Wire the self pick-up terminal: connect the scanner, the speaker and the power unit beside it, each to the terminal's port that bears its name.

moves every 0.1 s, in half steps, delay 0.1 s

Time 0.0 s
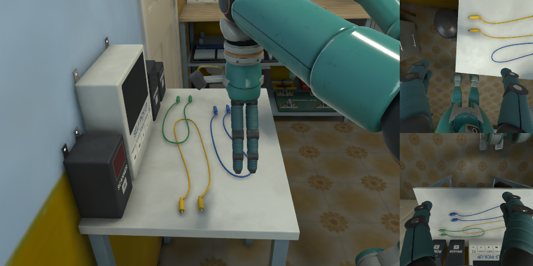C532 R558584464501600500500500400126t500425646i512574647m488574647e612538514 L516582377500600500500500600126t500575645i512426647m488426647e550536311

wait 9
Rt500501500i500499500m500499500
Rt500500499i500494501m500494501
Rt500507502i500479505m500479505
Rt500508502i500473505m500473505
Rt500509502i500473504m500473504
Rt500508501i500473501m500473501
Rt500508500i500473498m500473498
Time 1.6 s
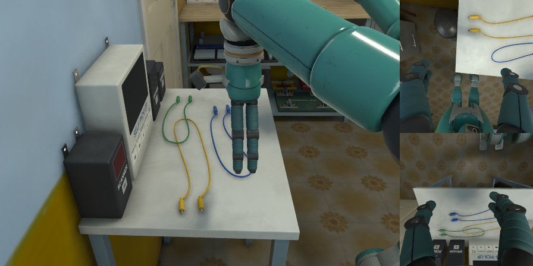C532 R558584464501600500500500400098t500433647i512548652m488548652e612539514 L516582377500600500500500600126t500575645i512426647m488426647e550536311

Rt500508500i500473496m500473496
Rt500510500i500474494m500474494
Rt500513499i500477492m500478492
Rt500514498i500483492m500484492
Rt500510498i500489493m500489493
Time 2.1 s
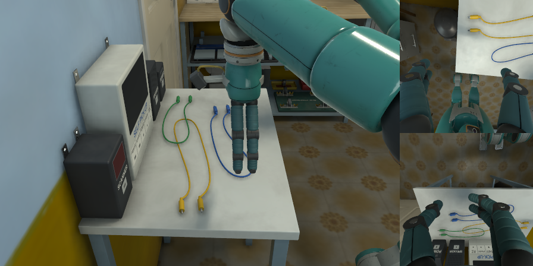C532 R558584464501600500500500400044t500448648i512508646m488509646e612539514 L516582377500600500500500600126t500575645i512426647m488426647e550536311

Ri500493494
L501500497
Rm500499499 L511500486
L525500468
L542500443
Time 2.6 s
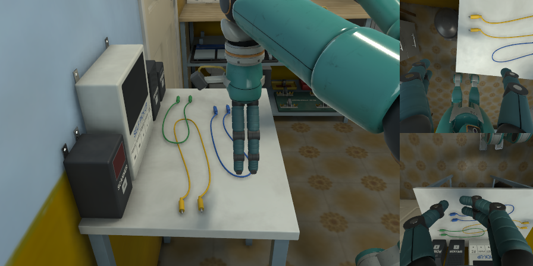C532 R558584464501600500500500400023t500458646i512496638m488498639e612539514 L517582376500600500500500600126t500575645i512426647m488426647e550536309

L554500426
L562500416
L565500414
L565500412
L565500412e560496412
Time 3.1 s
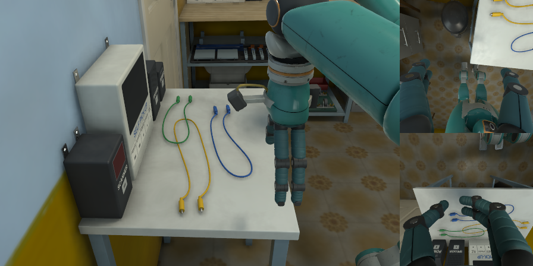C532 R558584464501600500500500400022t500458646i512496638m488498639e612539514 L531583356499600500500500600126t500575645i512426647m488426647e558536287

L565500412
L565500414
L565500412
L565500412
L565500412
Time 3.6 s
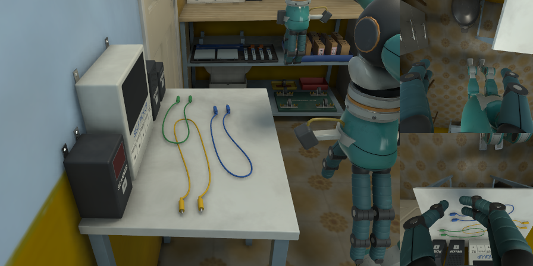C532 R558584464501600500500500400022t500458646i512496638m488498639e612539514 L549583332499600500500500600126t500575645i512426647m488426647e577537263

L565500412
L563498417
L557500424
L543500442
L528500460
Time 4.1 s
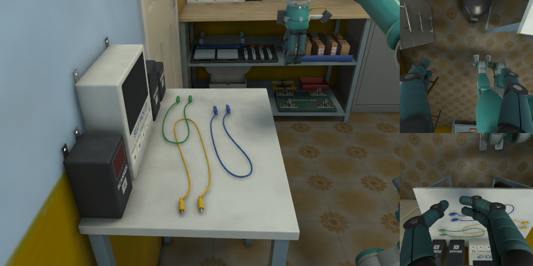C532 R558584464501600500500500400022t500458646i512496638m488498639e612539514 L566583309499600500500500600126t500575645i512426647m488426647e606540248

L513500481
L504500494
hold
hold
hold
B505496499
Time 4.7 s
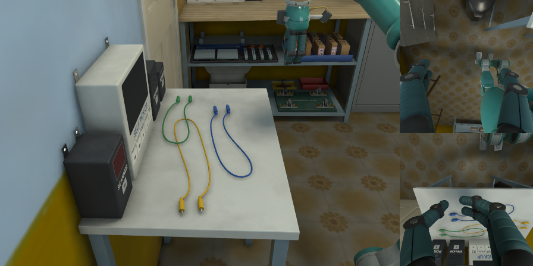C532 R558584464501600500500500400022t500458646i512496638m488498639e612539514 L570583304500600500500500600126t500575645i512426647m488426647e614541246

B514490497
B525483495
B534476494
B540471493
B545468491
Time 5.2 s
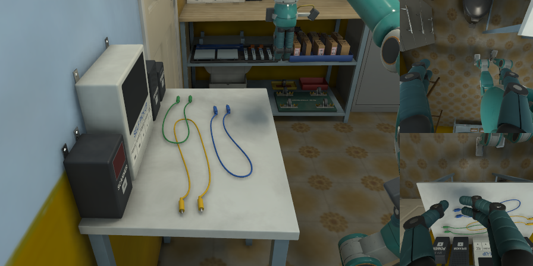C532 R550583472500600500499500400022t500458646i512496638m488498639e604539521 L559583311500600500502500600126t500575645i512426647m488426647e603541253

B548466491
B548466491
B545468491
B541471492
B534476494
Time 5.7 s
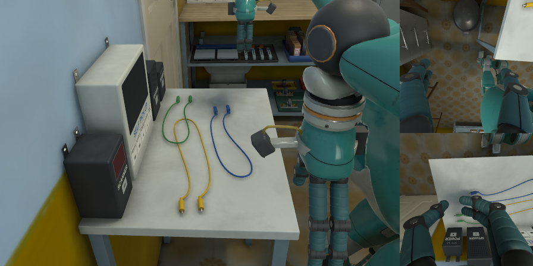C532 R527584494501600500496500400022t500458646i512496638m488498639e584539541 L532583333500600500505500600126t500575645i512426647m488426647e574541273

B526482495
B516489496
B506495498
hold
hold
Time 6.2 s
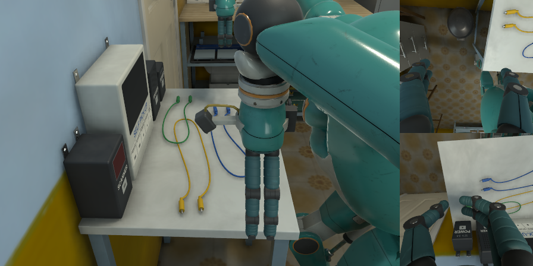C532 R517584504501600499494500400022t500458646i512496638m488498639e574539550 L518583344500600500507500600126t500575645i512426647m488426647e560541283

hold
hold
hold
hold
E502501
E517508
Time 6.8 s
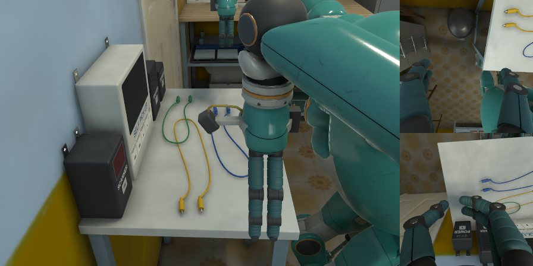C532 R518584504501600500494500400022t500458646i512496638m488498639e575539550 L519582343500600500507500600126t500575645i512426647m488426647e560541283

E538519
E554527
E549524
hold
hold
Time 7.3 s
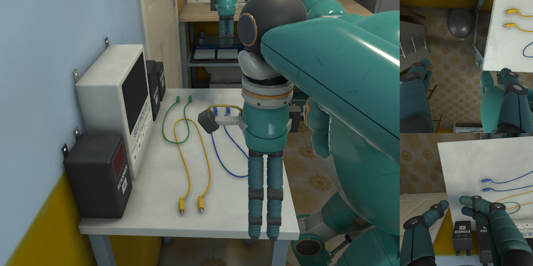C532 R518584504501600500494500400022t500458646i512496638m488498639e575539550 L519582343500600500507500600126t500575645i512426647m488426647e560541283

hold
hold
hold
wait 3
R500502500500502500500
R498502501500504500500
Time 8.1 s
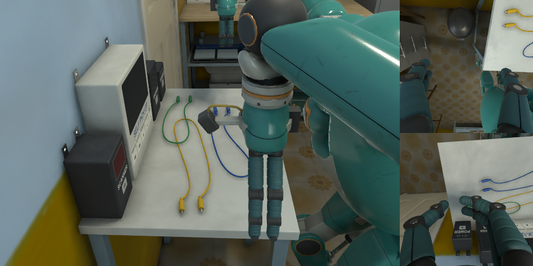C532 R518584504501600500494500400022t500458646i512496638m488498639e575539550 L519583343500600500507500600126t500575645i512426647m488426647e560541283

R498504501499508502500
R498506501499512502500
R498508501499514502500
R496510499499516502500
R493512496499520504500
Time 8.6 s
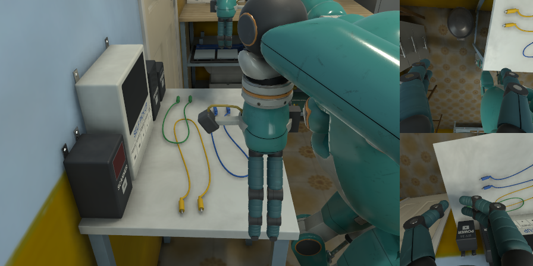C532 R517585504499600499484499401022t500458646i512496638m488498639e575541551 L519582343500600500507500600126t500575645i512426647m488426647e560541283

R492514494497522505500
R492514492497522505500e490520507
R491516490497524503500e488522508
R489516484495526505500e483522505
R488516480495528505500e480522503
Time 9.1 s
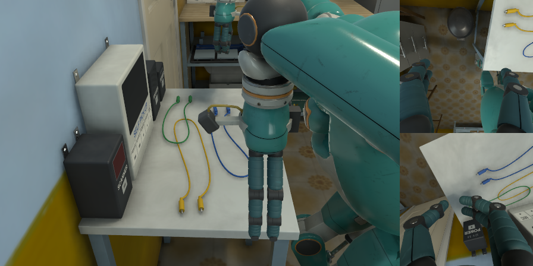C532 R515589502495600497464495407022t500458646i512496638m488498639e573544552 L519583343500600500507500600126t500575645i512426647m488426647e560541283

R488516479497526503500e478516502
R487514475497524503500e475512501
R488512472497522505500e477510500
R489512470497522505500e474508497
R489512470497522505500e474504495
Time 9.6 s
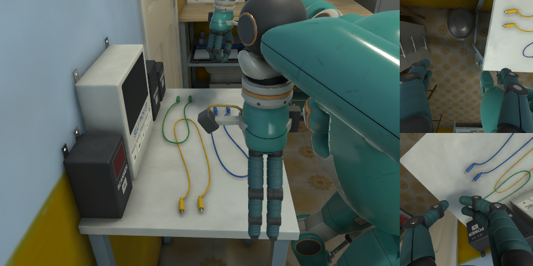C532 R512593496490599496444491417022t500458646i512496638m488498639e567549553 L519582343500600500507500600126t500575645i512426647m488426647e560541283

R489508468497520505500e471502494
R491506469499518504500e471498492
R491506469499518504500e470494490
R494504471499516504500e475492491
R495504474500514506500e478490489
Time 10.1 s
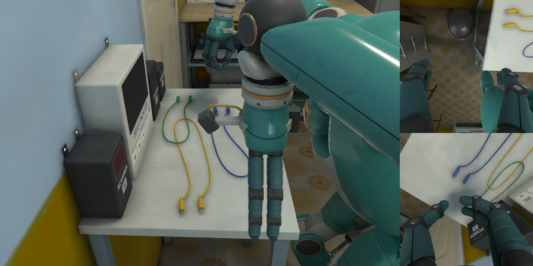C532 R509595487485599497431488429022t500458646i512496638m488498639e559549551 L519582343500600500507500600126t500575645i512426647m488426647e560541283

R497504476502514506500e478488489
R498500480501512504500e480486489
R497500482501510504500e483488490
R498500486501510504500e488488493
R499500488501508504500e490490494
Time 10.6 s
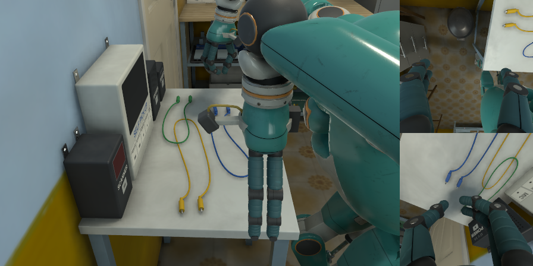C532 R508596482481598500423485437022t500458646i512496638m488498639e553546548 L519582343500600500507500600126t500575645i512426647m488426647e560541283

R500500492501506502500e492492494
R500500494501504502500
hold
hold
R500502500499502498500
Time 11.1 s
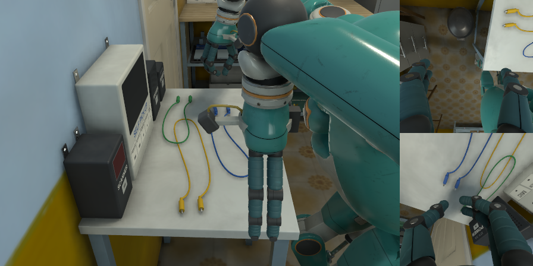C532 R508595480479598502421484441022t500458646i512496638m488498639e551544547 L519583343500600500507500600126t500575645i512426647m488426647e560541283

R496514499502508493500
R489528499504514486500
R483544499507524479500
R481556499509532473500
R479562500510534470500
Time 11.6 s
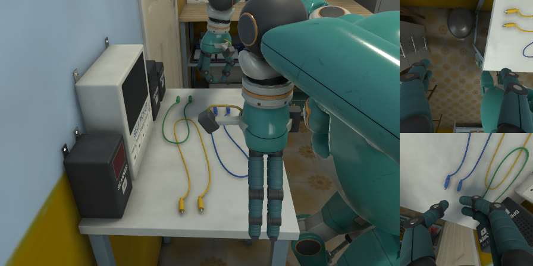C532 R506603480492599507412496452022t500458646i512496638m488498639e544547544 L519582343500600500507500600126t500575645i512426647m488426647e560541283

R479562498510534470500
R479560498508534471500e449530466
R481556499507532473500e458526470
R485546500507524479500
R492534500504516486500
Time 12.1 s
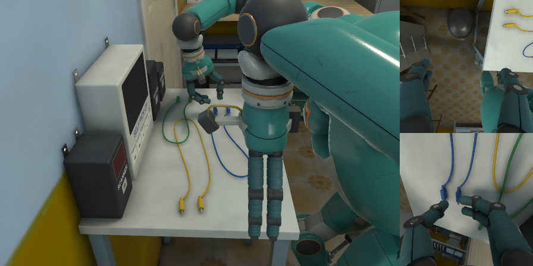C532 R502619480523596514405525481022t500458646i512496638m488498639e529555535 L519583343500600500507500600126t500575645i512426647m488426647e560541283

R496518501502510493500
R500506500
hold
hold
R507506502
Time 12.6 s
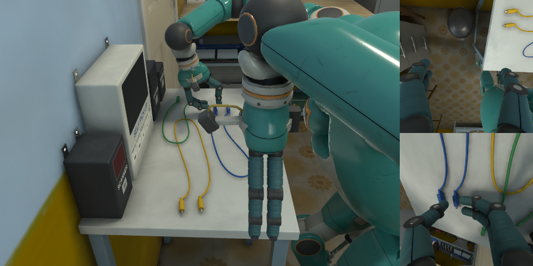C532 R501622480528595514405530488022t500458646i512496638m488498639e526558533 L519582343500600500507500600126t500575645i512426647m488426647e560541283

R514512504500502500500
R516518504
R511522501501502502500
R504522501
R500518500500500500500
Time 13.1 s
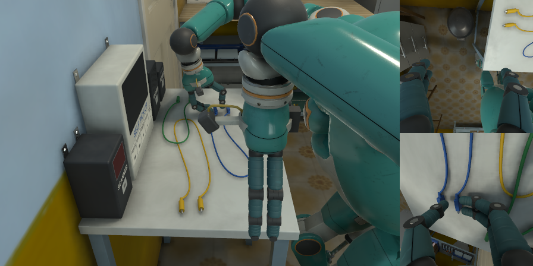C532 R504626480527595514405529489022t500458646i512496638m488498639e528560534 L519583343500600500507500600126t500575645i512426647m488426647e560541283

R500510500
hold
hold
Rt500510500
Rt500513502
Rt500513501
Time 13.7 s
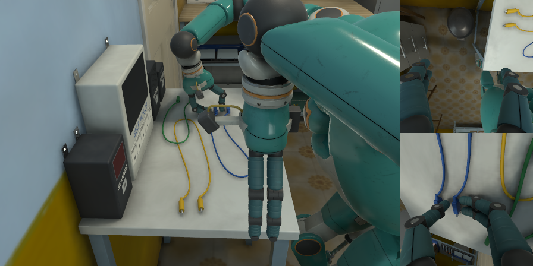C532 R504628481528595514405529489017t500462646i512496638m488498639e528561534 L519583343500600500507500600126t500575645i512426647m488426647e560541283

Rt500513501
Rt500514499
Rt500515499
Rt500516497
Rt500517496i500498499m500498499
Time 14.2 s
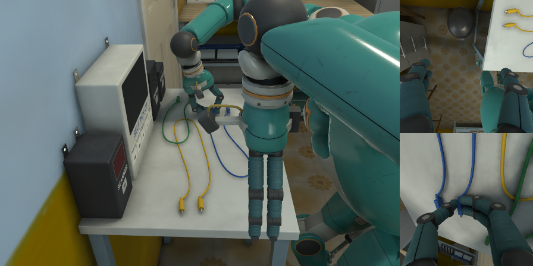C532 R504628481528595514405529489003t500478648i512497638m488499640e528561534 L519582343500600500507500600126t500575645i512426647m488426647e560541283

Rt500516495i500496498m500495498
Ri500494496m500493496
Ri500491495m500490495
Ri500489494m500489494
R500500500
R500488500
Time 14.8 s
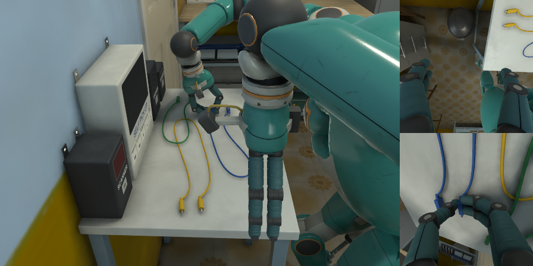C532 R504628481528595514405529489003t500479648i512498639m488500640e528561534 L519583343500600500507500600126t500575645i512426647m488426647e560541283

R500470500497498503500
R502448491490490509500
R504436478482484517500
R505448457474478526500
R504466441469472530500
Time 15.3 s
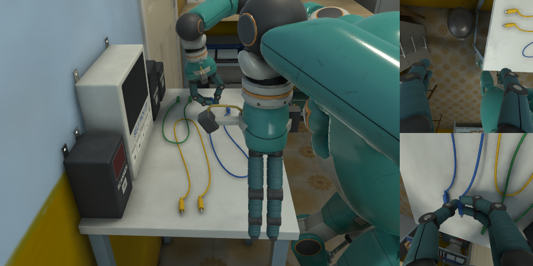C532 R504617477518598506404518479003t500479648i512498639m488499640e531556537 L519582343500600500507500600126t500575645i512426647m488426647e560541283

R502476433465470531500
R500480434465472531500e523492514
R498484434465472531500e520498513
R492486434467472530500e516502514
R486490435467472530500
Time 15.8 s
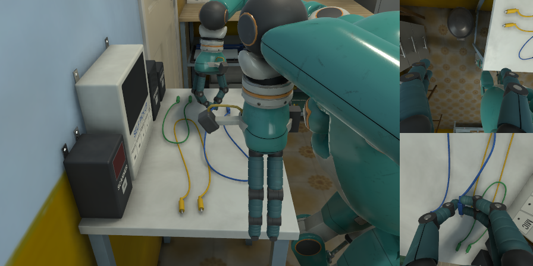C532 R504611458491597476414481454003t500479648i512498639m488499640e537554541 L519582343500600500507500600126t500575645i512426647m488426647e560541283

R480492435465470531500
R476496436465470533500
R472498437465472533500
R468500438465472531500
R462500440465472531500
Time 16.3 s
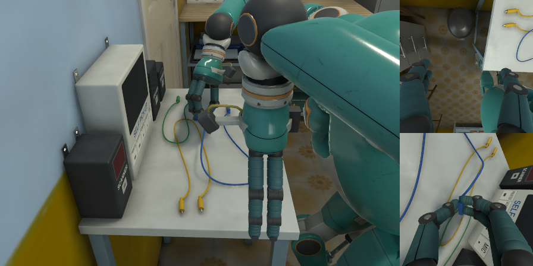C532 R497609440476579443439442446003t500479648i512498639m488499640e538560543 L519583343500600500507500600126t500575645i512426647m488426647e560541283

R459500443467472530500
R454502446467470530500
R448506454467470530500
R442512464467472530500
R440524479470478527500e494610472
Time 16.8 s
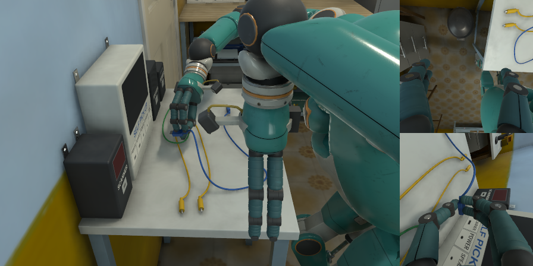C532 R484609425477550416472414457002t500479648i512498639m488499640e534574540 L519582343500600500507500600126t500575645i512426647m488426647e560541283

R442532491475482523500
R454532498482486517500
R469526500489490511500
R486516502494494508500
R496506501
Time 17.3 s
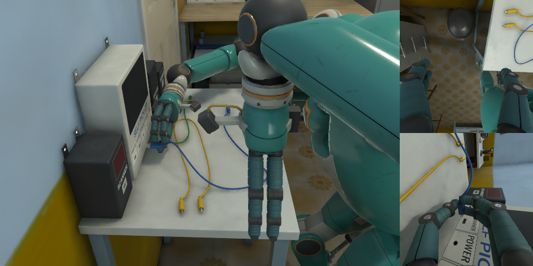C532 R472616423483531406492405470002t500479648i512498639m488499640e534599532 L519582343500600500507500600126t500575645i512426647m488426647e560541283

hold
hold
R496498501497508505500i500497497m500497498
R491496505492514508500i500495496m500495497
R491496505491512507500i500493495m500493497
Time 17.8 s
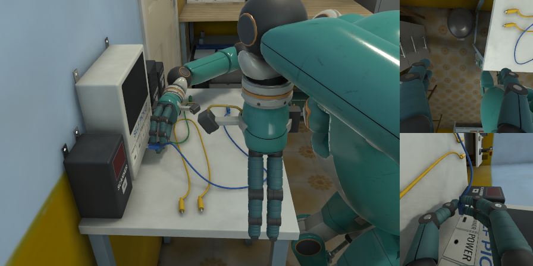C532 R471616424479528406494404473003t500480648i512499639m488500640e535601532 L519583343500600500507500600126t500575645i512426647m488426647e560541283

R488498503495508504500i500490493m500490495
R489498499i500487492m500488494
R493500496i500485491m500486492
R495500495
R495502495
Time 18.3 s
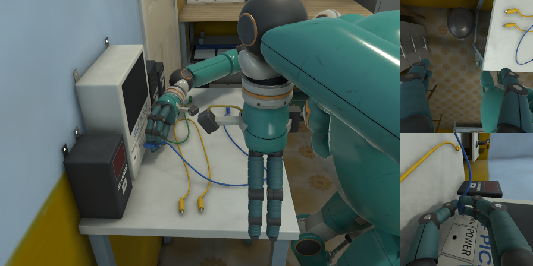C532 R469615424473524407495403476002t500479648i512497638m488499640e536603532 L519583343500600500507500600126t500575645i512426647m488426647e560541283

R495500495
R495500497501496502500
R495500504501490502500
R494500508500486500500
R492500508500490500500
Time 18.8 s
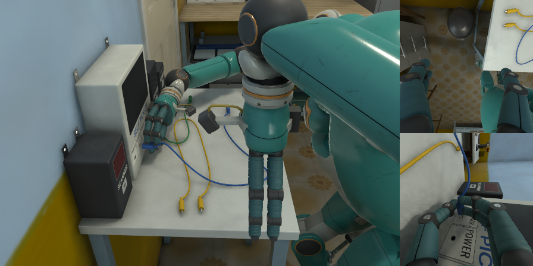C532 R467615423478524406497403476002t500478648i512496638m488498639e535604530 L519582343500600500507500600126t500575645i512426647m488426647e560541283

R490500507500494500500i500501500m500500499
R491500505
hold
Ri500497498m500496497
Ri500494497m500493496
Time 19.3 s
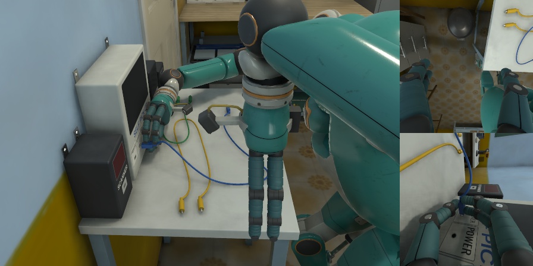C532 R467616424483525405498403475003t500480648i512499638m488501640e534606528 L519582343500600500507500600126t500575645i512426647m488426647e560541283

Rt500514496i500491496m500490495
Rt500526489i500488495m500487494
Ri500486495m500485493
Ri500486494m500484492
Ri500484492m500483491
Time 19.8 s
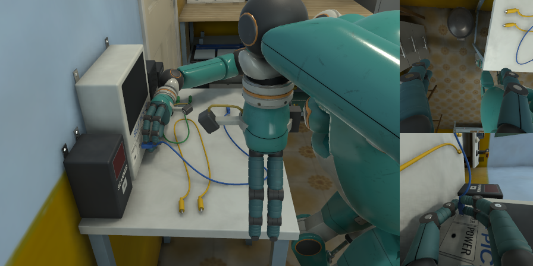C532 R467616424483525405498403475002t500480648i512498639m488499640e534606528 L519582343500600500507500600126t500575645i512426647m488426647e560541283

Ri500484490m500483489
Ri500484488m500483488
hold
hold
hold
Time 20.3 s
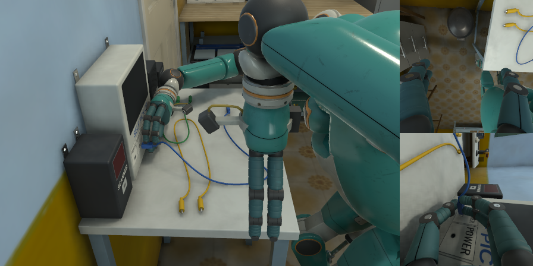C532 R467615424483525405498403476002t500479649i512496639m488498640e534606528 L519582343500600500507500600126t500575645i512426647m488426647e560541283

R489500505498502501500
R485502506498504501500
R481502507
R477502508
R476502509
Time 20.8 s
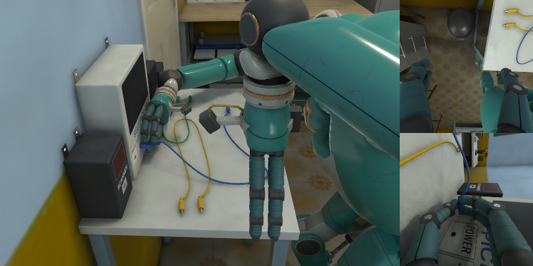C532 R466616424482524404497403477002t500479649i512496639m488498640e534606527 L520582343500600500507500600126t500575645i512426647m488426647e560541283

R474502509
hold
Rm500499499
Rm500498498
Ri500487491m500497497
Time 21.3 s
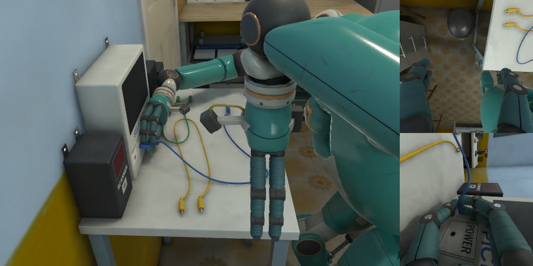C532 R465616424483524404497403477002t500480648i512498639m488499640e533607526 L520582343500600500507500600126t500575645i512426647m488426647e560541283

Rm500494496
Ri500486491m500492495
R482498511m500489494
R491498511
R498498509
R505498509e508492514
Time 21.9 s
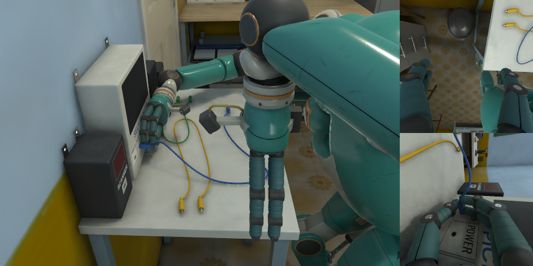C532 R465616424482524404497403477002t500480648i512498639m488500639e533607526 L520582343500600500507500600126t500575645i512426647m488426647e560541283

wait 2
R502498506
hold
Rt500506497i500499500m500496499
Rt500478499m500494498
Rt500480499m500491496
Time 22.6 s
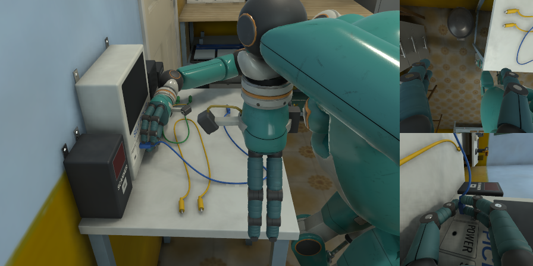C532 R466616424481524405497403477002t500480648i512498639m488501640e534606528 L519583343500600500507500600126t500575645i512426647m488426647e560541283

Rt500479498m500489494
Rt500479497i500501500m500490494
R500504500t500489499m500492494
Rt500496500m500494495
R500506500500500500500m500496496
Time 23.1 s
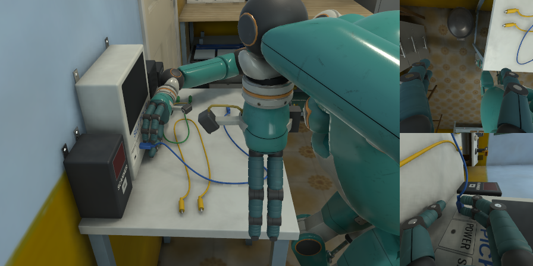C532 R466615425481523405498403477030t500450646i512498639m488495638e534606528 L519582343500600500507500600126t500575645i512426647m488426647e560541283

Rt500502500m500498497
Rt500501500m500500498
Rm500500499
Rm500501501
Rm500500502
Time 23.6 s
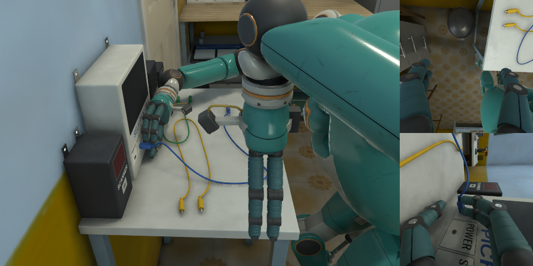C532 R466616425481523405498403477030t500451646i512498639m488498637e534606528 L519583343500600500507500600126t500575645i512426647m488426647e560541283

R501500502t500504498i500511497m500502494
R508496514t500510491i500521491m500502492
R522490527t500512487
R545480529502498501500t500512486
R564470522503494503500t500509491i500506499
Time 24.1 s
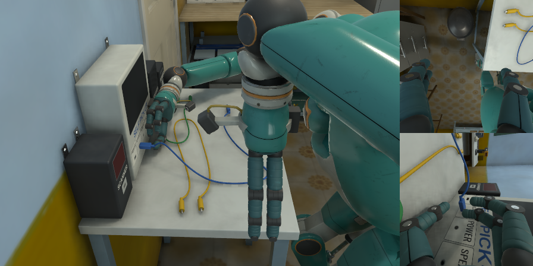C532 R469614429481524405498403476028t500463636i512516631m488500631e537605531 L519583343500600500507500600126t500575645i512426647m488426647e560541283

R560468508511482511500t500506495e511460530
R545468496522470521500t500505498e480454510
R530470488528464525500t500506500e460456490
R522476483530462525500e450460479
R520474484530460527500t500506500e446456471
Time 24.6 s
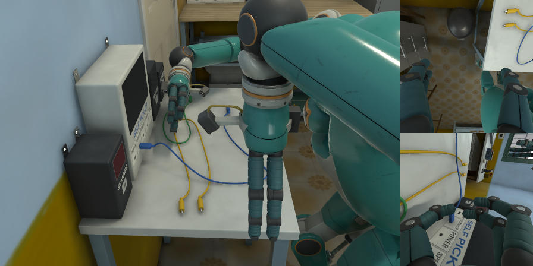C532 R482607429497538408520410462019t500474629i512519630m488500630e537596536 L519582343500600500507500600126t500575645i512426647m488426647e560541283

R520476484528460527500m500519500e448456469
R520476482528460527500
R519480478530460525500m500516500
R515484471530460525500
R512492461530462527500
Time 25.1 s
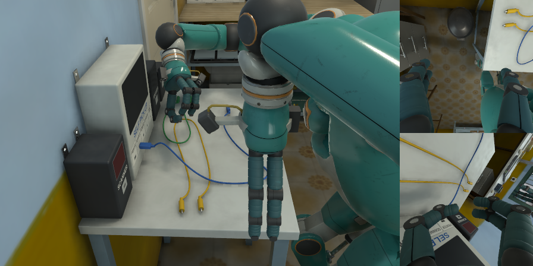C532 R488601424517563425556431455023t500479629i512519630m488518630e523584527 L519582343500600500507500600126t500575645i512426647m488426647e560541283

R507502450530462527500
R504510439530462527500
R498518428528460527500
R495524422528462527500
R495530416528462527500e462464380
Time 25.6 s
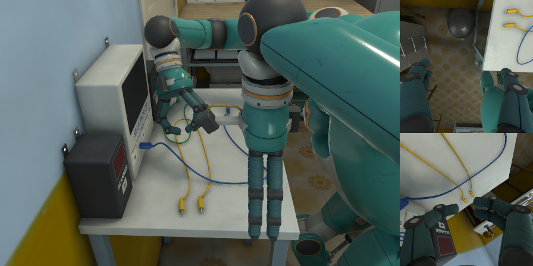C532 R489604409521585452585460466024t500479629i512519630m488519631e508575506 L519582343500600500507500600126t500575645i512426647m488426647e560541283

R495532414528462527500e472460377
R495534416528462527500
R494540421528462527500
R496548435526466526500
R497558451523470523500
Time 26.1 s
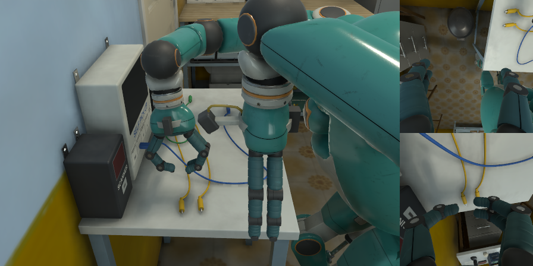C532 R487614388509598483599489494024t500479629i512519630m488520631e502566472 L519583343500600500507500600126t500575645i512426647m488426647e560541283

R499552473514480515500
R499540490509488510500
R499524498
hold
hold
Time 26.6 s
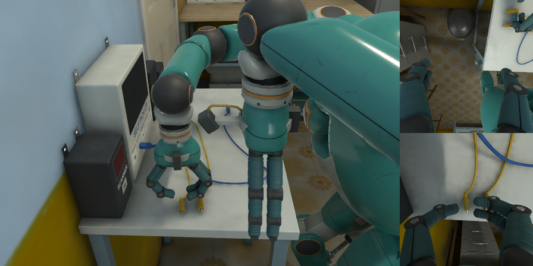C532 R487625384501600495600500507024t500479629i512519630m488520631e503568459 L519582343500600500507500600126t500575645i512426647m488426647e560541283

hold
R498508501500498500500
R496514501500496500500
R496518501
R496516501500498500500
R492514500
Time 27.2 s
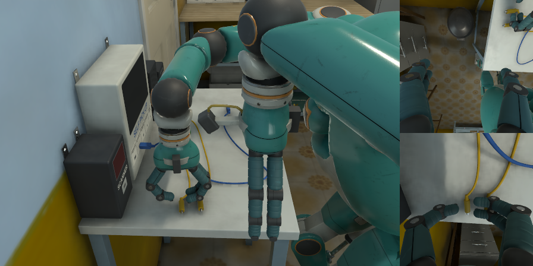C532 R486627384501600494600500509024t500479629i512519630m488520631e503569459 L519583343500600500507500600126t500575645i512426647m488426647e560541283

R487510497
R482508497
R483506499
R489504499
hold
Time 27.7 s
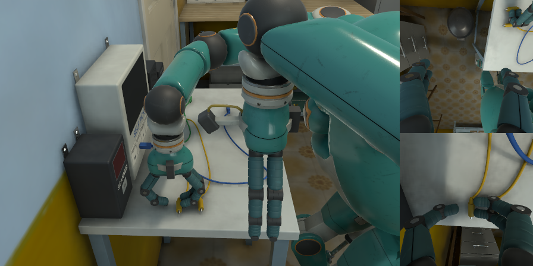C532 R483630383501600495600500509024t500479629i512519630m488520631e504571458 L519583343500600500507500600126t500575645i512426647m488426647e560541283

R504504501
R506506500
R506508500
R504506501
R502504501
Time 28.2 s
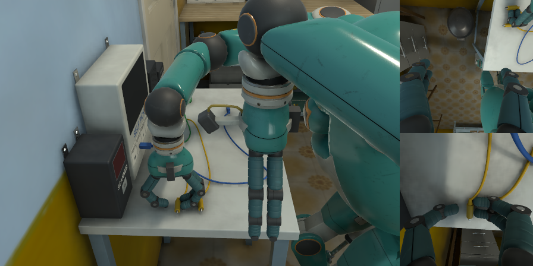C532 R483631383501600494600500509023t500479629i512519630m488520630e504572458 L519582343500600500507500600126t500575645i512426647m488426647e560541283

hold
Ri500502501
Rt500500501
Rt500505500i500498501m500496500
Ri500496501m500495500
Rm500495500
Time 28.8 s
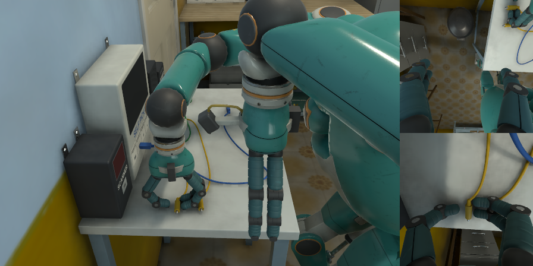C532 R483631383501600494600500509020t500481629i512518630m488518630e504572458 L519583343500600500507500600126t500575645i512426647m488426647e560541283

Rt500503500i500496501m500495500
Rt500503501i500496501m500495500
Ri500496501m500495500
Rt500503500i500496501m500495500
Rt500498500i500496501m500500499
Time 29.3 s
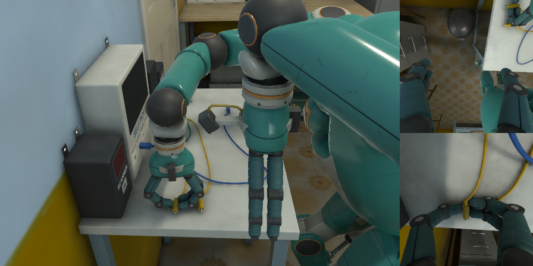C532 R484631383501600494600500509009t500486630i512512630m488511631e504572458 L519582343500600500507500600126t500575645i512426647m488426647e560541283

Ri500495501m500501500
Ri500495500
Ri500495500
Ri500495500
Rt500502500i500500501m500499499
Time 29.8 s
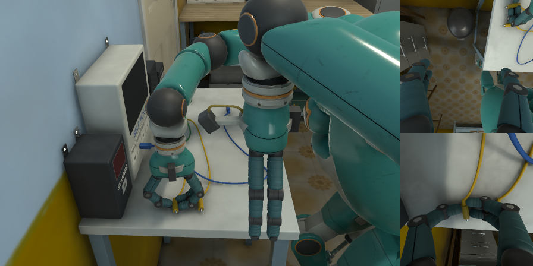C532 R484631383501600494600500509009t500484629i512507630m488512631e504572458 L519582343500600500507500600126t500575645i512426647m488426647e560541283

Rt500507497i500497498m500495497
Rt500511495i500494496m500491496
Rt500514492i500491494m500489494
R500500500m500490495
R500488500t500512493
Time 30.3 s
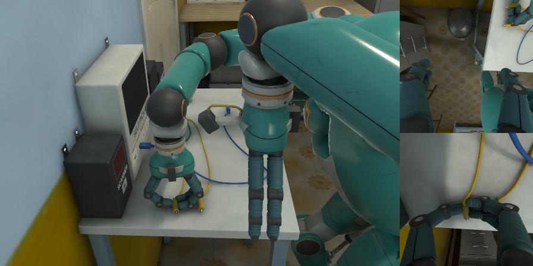C532 R484631383501600494600500509005t500487629i512506630m488510630e504572458 L519582343500600500507500600126t500575645i512426647m488426647e560541283

R501472502498502501500i500490495
R502448506496512499500t500512493m500490495e496470514
R504436515495526495500e495464526
R509440531492538494500
R515452546492546492500
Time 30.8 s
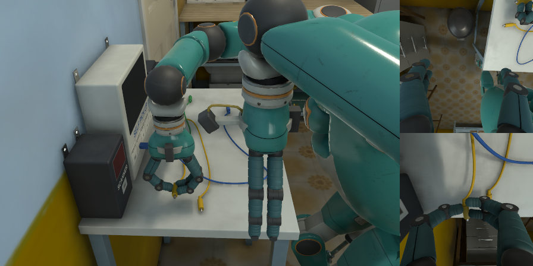C532 R484620386501600491600498496004t500487629i512506630m488510630e503567461 L519582343500600500507500600126t500575645i512426647m488426647e560541283

R518464555489548491500
R516468556490548493500
R512474559490550493500
R508480560489550491500
R505486563491550490500e511498578
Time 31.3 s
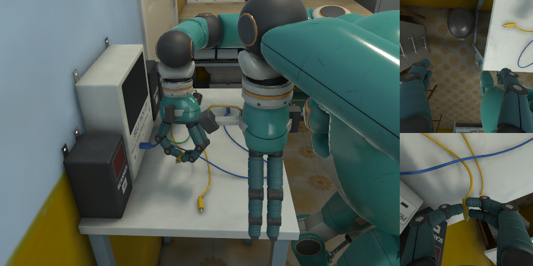C532 R488611400502598480587489453004t500487629i512506630m488510630e502565482 L519583343500600500507500600126t500575645i512426647m488426647e560541283

R503490562492548492500e515496575
R499494556492544492500
R498498552492540492500
R495498555492542492500
R490502561490546493500
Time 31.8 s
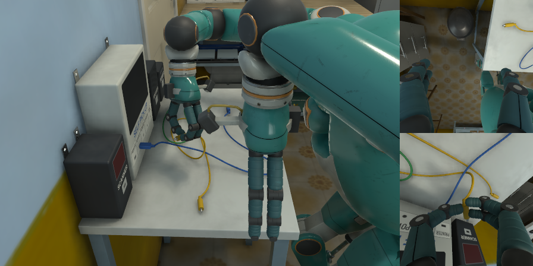C532 R489609416499596472559478423004t500487629i512506630m488510630e506566502 L519583343500600500507500600126t500575645i512426647m488426647e560541283

R484508561490548493500
R476514556492550492500
R466520549492548492500
R457528541490546494500e523510537
R454536529492540494500
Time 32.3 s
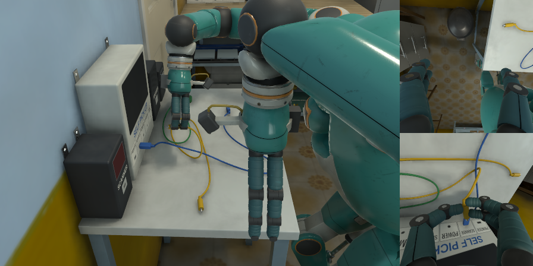C532 R482612430491593465518467407004t500487629i512506630m488510630e514569518 L519583343500600500507500600126t500575645i512426647m488426647e560541283

R453538517495530495500
R460532507495522497500
R469526502496514499500
R484514502
R496504501500502500500
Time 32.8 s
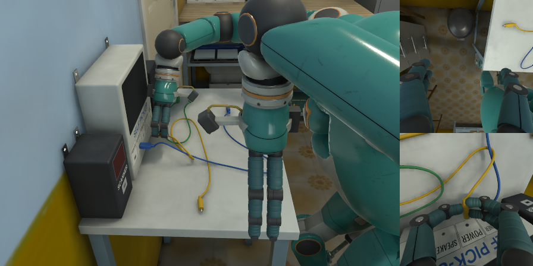C532 R472621434486592463496462408004t500487629i512506630m488510630e516574520 L519582343500600500507500600126t500575645i512426647m488426647e560541283

R500500500
hold
hold
hold
R498498499499506496500
R493496496498514494500
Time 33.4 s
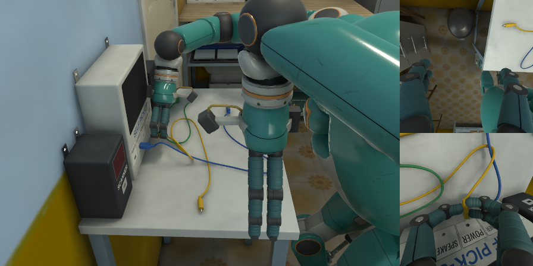C532 R472621434486592463495462407004t500487629i512506630m488510630e516574520 L519583343500600500507500600126t500575645i512426647m488426647e560541283

R489496497498512494500
R489498499499508496500
R487498499
R487500499
R490500501
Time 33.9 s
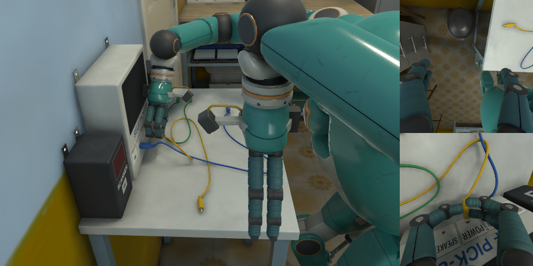C532 R469620433487592463486462409004t500487629i512506630m488510630e514574518 L519583343500600500507500600126t500575645i512426647m488426647e560541283

R490500501
hold
hold
hold
R492496502501494502500t500518488i500485491m500485491
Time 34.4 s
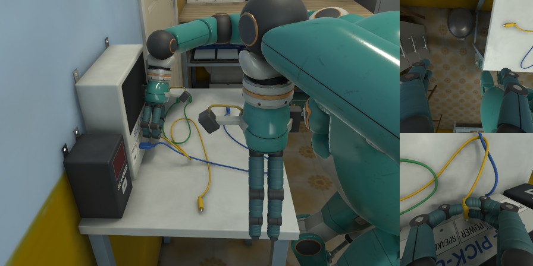C532 R468620433487592463486462409004t500487629i512506630m488510630e514574517 L519582343500600500507500600126t500575645i512426647m488426647e560541283

R490494503501488504500t500519487i500484490m500484490
R484494502501490504500m500484490
R480494502501494504500t500520486i500483489m500484490
R474494503
R474494503
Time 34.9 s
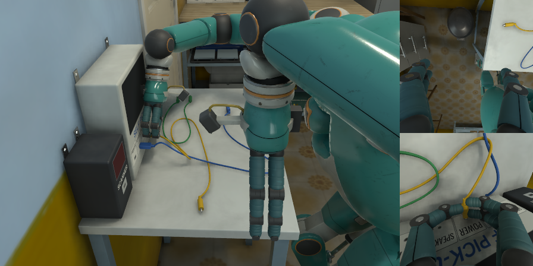C532 R467620433488592464493463407003t500487629i512506631m488508630e514574517 L520582343500600500507500600126t500575645i512426647m488426647e560541283

R476494503499500502500
hold
hold
R490494501
R496494499
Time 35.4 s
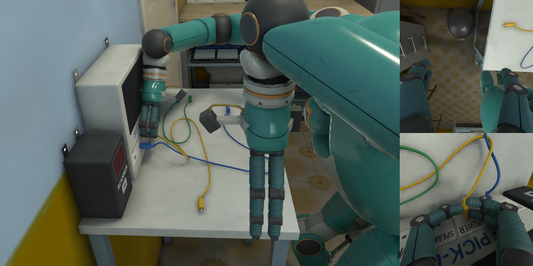C532 R466620434489592463494462408003t500487629i512506631m488509631e513574516 L520582343500600500507500600126t500575645i512426647m488426647e560541283

R500496500
R504496499
R506496498i500482488m500483488
hold
hold
Ri500483489m500483489
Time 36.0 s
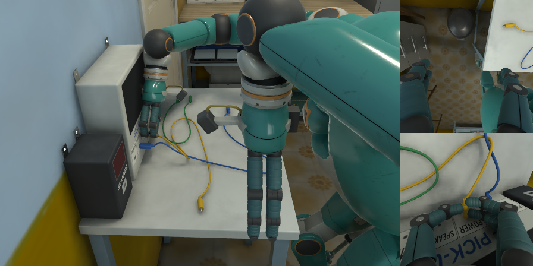C532 R466620434488592463493462408003t500487630i512506631m488509631e514574517 L519583343500600500507500600126t500575645i512426647m488426647e560541283

Rt500515490i500490492m500489492
Rt500502497i500503498m500502497
Rt500493501i500513500m500510499
Rt500491501i500514500m500512500
Rt500491501i500513500
Rt500496499i500505500m500504500
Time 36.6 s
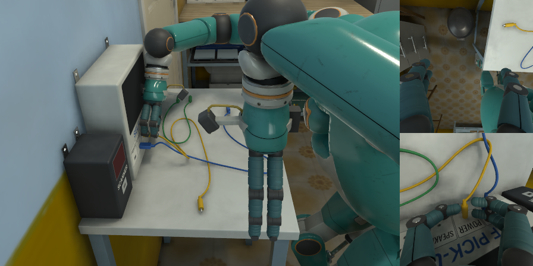C532 R466619433488592463494462408020t500481630i512518630m488518630e514574517 L519582343500600500507500600126t500575645i512426647m488426647e560541283

Rt500499499m500501500
R501498502t500501500i500499500
R508486506
R517472510
R539458512500502500500
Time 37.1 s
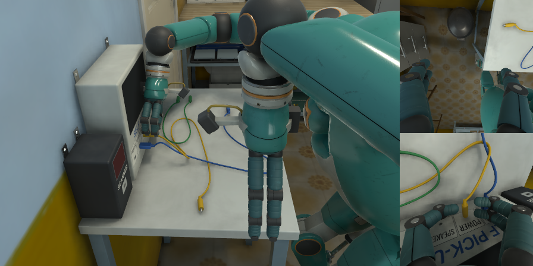C532 R467617434488592463494462408024t500479630i512520630m488520630e514573518 L519583343500600500507500600126t500575645i512426647m488426647e560541283

R558456515502504499500e522468535
R556468538503520495500
R543484563506536490500
R528500577507544488500
R517506583509548487500
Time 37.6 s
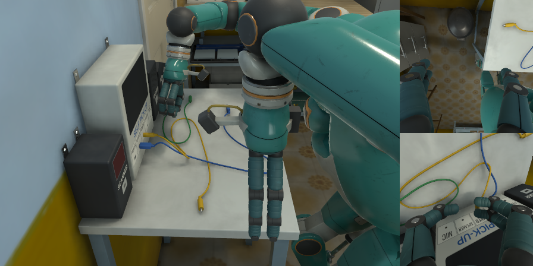C532 R480609445485594468475465410024t500479630i512520630m488520630e521566528 L519583343500600500507500600126t500575645i512426647m488426647e560541283

R513508584509548487500
R511508584509548487500
R511508582509548489500
R511508584509550489500e543478534
R512508582509550487500e542476530
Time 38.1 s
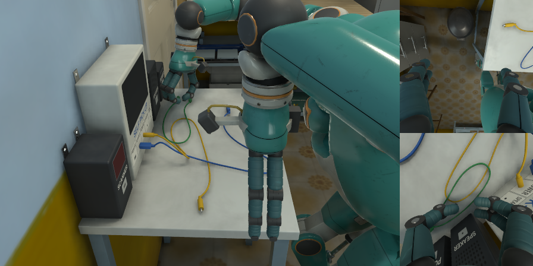C532 R483612468485597483434477428024t500479630i512520630m488520630e532562538 L519583343500600500507500600126t500575645i512426647m488426647e560541283

R512506582509548487500
R511506584509548487500
R511512584509548487500
R511510582509548489500
R511516576509546489500
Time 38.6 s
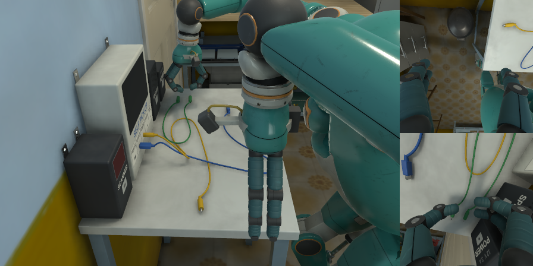C532 R487614491492600497407491464024t500479630i512520630m488520630e543558545 L519583343500600500507500600126t500575645i512426647m488426647e560541283

R508530564507542490500
R505546548508538492500
R504546528507526494500
R501538510503514497500
R498520501
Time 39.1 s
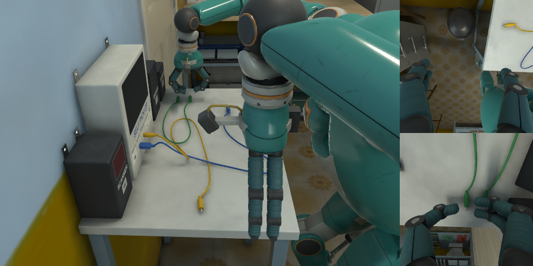C532 R489623504500600505400500496024t500479630i512520630m488520630e547559548 L519583343500600500507500600126t500575645i512426647m488426647e560541283

hold
hold
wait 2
R502508499
R502516499500502500500
R502518499
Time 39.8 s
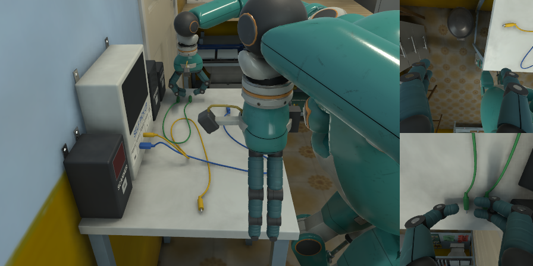C532 R489625504500600505400500497024t500479630i512520630m488520630e547560548 L519582343500600500507500600126t500575645i512426647m488426647e560541283

R502514499500502500500
R506512500
R513510501
R519508501
R519506501
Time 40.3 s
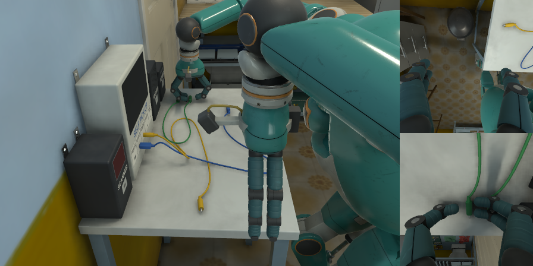C532 R490629504500600505400500499024t500479630i512520630m488520630e547561548 L519583343500600500507500600126t500575645i512426647m488426647e560541283

hold
R502502499
R496504499
R494506500
R494508502
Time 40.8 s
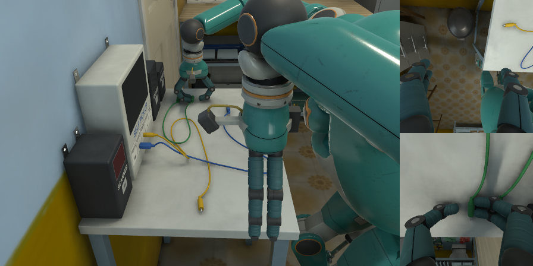C532 R492630504500600505400500499024t500479630i512520630m488520630e549561549 L519583343500600500507500600126t500575645i512426647m488426647e560541283

R496506501
R498504501
Ri500500501
hold
hold
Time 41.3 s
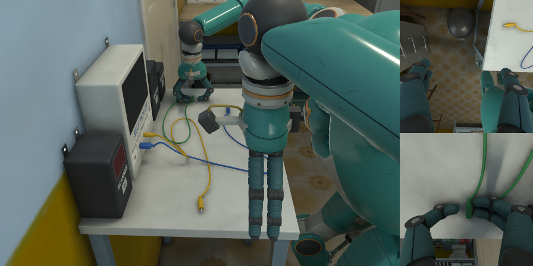C532 R492631504500600505400500499024t500479629i512519630m488520630e548562548 L519582343500600500507500600126t500575645i512426647m488426647e560541283

Rt500504500i500496501m500495500
hold
Rt500504500i500496501m500495500
Rt500503500i500496501m500495500
Rt500503500i500496501m500495500
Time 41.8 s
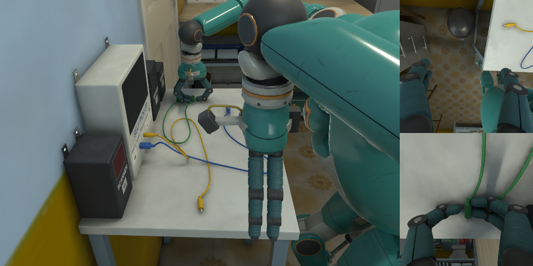C532 R491631504500600505400500499015t500483629i512515630m488515630e548562548 L519583343500600500507500600126t500575645i512426647m488426647e560541283

Rt500503500i500496500m500495500
Rt500503500i500496500m500495500
Rt500504500i500496501m500495500
Rt500498501i500496501m500501500
Rt500501499i500499500m500498499
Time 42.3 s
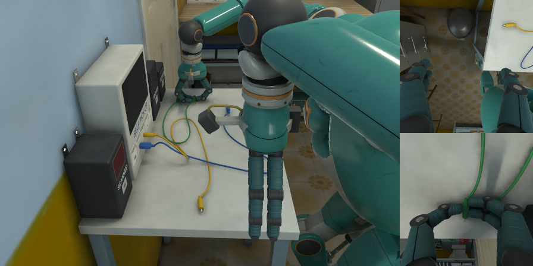C532 R491631504500600505400500499007t500486630i512511630m488510631e548562548 L519582343500600500507500600126t500575645i512426647m488426647e560541283

Rt500507496i500495497m500493496
Rt500512493i500492495m500489494
R502496499t500513493i500491495m500489494
R502482499m500489494
R499458496499492502500
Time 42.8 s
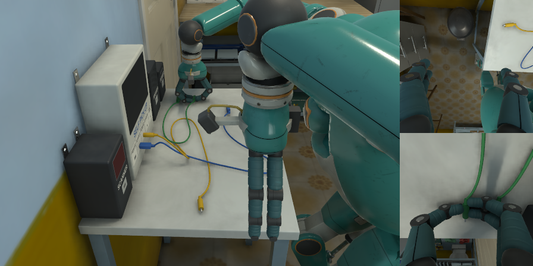C532 R492631504500600505400500499005t500488629i512509630m488509631e548562548 L519583343500600500507500600126t500575645i512426647m488426647e560541283

R499436488497482505500i500491495e511472501
R498430471496470507500m500488494e503468497
R494438450494460508500e493484496
R490450436493452510500e480494489
R491460430491450511500
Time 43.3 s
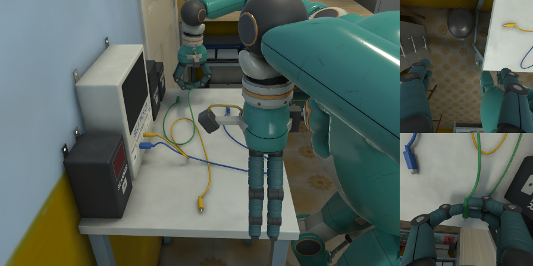C532 R490615496493600500404493474004t500488629i512509630m488509631e548556548 L519582343500600500507500600126t500575645i512426647m488426647e560541283

R492468426491450513500
R491476424491450513500
R490486428493454510500
R492494436494460510500
R492500436494462510500
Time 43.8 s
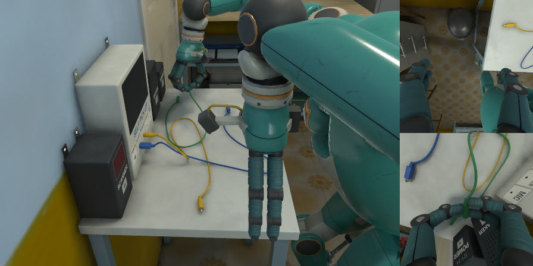C532 R488608476485598488426481435004t500488629i512509630m488509631e541557544 L519582343500600500507500600126t500575645i512426647m488426647e560541283

R491502430493460510500
R489506424491454511500
R486512421491452511500e460518470
R483518424493452512500
R478524427493452512500
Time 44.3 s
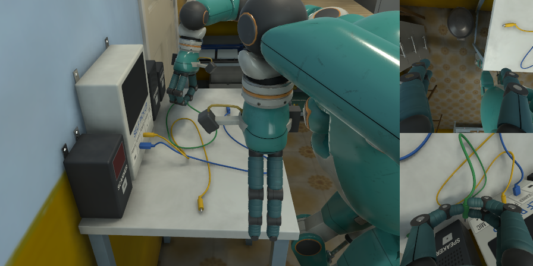C532 R485610456483595474460470413004t500488629i512509630m488509631e531562537 L519582343500600500507500600126t500575645i512426647m488426647e560541283

R470532444493458510500
R460538468494466508500
R459538487495474505500
R464532498497482505500
R478520502
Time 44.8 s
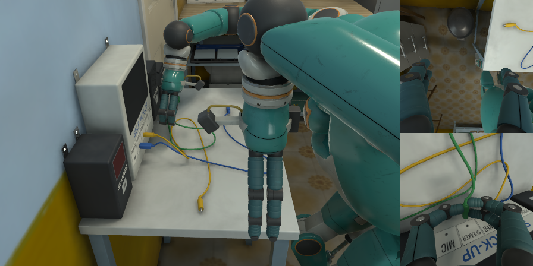C532 R476619445486592464493463407004t500488629i512509630m488509631e523571530 L519583343500600500507500600126t500575645i512426647m488426647e560541283

R492508502499498502500
hold
hold
R500500500
R494500500500496500500
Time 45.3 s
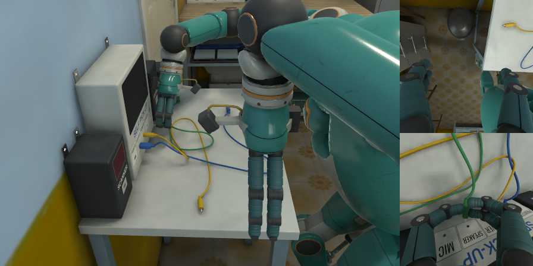C532 R474621446486592463496462408004t500488629i512509630m488509631e523572529 L519582343500600500507500600126t500575645i512426647m488426647e560541283

R487498499502490501500
R483496499502488501500
R483498499
R484500500
R484500502
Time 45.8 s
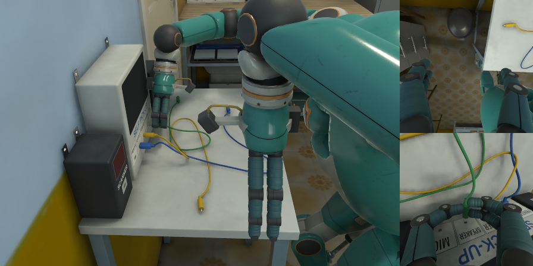C532 R470620446487592463502463407004t500488629i512509630m488509631e521573527 L519583343500600500507500600126t500575645i512426647m488426647e560541283

R490500501
hold
hold
R490496503t500514491i500488494m500486492
R484494502t500518487i500485491m500483489
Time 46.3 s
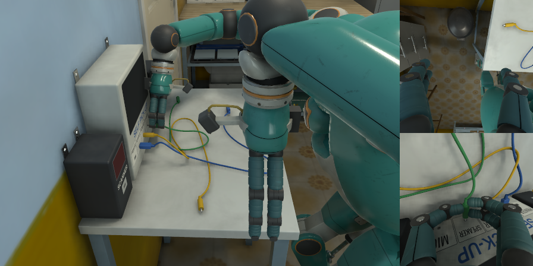C532 R469620446488592463502463407004t500488629i512509630m488509631e520573526 L519582343500600500507500600126t500575645i512426647m488426647e560541283

R482494503501502502500t500519487
R480496503t500519486i500484490m500482488
R476496505
R472494504t500519486
hold
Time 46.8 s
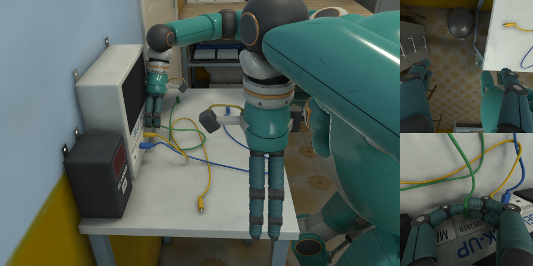C532 R466620446488592464502464407004t500488629i512509630m488509631e519573525 L520582343500600500507500600126t500575645i512426647m488426647e560541283

hold
R480496503499502502500
hold
hold
R486496502
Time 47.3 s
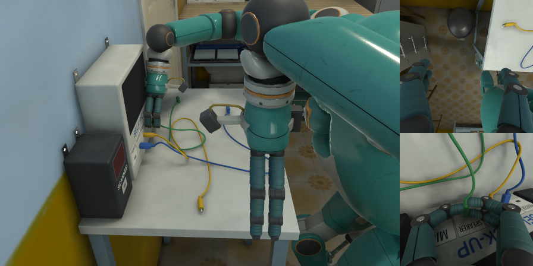C532 R466620446488592463502463407004t500488629i512509630m488509631e519573525 L520582343500600500507500600126t500575645i512426647m488426647e560541283

R492496502
R498496501
R504496501
hold
hold
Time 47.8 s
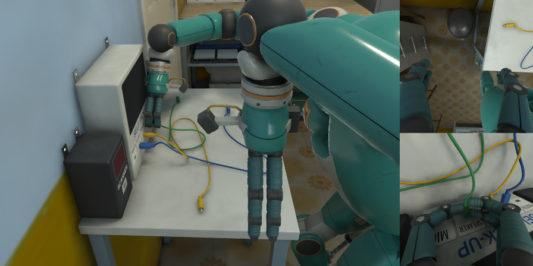C532 R466620446486592463501463407004t500488629i512509630m488509631e520573526 L519583343500600500506500600126t500575645i512426647m488426647e560541283

hold
Rt500517490i500487494m500485492
Rt500499507i500506508m500504506
Rt500473516i500529515m500528514
Rt500462514i500538513m500537512
Rt500464508i500532507m500533507
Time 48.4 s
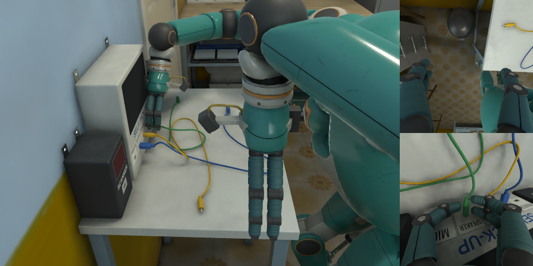C532 R467619446487592463501463407031t500475641i512524642m488523642e520573526 L519582343500600500507500600126t500575645i512426647m488426647e560541283

Rt500482501i500520502m500520502
Ri500513501m500518502
Ri500512501m500518501
R504492493t500499500i500512500m500519500
R512478497i500512500m500521499
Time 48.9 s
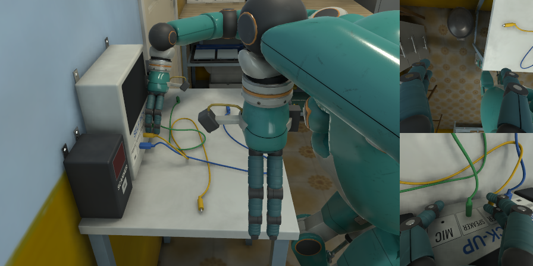C532 R467619448486592464501463407077t500449645i512545647m488541647e520573527 L519582344500600500507500600126t500575645i512426647m488426647e560541283

R532464502i500512499m500521498
R557454509502502499500i500503499m500507499e522466527
R563456526503514497500i500496500m500494500e533460536
R552472546504530493500m500491501
R536488561507544488500m500493501
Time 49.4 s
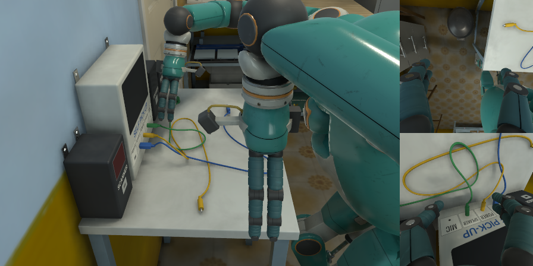C532 R478609451485593465494464407089t500448645i512553646m488556646e525566532 L519582343500600500506500600126t500575645i512426647m488426647e560541283

R526498570508550485500i500498500
R520500571509550487500
R520500571509550487500
R519498569507550488500
R519500569507550488500
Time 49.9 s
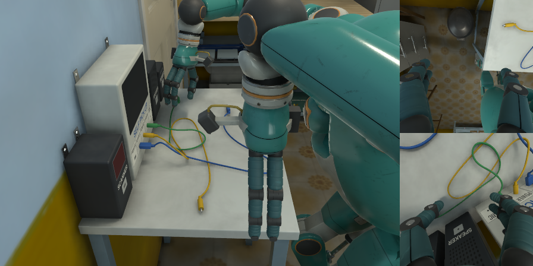C532 R485609470484597480449474418086t500448645i512551646m488551647e536560541 L519583343500600500507500600126t500575645i512426647m488426647e560541283

R517500570509550487500
R517500570508550485500
R517500570508550485500
R517500570509550487500e530480512
R517500570509550487500e530478510
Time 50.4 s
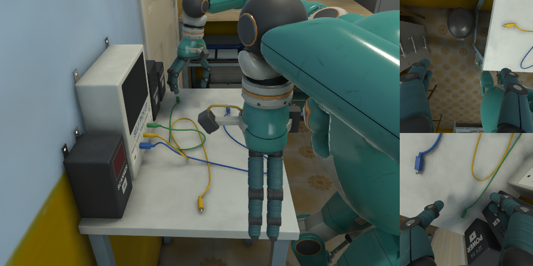C532 R490609489490599494415488449086t500448645i512551646m488551647e546556547 L519582343500600500507500600126t500575645i512426647m488426647e560541283

R517500570509552487500
R508510560507544490500
R493526548506532492500
R480540531505520495500
R472542512501508498500
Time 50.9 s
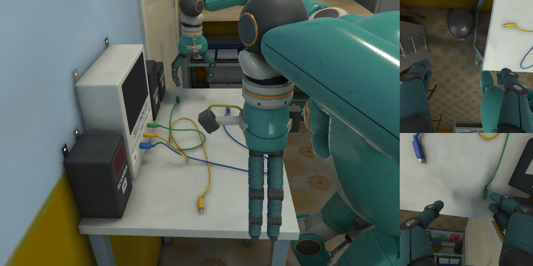C532 R491612505499600503401499486086t500448645i512551646m488551647e552553549 L519582343500600500507500600126t500575645i512426647m488426647e560541283

R474540503
R482536501
R492524500
R498512499
hold
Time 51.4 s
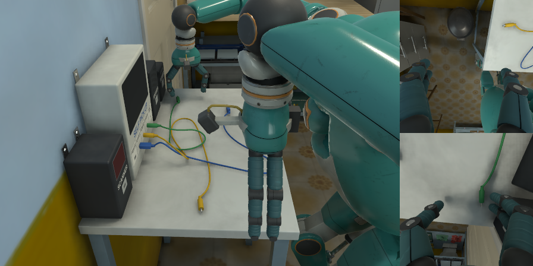C532 R487621506500600503401500487086t500448645i512551646m488551647e547558548 L519582343500600500507500600126t500575645i512426647m488426647e560541283

hold
hold
R498508499
R498518499
R499522498
R506520498
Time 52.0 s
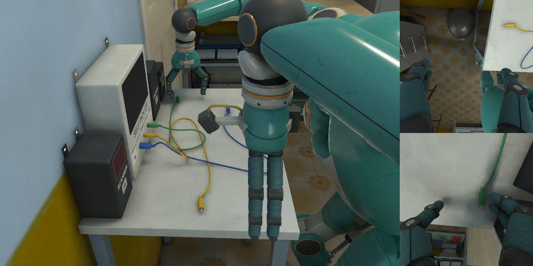C532 R486624506500600503401500487086t500448645i512551646m488551647e547559548 L519583343500600500507500600126t500575645i512426647m488426647e560541283

R516512500
R525504499
R531500498
R531498498
R527492499
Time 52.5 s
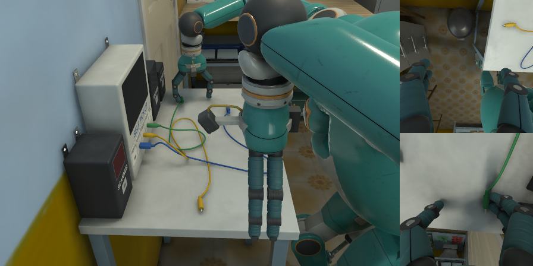C532 R492626505499600503401500487086t500448645i512551646m488551647e550559549 L519583343500600500507500600126t500575645i512426647m488426647e560541283

R520486498
R513476501
R504472501
R500480500
hold
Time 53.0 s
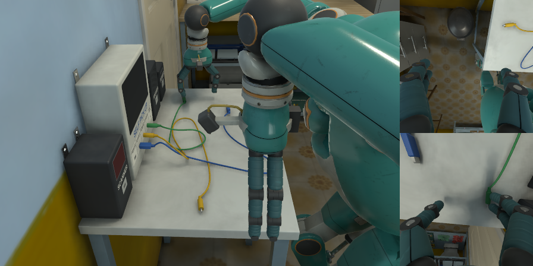C532 R496621505499600503401500487086t500448645i512551646m488551647e554556550 L519582343500600500507500600126t500575645i512426647m488426647e560541283

hold
hold
R485500498502498499500t500507500i500491498m500492499
R469500494502496499500t500511495i500488493m500488494
R451506489502492499500t500510494i500487490m500488491
R445512488502490501500t500507493i500487487m500487486
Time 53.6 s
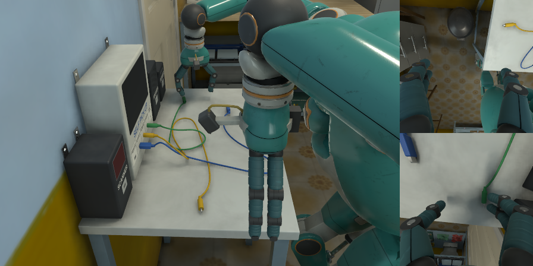C532 R493620505500600504401500486072t500454645i512543644m488544645e551557549 L519582343500600500507500600126t500575645i512426647m488426647e560541283

R459520493502492501500t500507491i500489490m500489489
R479524498t500511489i500490494m500490493
R493516498500498500500t500509492i500491498m500491497e490500494
Rt500506496i500495500m500494499
Rt500503499i500495500m500495500
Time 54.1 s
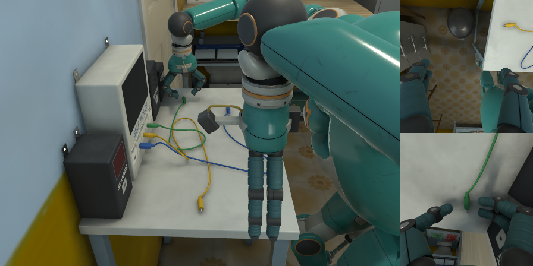C532 R484625503500600505402501480039t500469630i512526631m488526631e543561546 L519582343500600500507500600126t500575645i512426647m488426647e560541283

Rt500504500i500496500m500496500
Rt500504500i500497500
Rt500507500
Rt500506499i500498499m500498499
Rt500503500i500499500m500499500
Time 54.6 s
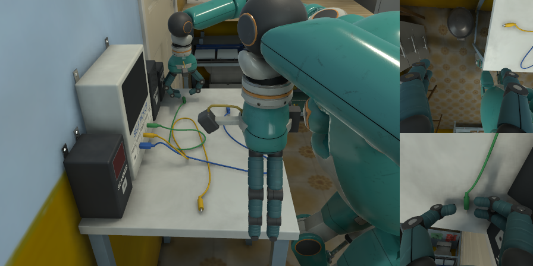C532 R484625503499600505402500480027t500476629i512520631m488520630e543561546 L519583343500600500507500600126t500575645i512426647m488426647e560541283

Rt500503499i500496499m500496499
Rt500507496i500493497m500493497
Rt500500501i500501501m500501501
R500508500500502500500i500504501
R500518500500508500500
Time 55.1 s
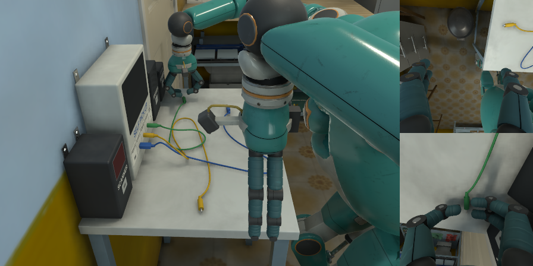C532 R484625503499600505402500480015t500483627i512515629m488516629e543561546 L519583343500600500507500600126t500575645i512426647m488426647e560541283

R500524500500508500500
R498522501501506502500m500501500
R500522500
R500520500500502500500
R500512500
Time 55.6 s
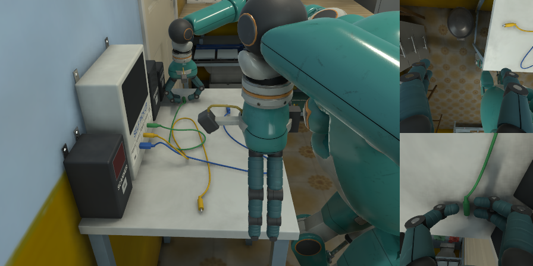C532 R484630503499600505401500485024t500479630i512520630m488520631e543563546 L519583343500600500507500600126t500575645i512426647m488426647e560541283

hold
R500504500i500500501
hold
Rm500499500
Rt500505500i500496501m500495500
hold
Ri500496501m500495500
Rt500503500i500496501m500495500
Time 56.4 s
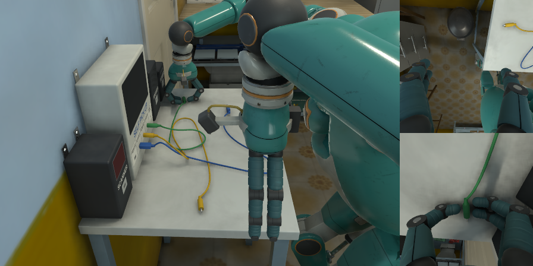C532 R484631503499600505401500486017t500483629i512517630m488517631e542563546 L519583343500600500507500600126t500575645i512426647m488426647e560541283

Ri500496501m500495500
Rt500503501i500496501m500495500
Rt500503501i500496501m500495500
Rt500498500i500496500m500500499
Rt500498500i500495500m500501499
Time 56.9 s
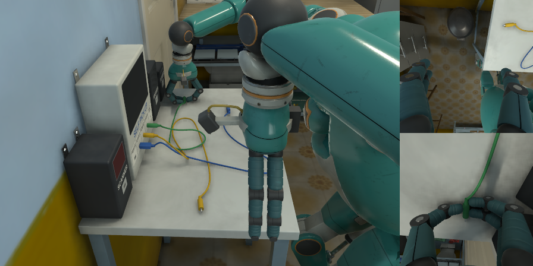C532 R484631503499600505401500486008t500486630i512511630m488511631e542563546 L519582343500600500507500600126t500575645i512426647m488426647e560541283

Rt500503498i500498499m500496498
Rt500509496i500496498m500492497
Rt500513493i500493495m500489494
R502496499t500513493i500492495m500489494
R502482499i500491495
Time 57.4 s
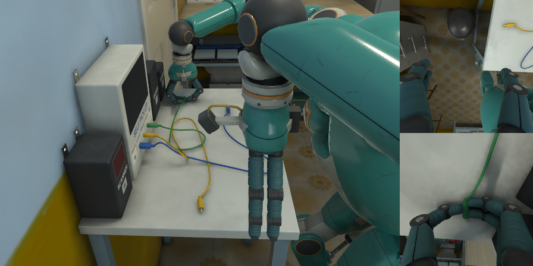C532 R484631503499600505401500486005t500487629i512509630m488510630e542563546 L519583343500600500507500600126t500575645i512426647m488426647e560541283

R499460498500492500500
R501442496500480500500
R501446487500468500500
R502466479500458500500
R503480472500452500500
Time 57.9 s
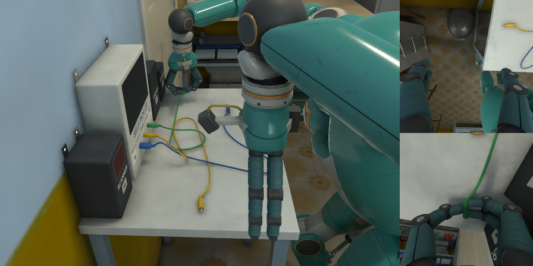C532 R484621502498600505404500472004t500488629i512509630m488510630e543560546 L519582343500600500507500600126t500575645i512426647m488426647e560541283

R501488473500450500500
R501490473500450500500
R503488472502448499500
R503488472502448499500e490496494
R501490473500450500500e490492493
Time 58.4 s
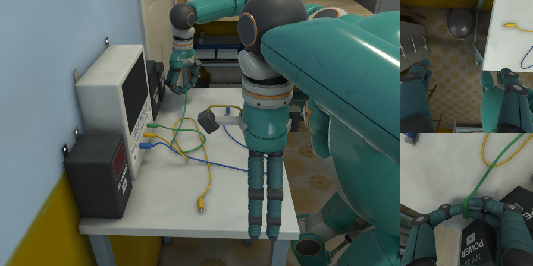C532 R484617494496600504427500432004t500488629i512509630m488510630e540560544 L519582343500600500507500600126t500575645i512426647m488426647e560541283

R501490473500452500500
R503490472500450500500
R499492473500450500500
R495494474501452502500
R483508482500456500500
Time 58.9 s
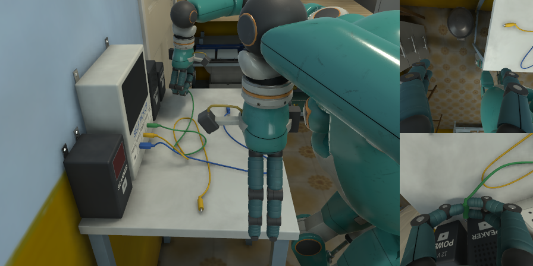C532 R485614487494600502465500406004t500488629i512509630m488510630e537559542 L519583343500600500507500600126t500575645i512426647m488426647e560541283

R468524490500464500500
R462532498500476500500
R469528500500486500500
R480518502500492500500
R492506500
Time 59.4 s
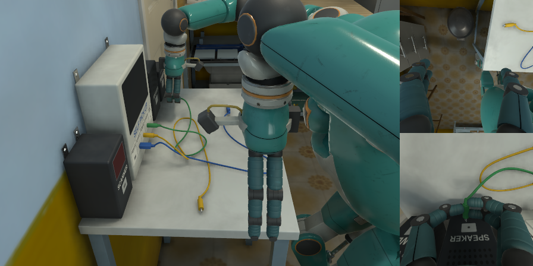C532 R477620484494600500494500400004t500488629i512509630m488510630e532564538 L519583343500600500507500600126t500575645i512426647m488426647e560541283

hold
R500500500501500502500
hold
R500500500
R494498500500496500500
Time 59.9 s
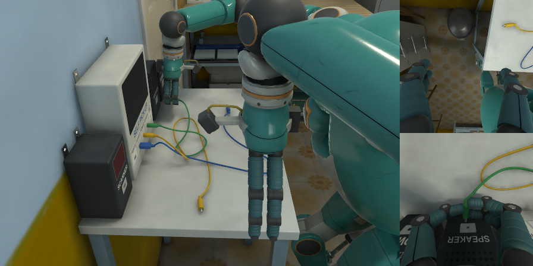C532 R476621484493600500495500400004t500488629i512509630m488510630e532564538 L519582343500600500507500600126t500575645i512426647m488426647e560541283

R485498498500492500500
R481500497500492500500
R481500499
R484500500
R485500500
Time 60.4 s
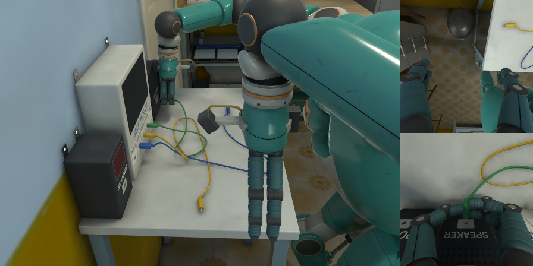C532 R473620484493600500500500400004t500488629i512509630m488510630e530565536 L519583343500600500507500600126t500575645i512426647m488426647e560541283

R490500501
hold
hold
R490498501t500514491i500489494m500487493
R484498502502500499500t500518487i500485491m500483490
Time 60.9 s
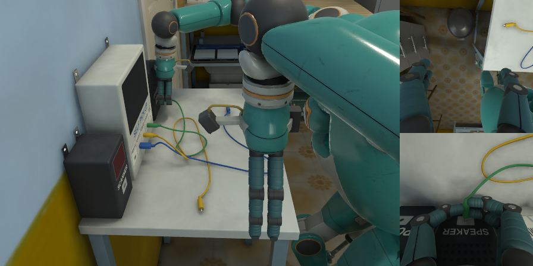C532 R471620484493600500500500400004t500488629i512509630m488510630e529565535 L519582343500600500507500600126t500575645i512426647m488426647e560541283

R482498501
R480498502501500502500t500518487
R476498503m500483490
R474498503
R480498502i500484490m500482489
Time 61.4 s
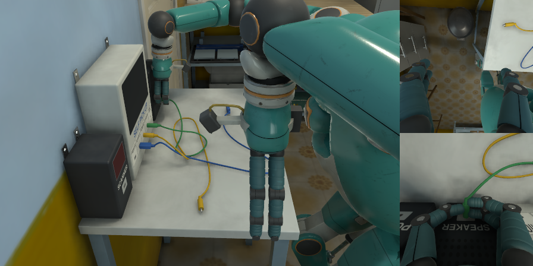C532 R468620485494600501501501400004t500489629i512509630m488509630e527565534 L520582343500600500507500600126t500575645i512426647m488426647e560541283

hold
hold
R488498501
R494498500
R500498500500500500500
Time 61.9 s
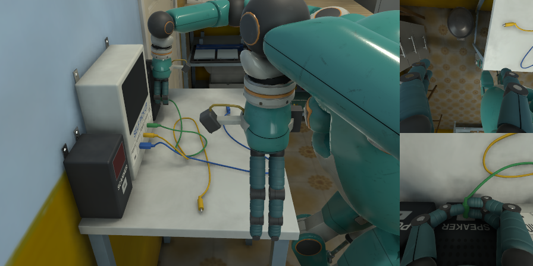C532 R468620485493600501501501400003t500489629i512509630m488509630e527565534 L520582343500600500507500600126t500575645i512426647m488426647e560541283

R504498499
R504498499
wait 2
Rt500517488i500486491m500485490
Rt500507495i500496496m500495496
Rt500495500i500507499m500506499
Rt500490502i500511500m500510500
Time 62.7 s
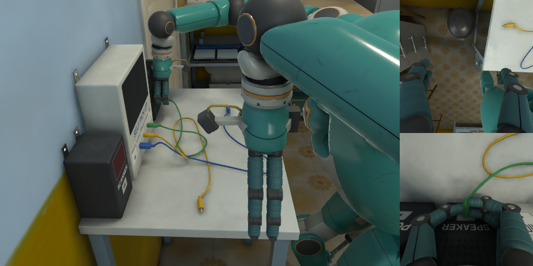C532 R468620484493600501501501400004t500488629i512509630m488509631e527565534 L519583343500600500507500600126t500575645i512426647m488426647e560541283

Rt500490502i500511501m500511500
Rt500493500i500507501m500507500
Rt500498499m500503500
Ri500501500
R504492501t500501500i500499500
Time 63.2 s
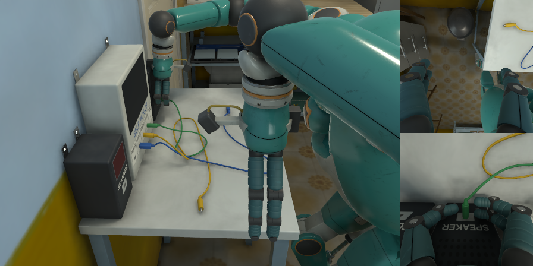C532 R469620484493600501501501400025t500478630i512520630m488520630e527565534 L519583343500600500507500600126t500575645i512426647m488426647e560541283

R513476501i500499500e505484505
R530460496e513472511
R554450491500496500500
R564454476500484500500
R557466451500468500500
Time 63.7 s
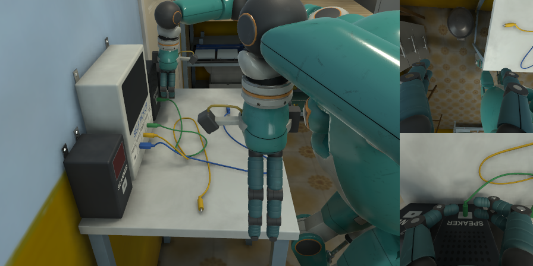C532 R475612483493600501502501400024t500479629i512520630m488520630e531560537 L519582343500600500507500600126t500575645i512426647m488426647e560541283

R543478430499456498500
R534484422501448498500
R529486419501446498500
R529488419499446498500
R528490415499448498500e458498454
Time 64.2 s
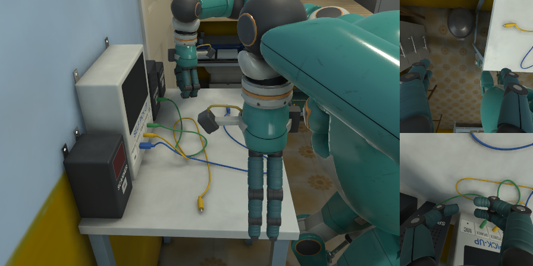C532 R487606466494600498541501409024t500479629i512520630m488520630e525559532 L519583343500600500507500600126t500575645i512426647m488426647e560541283

R526494408500448500500
R521500403500448500500
R515506398499452498500
R513510397499458498500
R508516396500462500500
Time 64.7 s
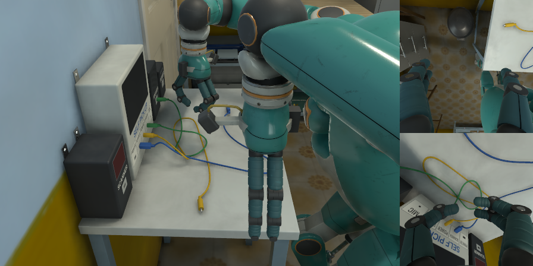C532 R494605441496600496579500438024t500479629i512520630m488520630e512560514 L519582343500600500507500600126t500575645i512426647m488426647e560541283

R506518396498466501500
R506518395498466501500e472506406
R504520395500466500500e477504405
R504520395500466500500e484506405
R506520396500466500500
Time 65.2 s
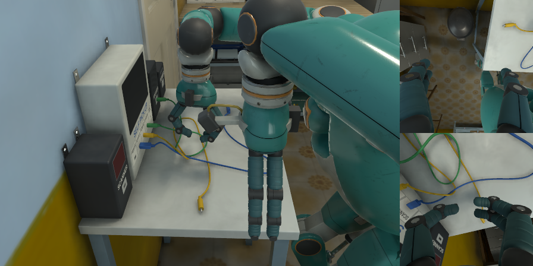C532 R495610412498600495595500468024t500479629i512520630m488520630e503563489 L519583343500600500507500600126t500575645i512426647m488426647e560541283

R505518399498466501500
R506532409498466501500
R503548429498468501500
R502552454500474500500
R500546477500482500500
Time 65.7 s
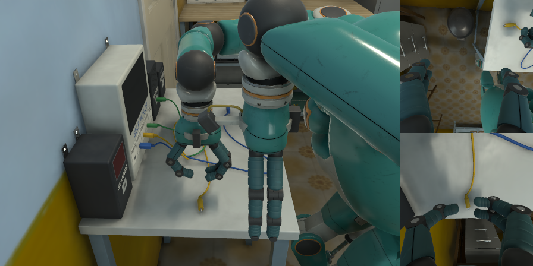C532 R497618388500600495600500499024t500479629i512520630m488520630e502567465 L519582343500600500507500600126t500575645i512426647m488426647e560541283

R500532494498490501500
R500514500
hold
hold
R498510501
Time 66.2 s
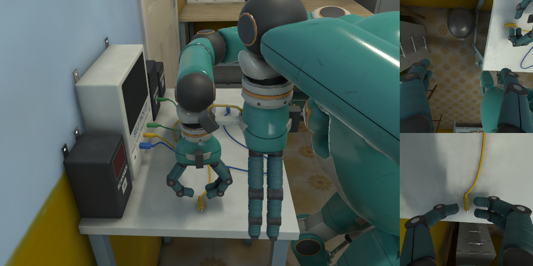C532 R497625384501600494600500508024t500479629i512520630m488520630e503571462 L519582343500600500507500600126t500575645i512426647m488426647e560541283

R498520501
R498524501502500499500
R498524501
R500520500
R500516500
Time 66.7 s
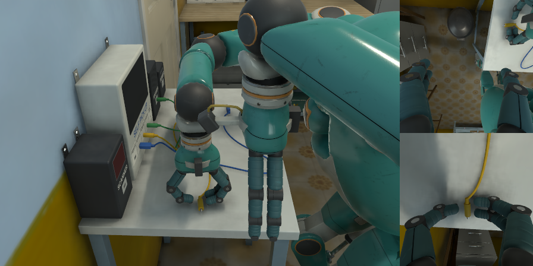C532 R496630385501600495600500508024t500479629i512520630m488520630e503573462 L519583343500600500507500600126t500575645i512426647m488426647e560541283

R500510500
hold
hold
Rt500504500i500496501m500495500
hold
Rt500504500i500496501m500495500
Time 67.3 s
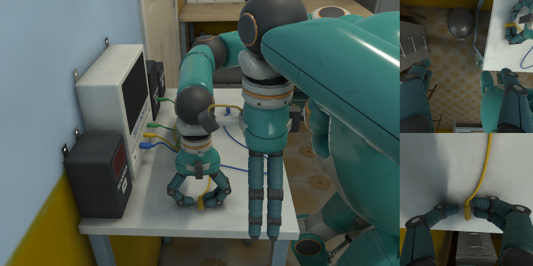C532 R497631385501600495600500508020t500481629i512518630m488518630e503574462 L519583343500600500507500600126t500575645i512426647m488426647e560541283

Rt500503500i500496501m500495500
Rt500503500i500496501m500495500
Rt500503500i500496501m500495500
Rt500503500i500496501m500495500
Rt500499500i500496501m500500501
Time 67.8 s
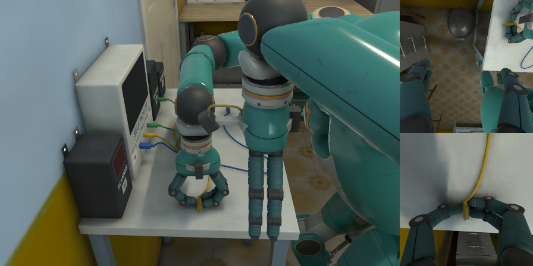C532 R497631385501600495600500508009t500485629i512512630m488511631e503574462 L519582343500600500507500600126t500575645i512426647m488426647e560541283

Ri500496501m500501500
Ri500495500
Ri500495500
Ri500495500
hold
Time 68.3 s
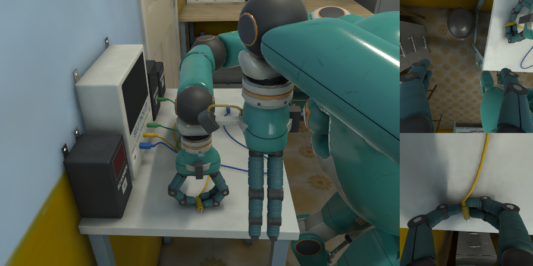C532 R497631385501600495600500508009t500484629i512507630m488512631e503574462 L519582343500600500507500600126t500575645i512426647m488426647e560541283

Rt500503499i500499500m500498499
Rt500508497i500496498m500494497
Rt500513494i500493496m500490495
R498494501t500513492i500491494m500489494
R498478501t500513493i500490495
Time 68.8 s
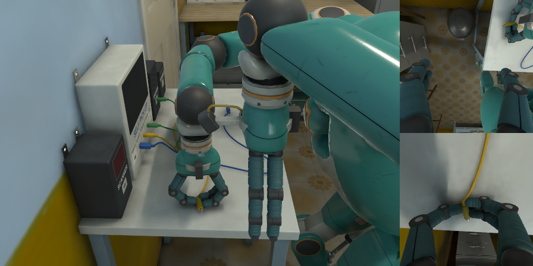C532 R497631385501600495600500508005t500486629i512506630m488511630e503574462 L519582343500600500507500600126t500575645i512426647m488426647e560541283

R500456508500508500500e496470509
R504434522500518500500e494458524
R505430546500526500500
R506440575500532500500
R508452595500534500500
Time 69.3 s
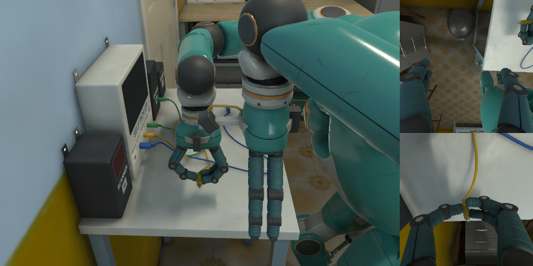C532 R497617392500600495600500493004t500487629i512506631m488511630e502567467 L519582343500600500507500600126t500575645i512426647m488426647e560541283

R508460602500534500500
R508468602500536500500
R505474607500536500500e518484601
R504482609501534498500e525486605
R502490610501534498500e533490603
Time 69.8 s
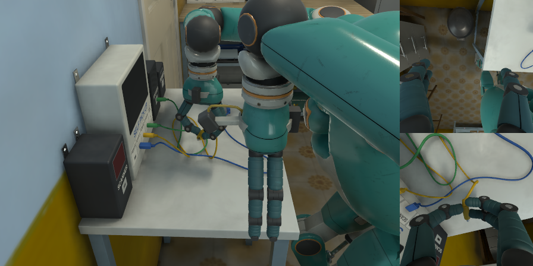C532 R499608420497600494592500461004t500487629i512506631m488511630e504563493 L519582343500600500507500600126t500575645i512426647m488426647e560541283

R501494608502534499500
R502494610500534500500
R499496608500534500500
R498498611502536499500
R497498609502534499500
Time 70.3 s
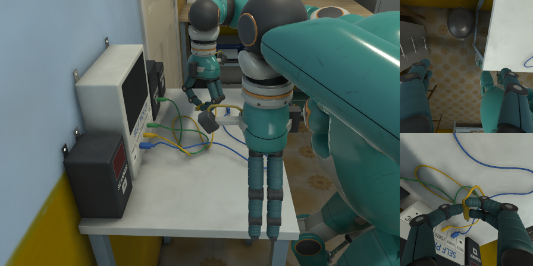C532 R499606449496600495575500434004t500487629i512506631m488511630e516561521 L519582343500600500507500600126t500575645i512426647m488426647e560541283

R495500609500534500500e578482578
R491504608500534500500e583480572
R489504609501534498500
R489506609501534498500
R486506606500534500500
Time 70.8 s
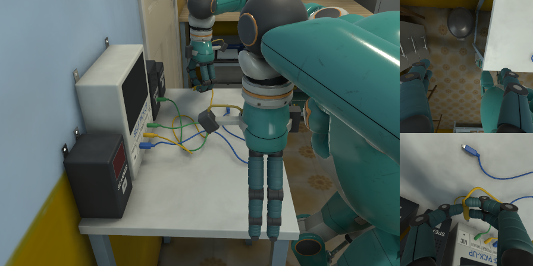C532 R497607479496600497550499413004t500487629i512506631m488511630e537557542 L519582343500600500507500600126t500575645i512426647m488426647e560541283

R482510607501536502500
R478512606502536501500
R467518598502534499500
R453524590500534500500
R445532569500532500500
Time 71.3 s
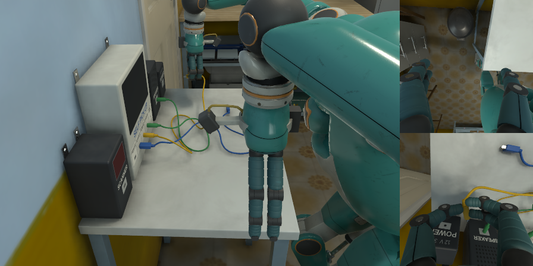C532 R490611507495600499519500402004t500487629i512506631m488511630e554554550 L519582343500600500507500600126t500575645i512426647m488426647e560541283

R445538540500530500500e473516491
R450538520501524502500
R460532507501518502500
R475524501500512500500
R489510499
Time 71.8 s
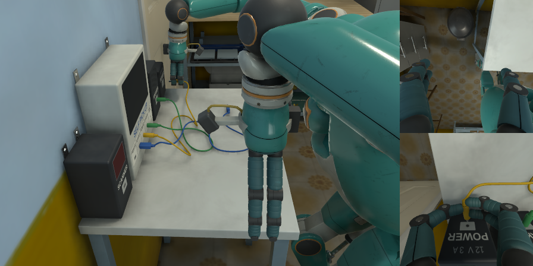C532 R478620515495600500497499400004t500487629i512506631m488511630e548559548 L519583343500600500507500600126t500575645i512426647m488426647e560541283

hold
hold
R500500500501500502500
hold
R496500499500508500500
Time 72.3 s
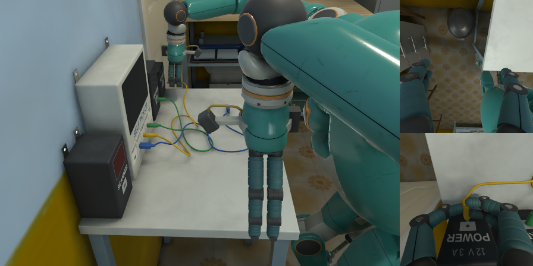C532 R477620515494600500495500400004t500487629i512506631m488511630e547559548 L519583343500600500507500600126t500575645i512426647m488426647e560541283

R493498496500516500500
R490498494500516500500
R489498497500510500500
R487500499
R488500501
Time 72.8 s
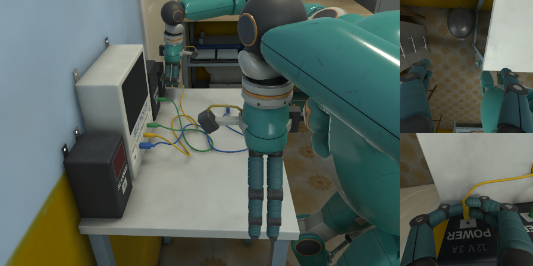C532 R475620514494600501485500401004t500487629i512506631m488511630e545560547 L519583343500600500507500600126t500575645i512426647m488426647e560541283

R488500501
R488500501
R492500500
hold
hold
R492498500498494501500t500515491i500488492m500487493
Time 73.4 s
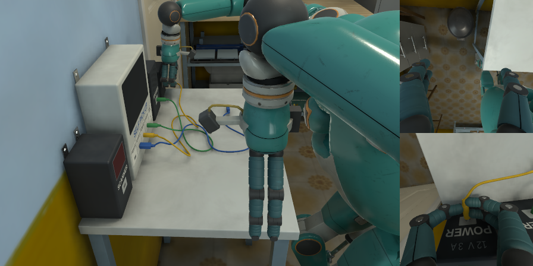C532 R473620515495600501485500401004t500487629i512506631m488510630e543561546 L519582343500600500507500600126t500575645i512426647m488426647e560541283

R489498499498488501500t500519487i500484489m500484490
R485498498501488502500m500484490
R481498497t500519486i500483489m500484490
R477498498
R473498499
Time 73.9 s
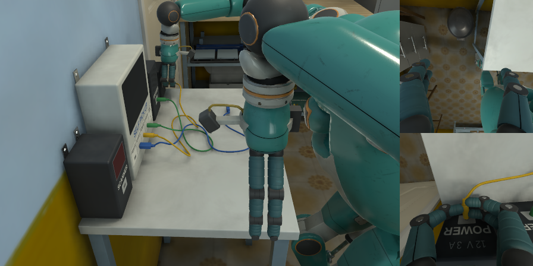C532 R472620515495600500492500400003t500487629i512506630m488509630e542562545 L520582343500600500507500600126t500575645i512426647m488426647e560541283

R475498499499498502500m500484490
hold
hold
R489498497
R495498497
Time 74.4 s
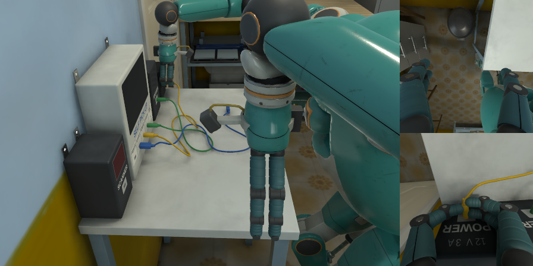C532 R471620515495600500492500400003t500487628i512506630m488509630e541562545 L520582343500600500507500600126t500575645i512426647m488426647e560541283

R499498498
R503498497
R503498497
hold
hold
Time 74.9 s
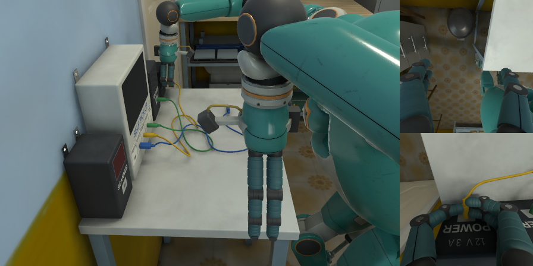C532 R471620515494600500492499400003t500487629i512506630m488509631e542562545 L519583343500600500506500600126t500575645i512426647m488426647e560541283

Rt500517489i500486492m500487492
Rt500502500i500503501m500502501
Rt500483506i500521506m500521506
R503500497t500475507i500528506m500524506
Rt500474506i500531505m500525505
Rt500487502i500517501m500514501
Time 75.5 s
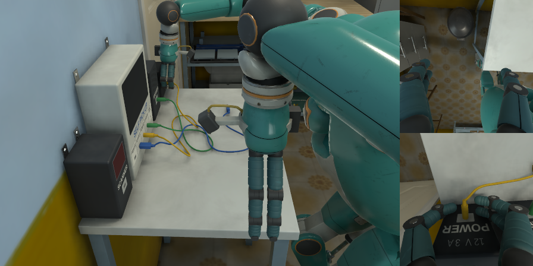C532 R471620514494600500492499400040t500470635i512526637m488528637e542562545 L519583343500600500507500600126t500575645i512426647m488426647e560541283

Ri500506500m500506500
hold
R504490499t500501500
R512474499
R531458498500502500500
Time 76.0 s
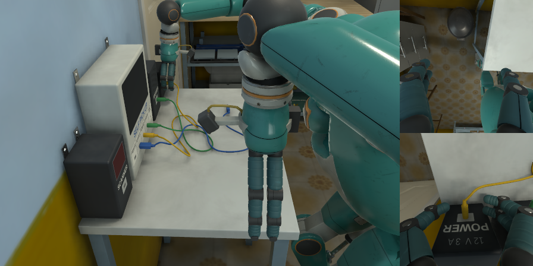C532 R472619514494600500493499400058t500462636i512537637m488537637e543561546 L519583343500600500507500600126t500575645i512426647m488426647e560541283

R557452495500506500500
R568460483503516497500
R562478470507534494500
R549494461508546492500
R540500458508552492500e483494490
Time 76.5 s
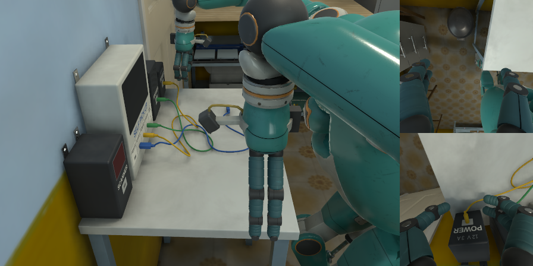C532 R487609509496600504475503403058t500462636i512537637m488537637e550555549 L519582343500600500507500600126t500575645i512426647m488426647e560541283

R538504456510554491500
R536504457510554491500
R536504457508554492500
R536506457510556493500
R536506457510554493500
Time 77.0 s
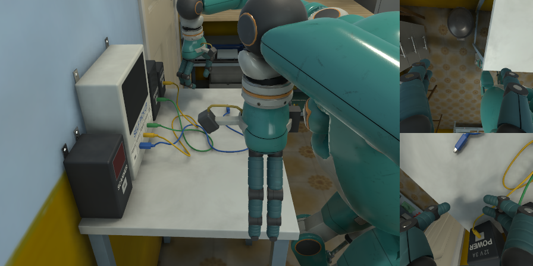C532 R497610498508599512432514428058t500462636i512537637m488537637e544556546 L519582343500600500507500600126t500575645i512426647m488426647e560541283

R538504456508554492500
R536504459508554492500
R536508459510554491500
R530518460509552493500
R526536468509550493500
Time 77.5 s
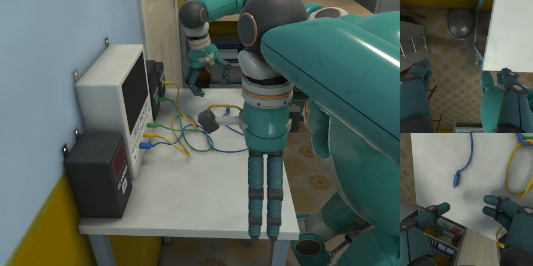C532 R507612486522597514408525471058t500462636i512537637m488537637e536558541 L519582343500600500507500600126t500575645i512426647m488426647e560541283

R519546478507540494500
R509544489503524497500
R503532497501512498500
R499516498
hold
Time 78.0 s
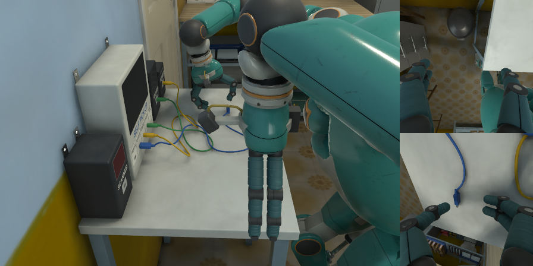C532 R511622482529595511405530496058t500462636i512537637m488537637e533563539 L519582343500600500507500600126t500575645i512426647m488426647e560541283

hold
hold
Rt500501507i500491505m500491505
hold
Ri500491505m500491505
Rt500500502i500488502m500490503
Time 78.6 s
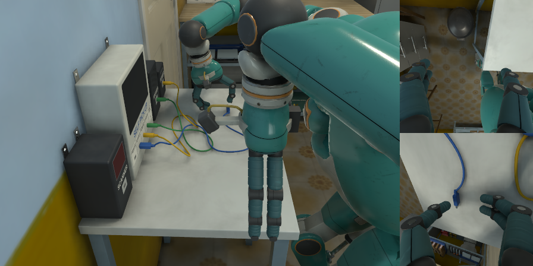C532 R511622482529595511405530496051t500463642i512531642m488530642e533563539 L519583343500600500507500600126t500575645i512426647m488426647e560541283

Ri500486501m500488502
Rt500498501i500485499m500486500
Rt500496502i500484498m500485498
Rt500496502i500484497m500484497
Ri500484496m500484496
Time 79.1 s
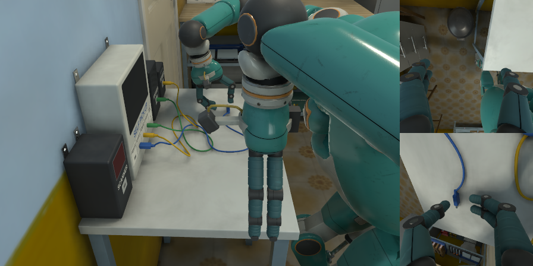C532 R511622482529595511405530496035t500460645i512511642m488512643e533563539 L519583343500600500507500600126t500575645i512426647m488426647e560541283

Ri500488496m500488497
hold
hold
R507506502500502500500m500498499
R513514503501504502500
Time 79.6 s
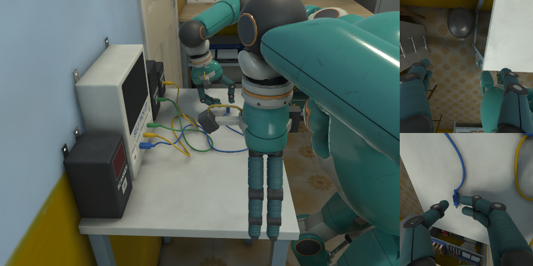C532 R511622482529595511405530496023t500458646i512497638m488498640e533563539 L519583343500600500507500600126t500575645i512426647m488426647e560541283

R513522503501504502500e511500509
R508524500498504501500e508500506
R504522499
R502518499
R500510500
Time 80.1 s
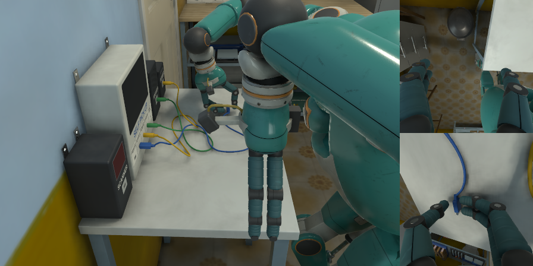C532 R513627483529595510404529499022t500458646i512496638m488498639e535564540 L519582343500600500507500600126t500575645i512426647m488426647e560541283

hold
R500500500
hold
Rt500510500
Rt500513501
Rt500513501
Rt500513501
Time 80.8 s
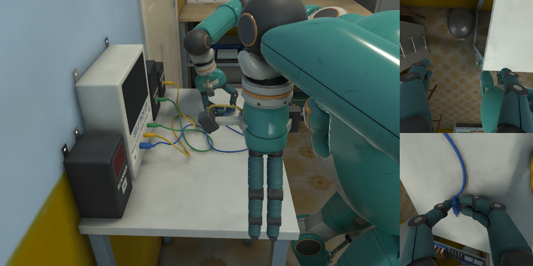C532 R513628483529595510404529499012t500467646i512496638m488498639e535565540 L519583343500600500507500600126t500575645i512426647m488426647e560541283

Rt500514500
Rt500514499
Rt500517497
Rt500515496m500498499
Rm500496498
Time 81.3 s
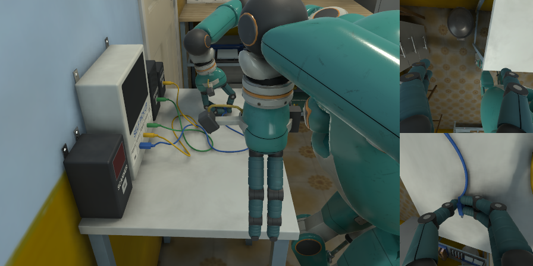C532 R514628483529595510404530499003t500479648i512498639m488500640e535564540 L519582343500600500507500600126t500575645i512426647m488426647e560541283

Rm500493497
Rm500491496
Rm500489495
hold
R498500501
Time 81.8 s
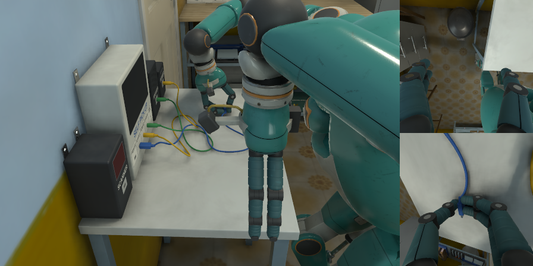C532 R514628483529595510404529499003t500479648i512499639m488499640e535564540 L519583343500600500507500600126t500575645i512426647m488426647e560541283

R500488500
R499470498499498502500
R501448487491492511500
R502436470482484517500
R500444442477478523500
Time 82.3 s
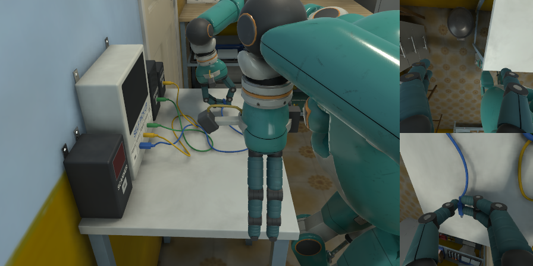C532 R513620481524597506403524494003t500479648i512499639m488499640e536562541 L519583343500600500507500600126t500575645i512426647m488426647e560541283

R499462413473476528500
R497472399471474529500
R495476400471474529500
R491480401469474530500e473504478
R487482402469474530500
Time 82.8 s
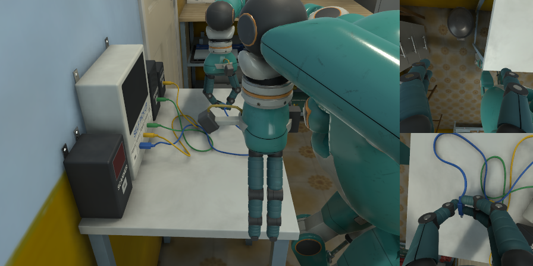C532 R512610456499599484405493468003t500479648i512499639m488499640e532560538 L519583343500600500507500600126t500575645i512426647m488426647e560541283

R481486402469472531500
R474490401469472531500
R469494403471474529500
R465496404471474529500
R463498404469474530500
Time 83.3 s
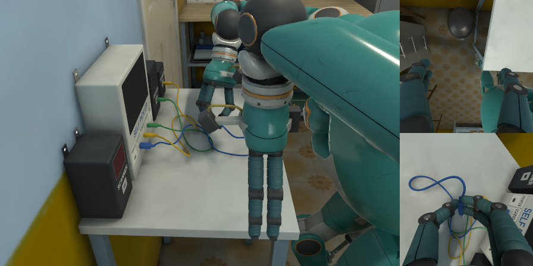C532 R505607429480587455422458453003t500479648i512499639m488499640e523566530 L519582343500600500507500600126t500575645i512426647m488426647e560541283

R463498406469474530500e477548469
R460500407469474531500e480550464
R456500409469474531500e483558461
R448504411469474531500e485556463
R438510418469474531500
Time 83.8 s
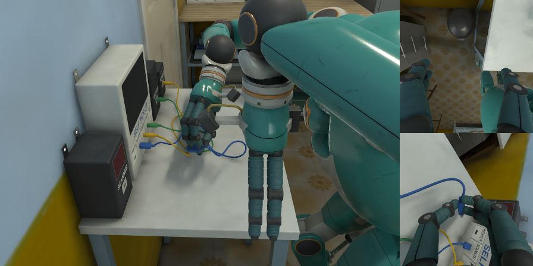C532 R494606402474563427451426454003t500479648i512499639m488499640e516579520 L519582343500600500507500600126t500575645i512426647m488426647e560541283

R429518431471474529500
R426524444473474528500
R435528466477480523500
R446532486482484517500
R455532496485488514500
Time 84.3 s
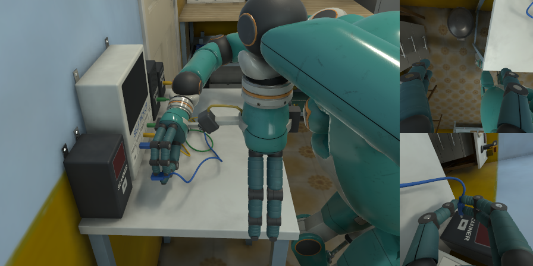C532 R477611387480537409480408467003t500479648i512499639m488499640e513589511 L519583343500600500507500600126t500575645i512426647m488426647e560541283

R461530501487492512500
R474522503492494508500
R488510503497496505500e507522494
R498502501e502502499
Re500498500
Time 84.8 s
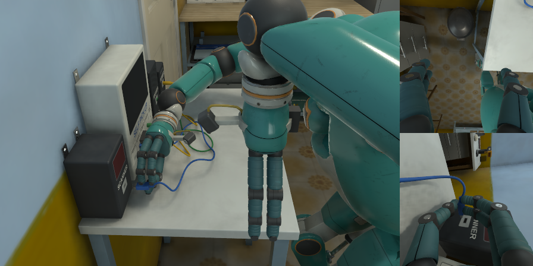C532 R470616387483528406489404473003t500479648i512499639m488499640e515598508 L519582343500600500507500600126t500575645i512426647m488426647e560541283

hold
hold
R496500501496506507500m500498498
R490500503492510517500m500496497
R490500503494508514500m500495495
R490500501496506509500i500494497m500492494
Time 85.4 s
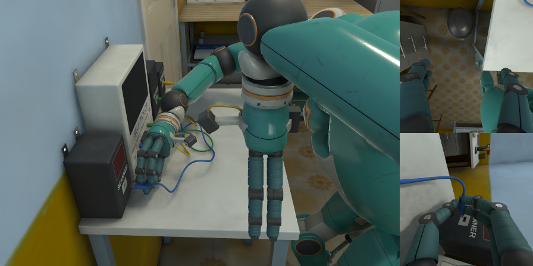C532 R469616387477525406494403476003t500480648i512499639m488501640e516598509 L519583343500600500507500600126t500575645i512426647m488426647e560541283

R489500499497504505500i500491495m500489493
R491500496i500488493m500487493
R495500495
R495500495
R495498495
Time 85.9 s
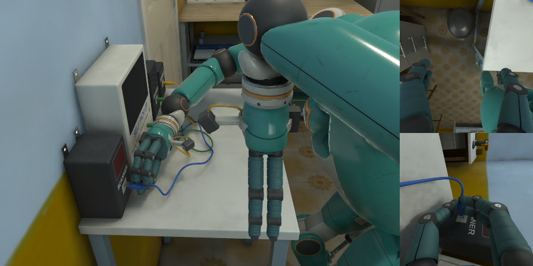C532 R466616387474522406498402478002t500478648i512497638m488499639e516599508 L519583343500600500507500600126t500575645i512426647m488426647e560541283

R495500497500496500500
R492500502502492499500
R494500508500486500500
R492500508498488501500
R490500507498494501500
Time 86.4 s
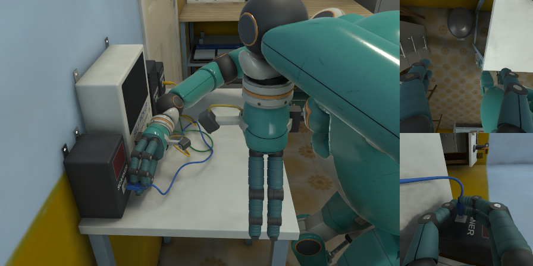C532 R465616387479522405499403477002t500478648i512496638m488498639e517604505 L519582343500600500507500600126t500575645i512426647m488426647e560541283

Ri500499499m500499500
Rm500498500
Ri500499498
Ri500496497m500495499
Rt500515496i500494496m500493497
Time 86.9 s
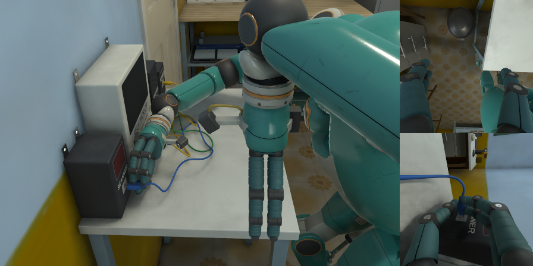C532 R465616387483522404499402478003t500479648i512498638m488500640e518606504 L519582343500600500507500600126t500575645i512426647m488426647e560541283

R492498502t500527489i500491495m500491495
Ri500489494m500489493
Ri500487493m500487491
Ri500485492m500485489
Ri500484492m500484488
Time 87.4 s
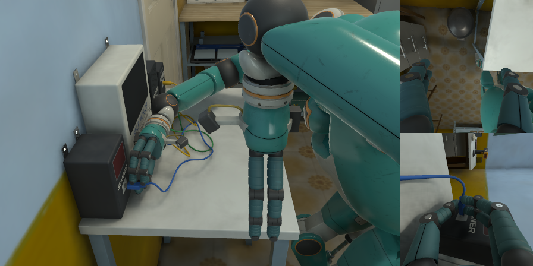C532 R465616387483522404499402478002t500480648i512499638m488500640e518606504 L519582343500600500507500600126t500575645i512426647m488426647e560541283

Rm500482487
hold
hold
hold
R487498506501502502500
R483500507e496494501
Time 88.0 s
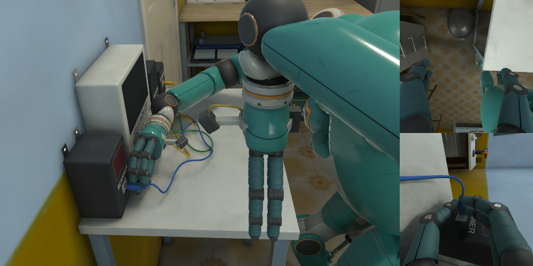C532 R465616387483522404499402478002t500480648i512498639m488499640e518606504 L519582343500600500507500600126t500575645i512426647m488426647e560541283

R477500508
R474500511
R472500510
R472500510
Ri500498498m500498500
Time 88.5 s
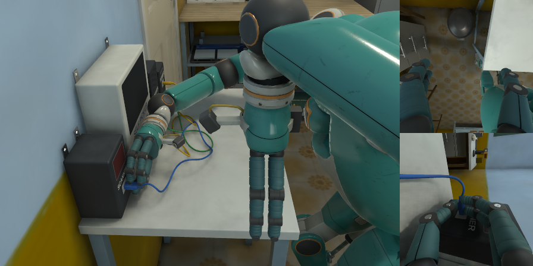C532 R463616387484522404499402478002t500480648i512498639m488499639e517606503 L520582343500600500507500600126t500575645i512426647m488426647e560541283

Ri500497496m500496499
Ri500495494m500494498
Ri500491492m500490495
Ri500487491m500486493
Ri500484491m500482490
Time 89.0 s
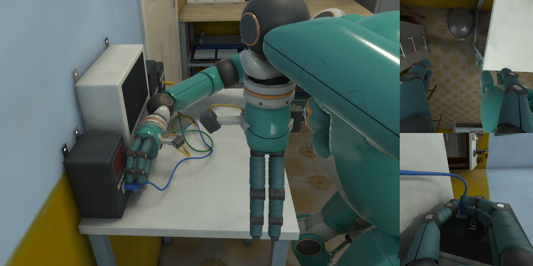C532 R463616387484523404499403477002t500482648i512501638m488502641e517606503 L520582343500600500507500600126t500575645i512426647m488426647e560541283

R484496509
R492498508
R500498508
R504498507
R504498505
R504498505
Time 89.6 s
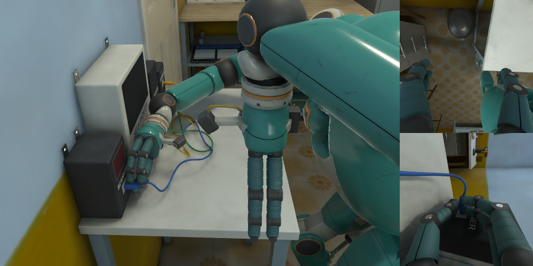C532 R463616388482522404499402478002t500481648i512499639m488501641e517606504 L519583343500600500507500600126t500575645i512426647m488426647e560541283

hold
hold
Rt500487499i500494498m500495496
Rt500479499i500491497m500492494
Rt500480499i500489496m500491492
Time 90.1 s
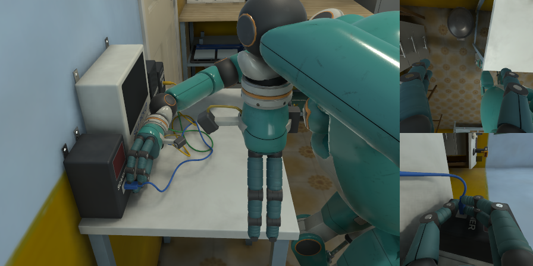C532 R463616388482522404500402478003t500479648i512498638m488500641e517606504 L519583343500600500507500600126t500575645i512426647m488426647e560541283

Rt500477497i500496498m500492493
Rt500485498i500500499m500494496
Rt500493499i500503499m500497500
Rt500500501m500499503
Ri500502500m500500504
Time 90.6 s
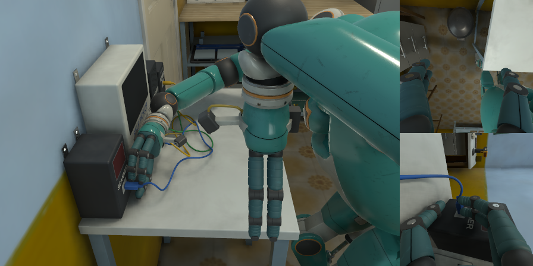C532 R464615388482521404500402478027t500451646i512494637m488495636e518605505 L519583343500600500507500600126t500575645i512426647m488426647e560541283

R500506500i500501501m500502505
Rt500501500m500505505
Rm500506504
Rm500505501
R501500502t500506498i500512499m500516494
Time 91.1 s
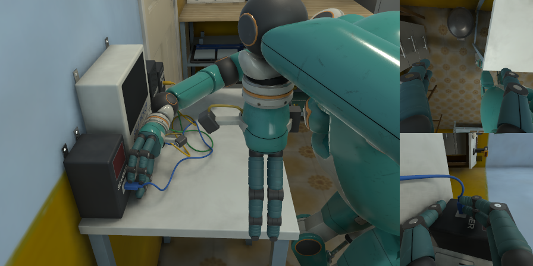C532 R464616388481522404500403478029t500453646i512496638m488500643e518605505 L519583343500600500507500600126t500575645i512426647m488426647e560541283

R505492511t500512491i500539495m500534487
R512482521t500512485i500535494m500529491
R519472530i500520495
R523462531t500502493i500510498e506466542
R530444525502500499500
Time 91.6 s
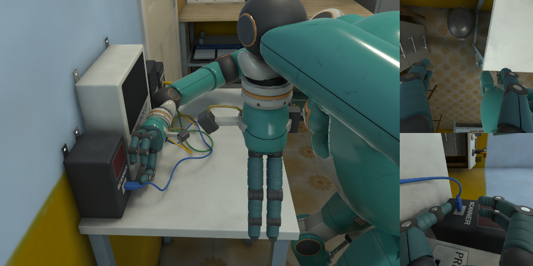C532 R466612392482521404500402478047t500466634i512529632m488530632e519604509 L519583343500600500507500600126t500575645i512426647m488426647e560541283

R535430515506500500500t500499499
R546434508520500498500i500501500
R557444509535502499500
R562458514543502498500
R563470516548504499500
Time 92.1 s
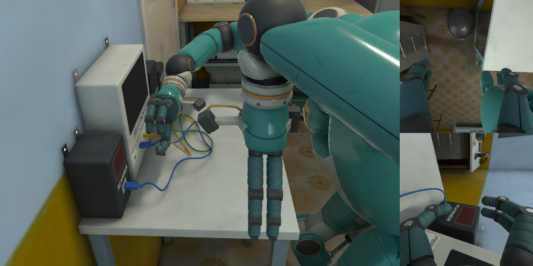C532 R477597396482535408500406465050t500466631i512533632m488533632e516577519 L519583343500600500507500600126t500575645i512426647m488426647e560541283

R562476514549504499500
R561476512549504497500e491404467
R561476512549502497500
R560476512548502499500
R549484511539502499500
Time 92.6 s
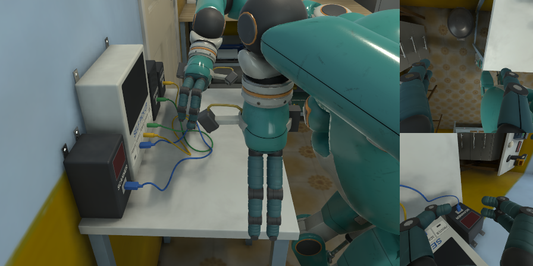C532 R494590401480571433497431428050t500466631i512533632m488533632e514549514 L519582343500600500507500600126t500575645i512426647m488426647e560540283

R533488507529500498500
R518494503516500498500
hold
hold
hold
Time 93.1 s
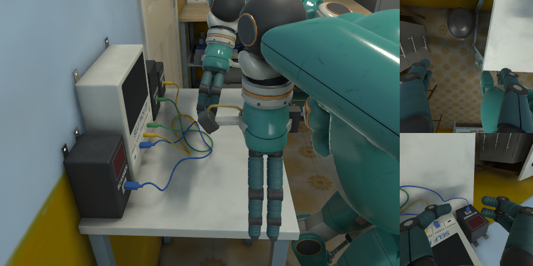C532 R501588403480584450496449414050t500466631i512533632m488533632e513539507 L519583343500600500507500600126t500575645i512426647m488426647e560540283

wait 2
R499500498
hold
R501500498
hold
R500500500
hold
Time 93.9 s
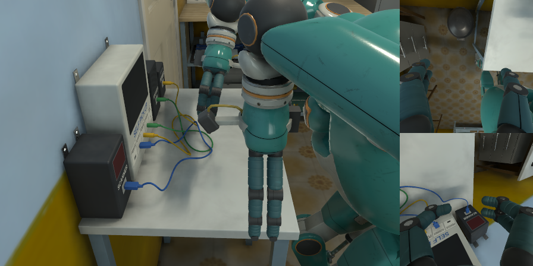C532 R502588403480584450496449414050t500466631i512533632m488533632e512539506 L519582343500600500507500600126t500575645i512426647m488426647e560540283

hold
hold
hold
hold
hold
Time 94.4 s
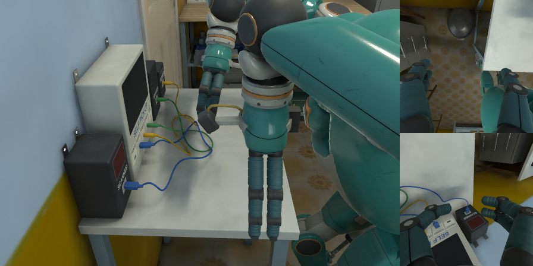C532 R501588403480584450496448414050t500466631i512533632m488533632e512539506 L519583343500600500507500600126t500575645i512426647m488426647e560540283

hold
hold
hold
hold
hold
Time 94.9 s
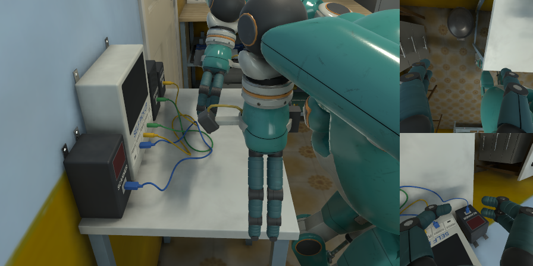C532 R501588403480584450496448414050t500466631i512533632m488533632e512539506 L519583343500600500507500600126t500575645i512426647m488426647e560540283

done
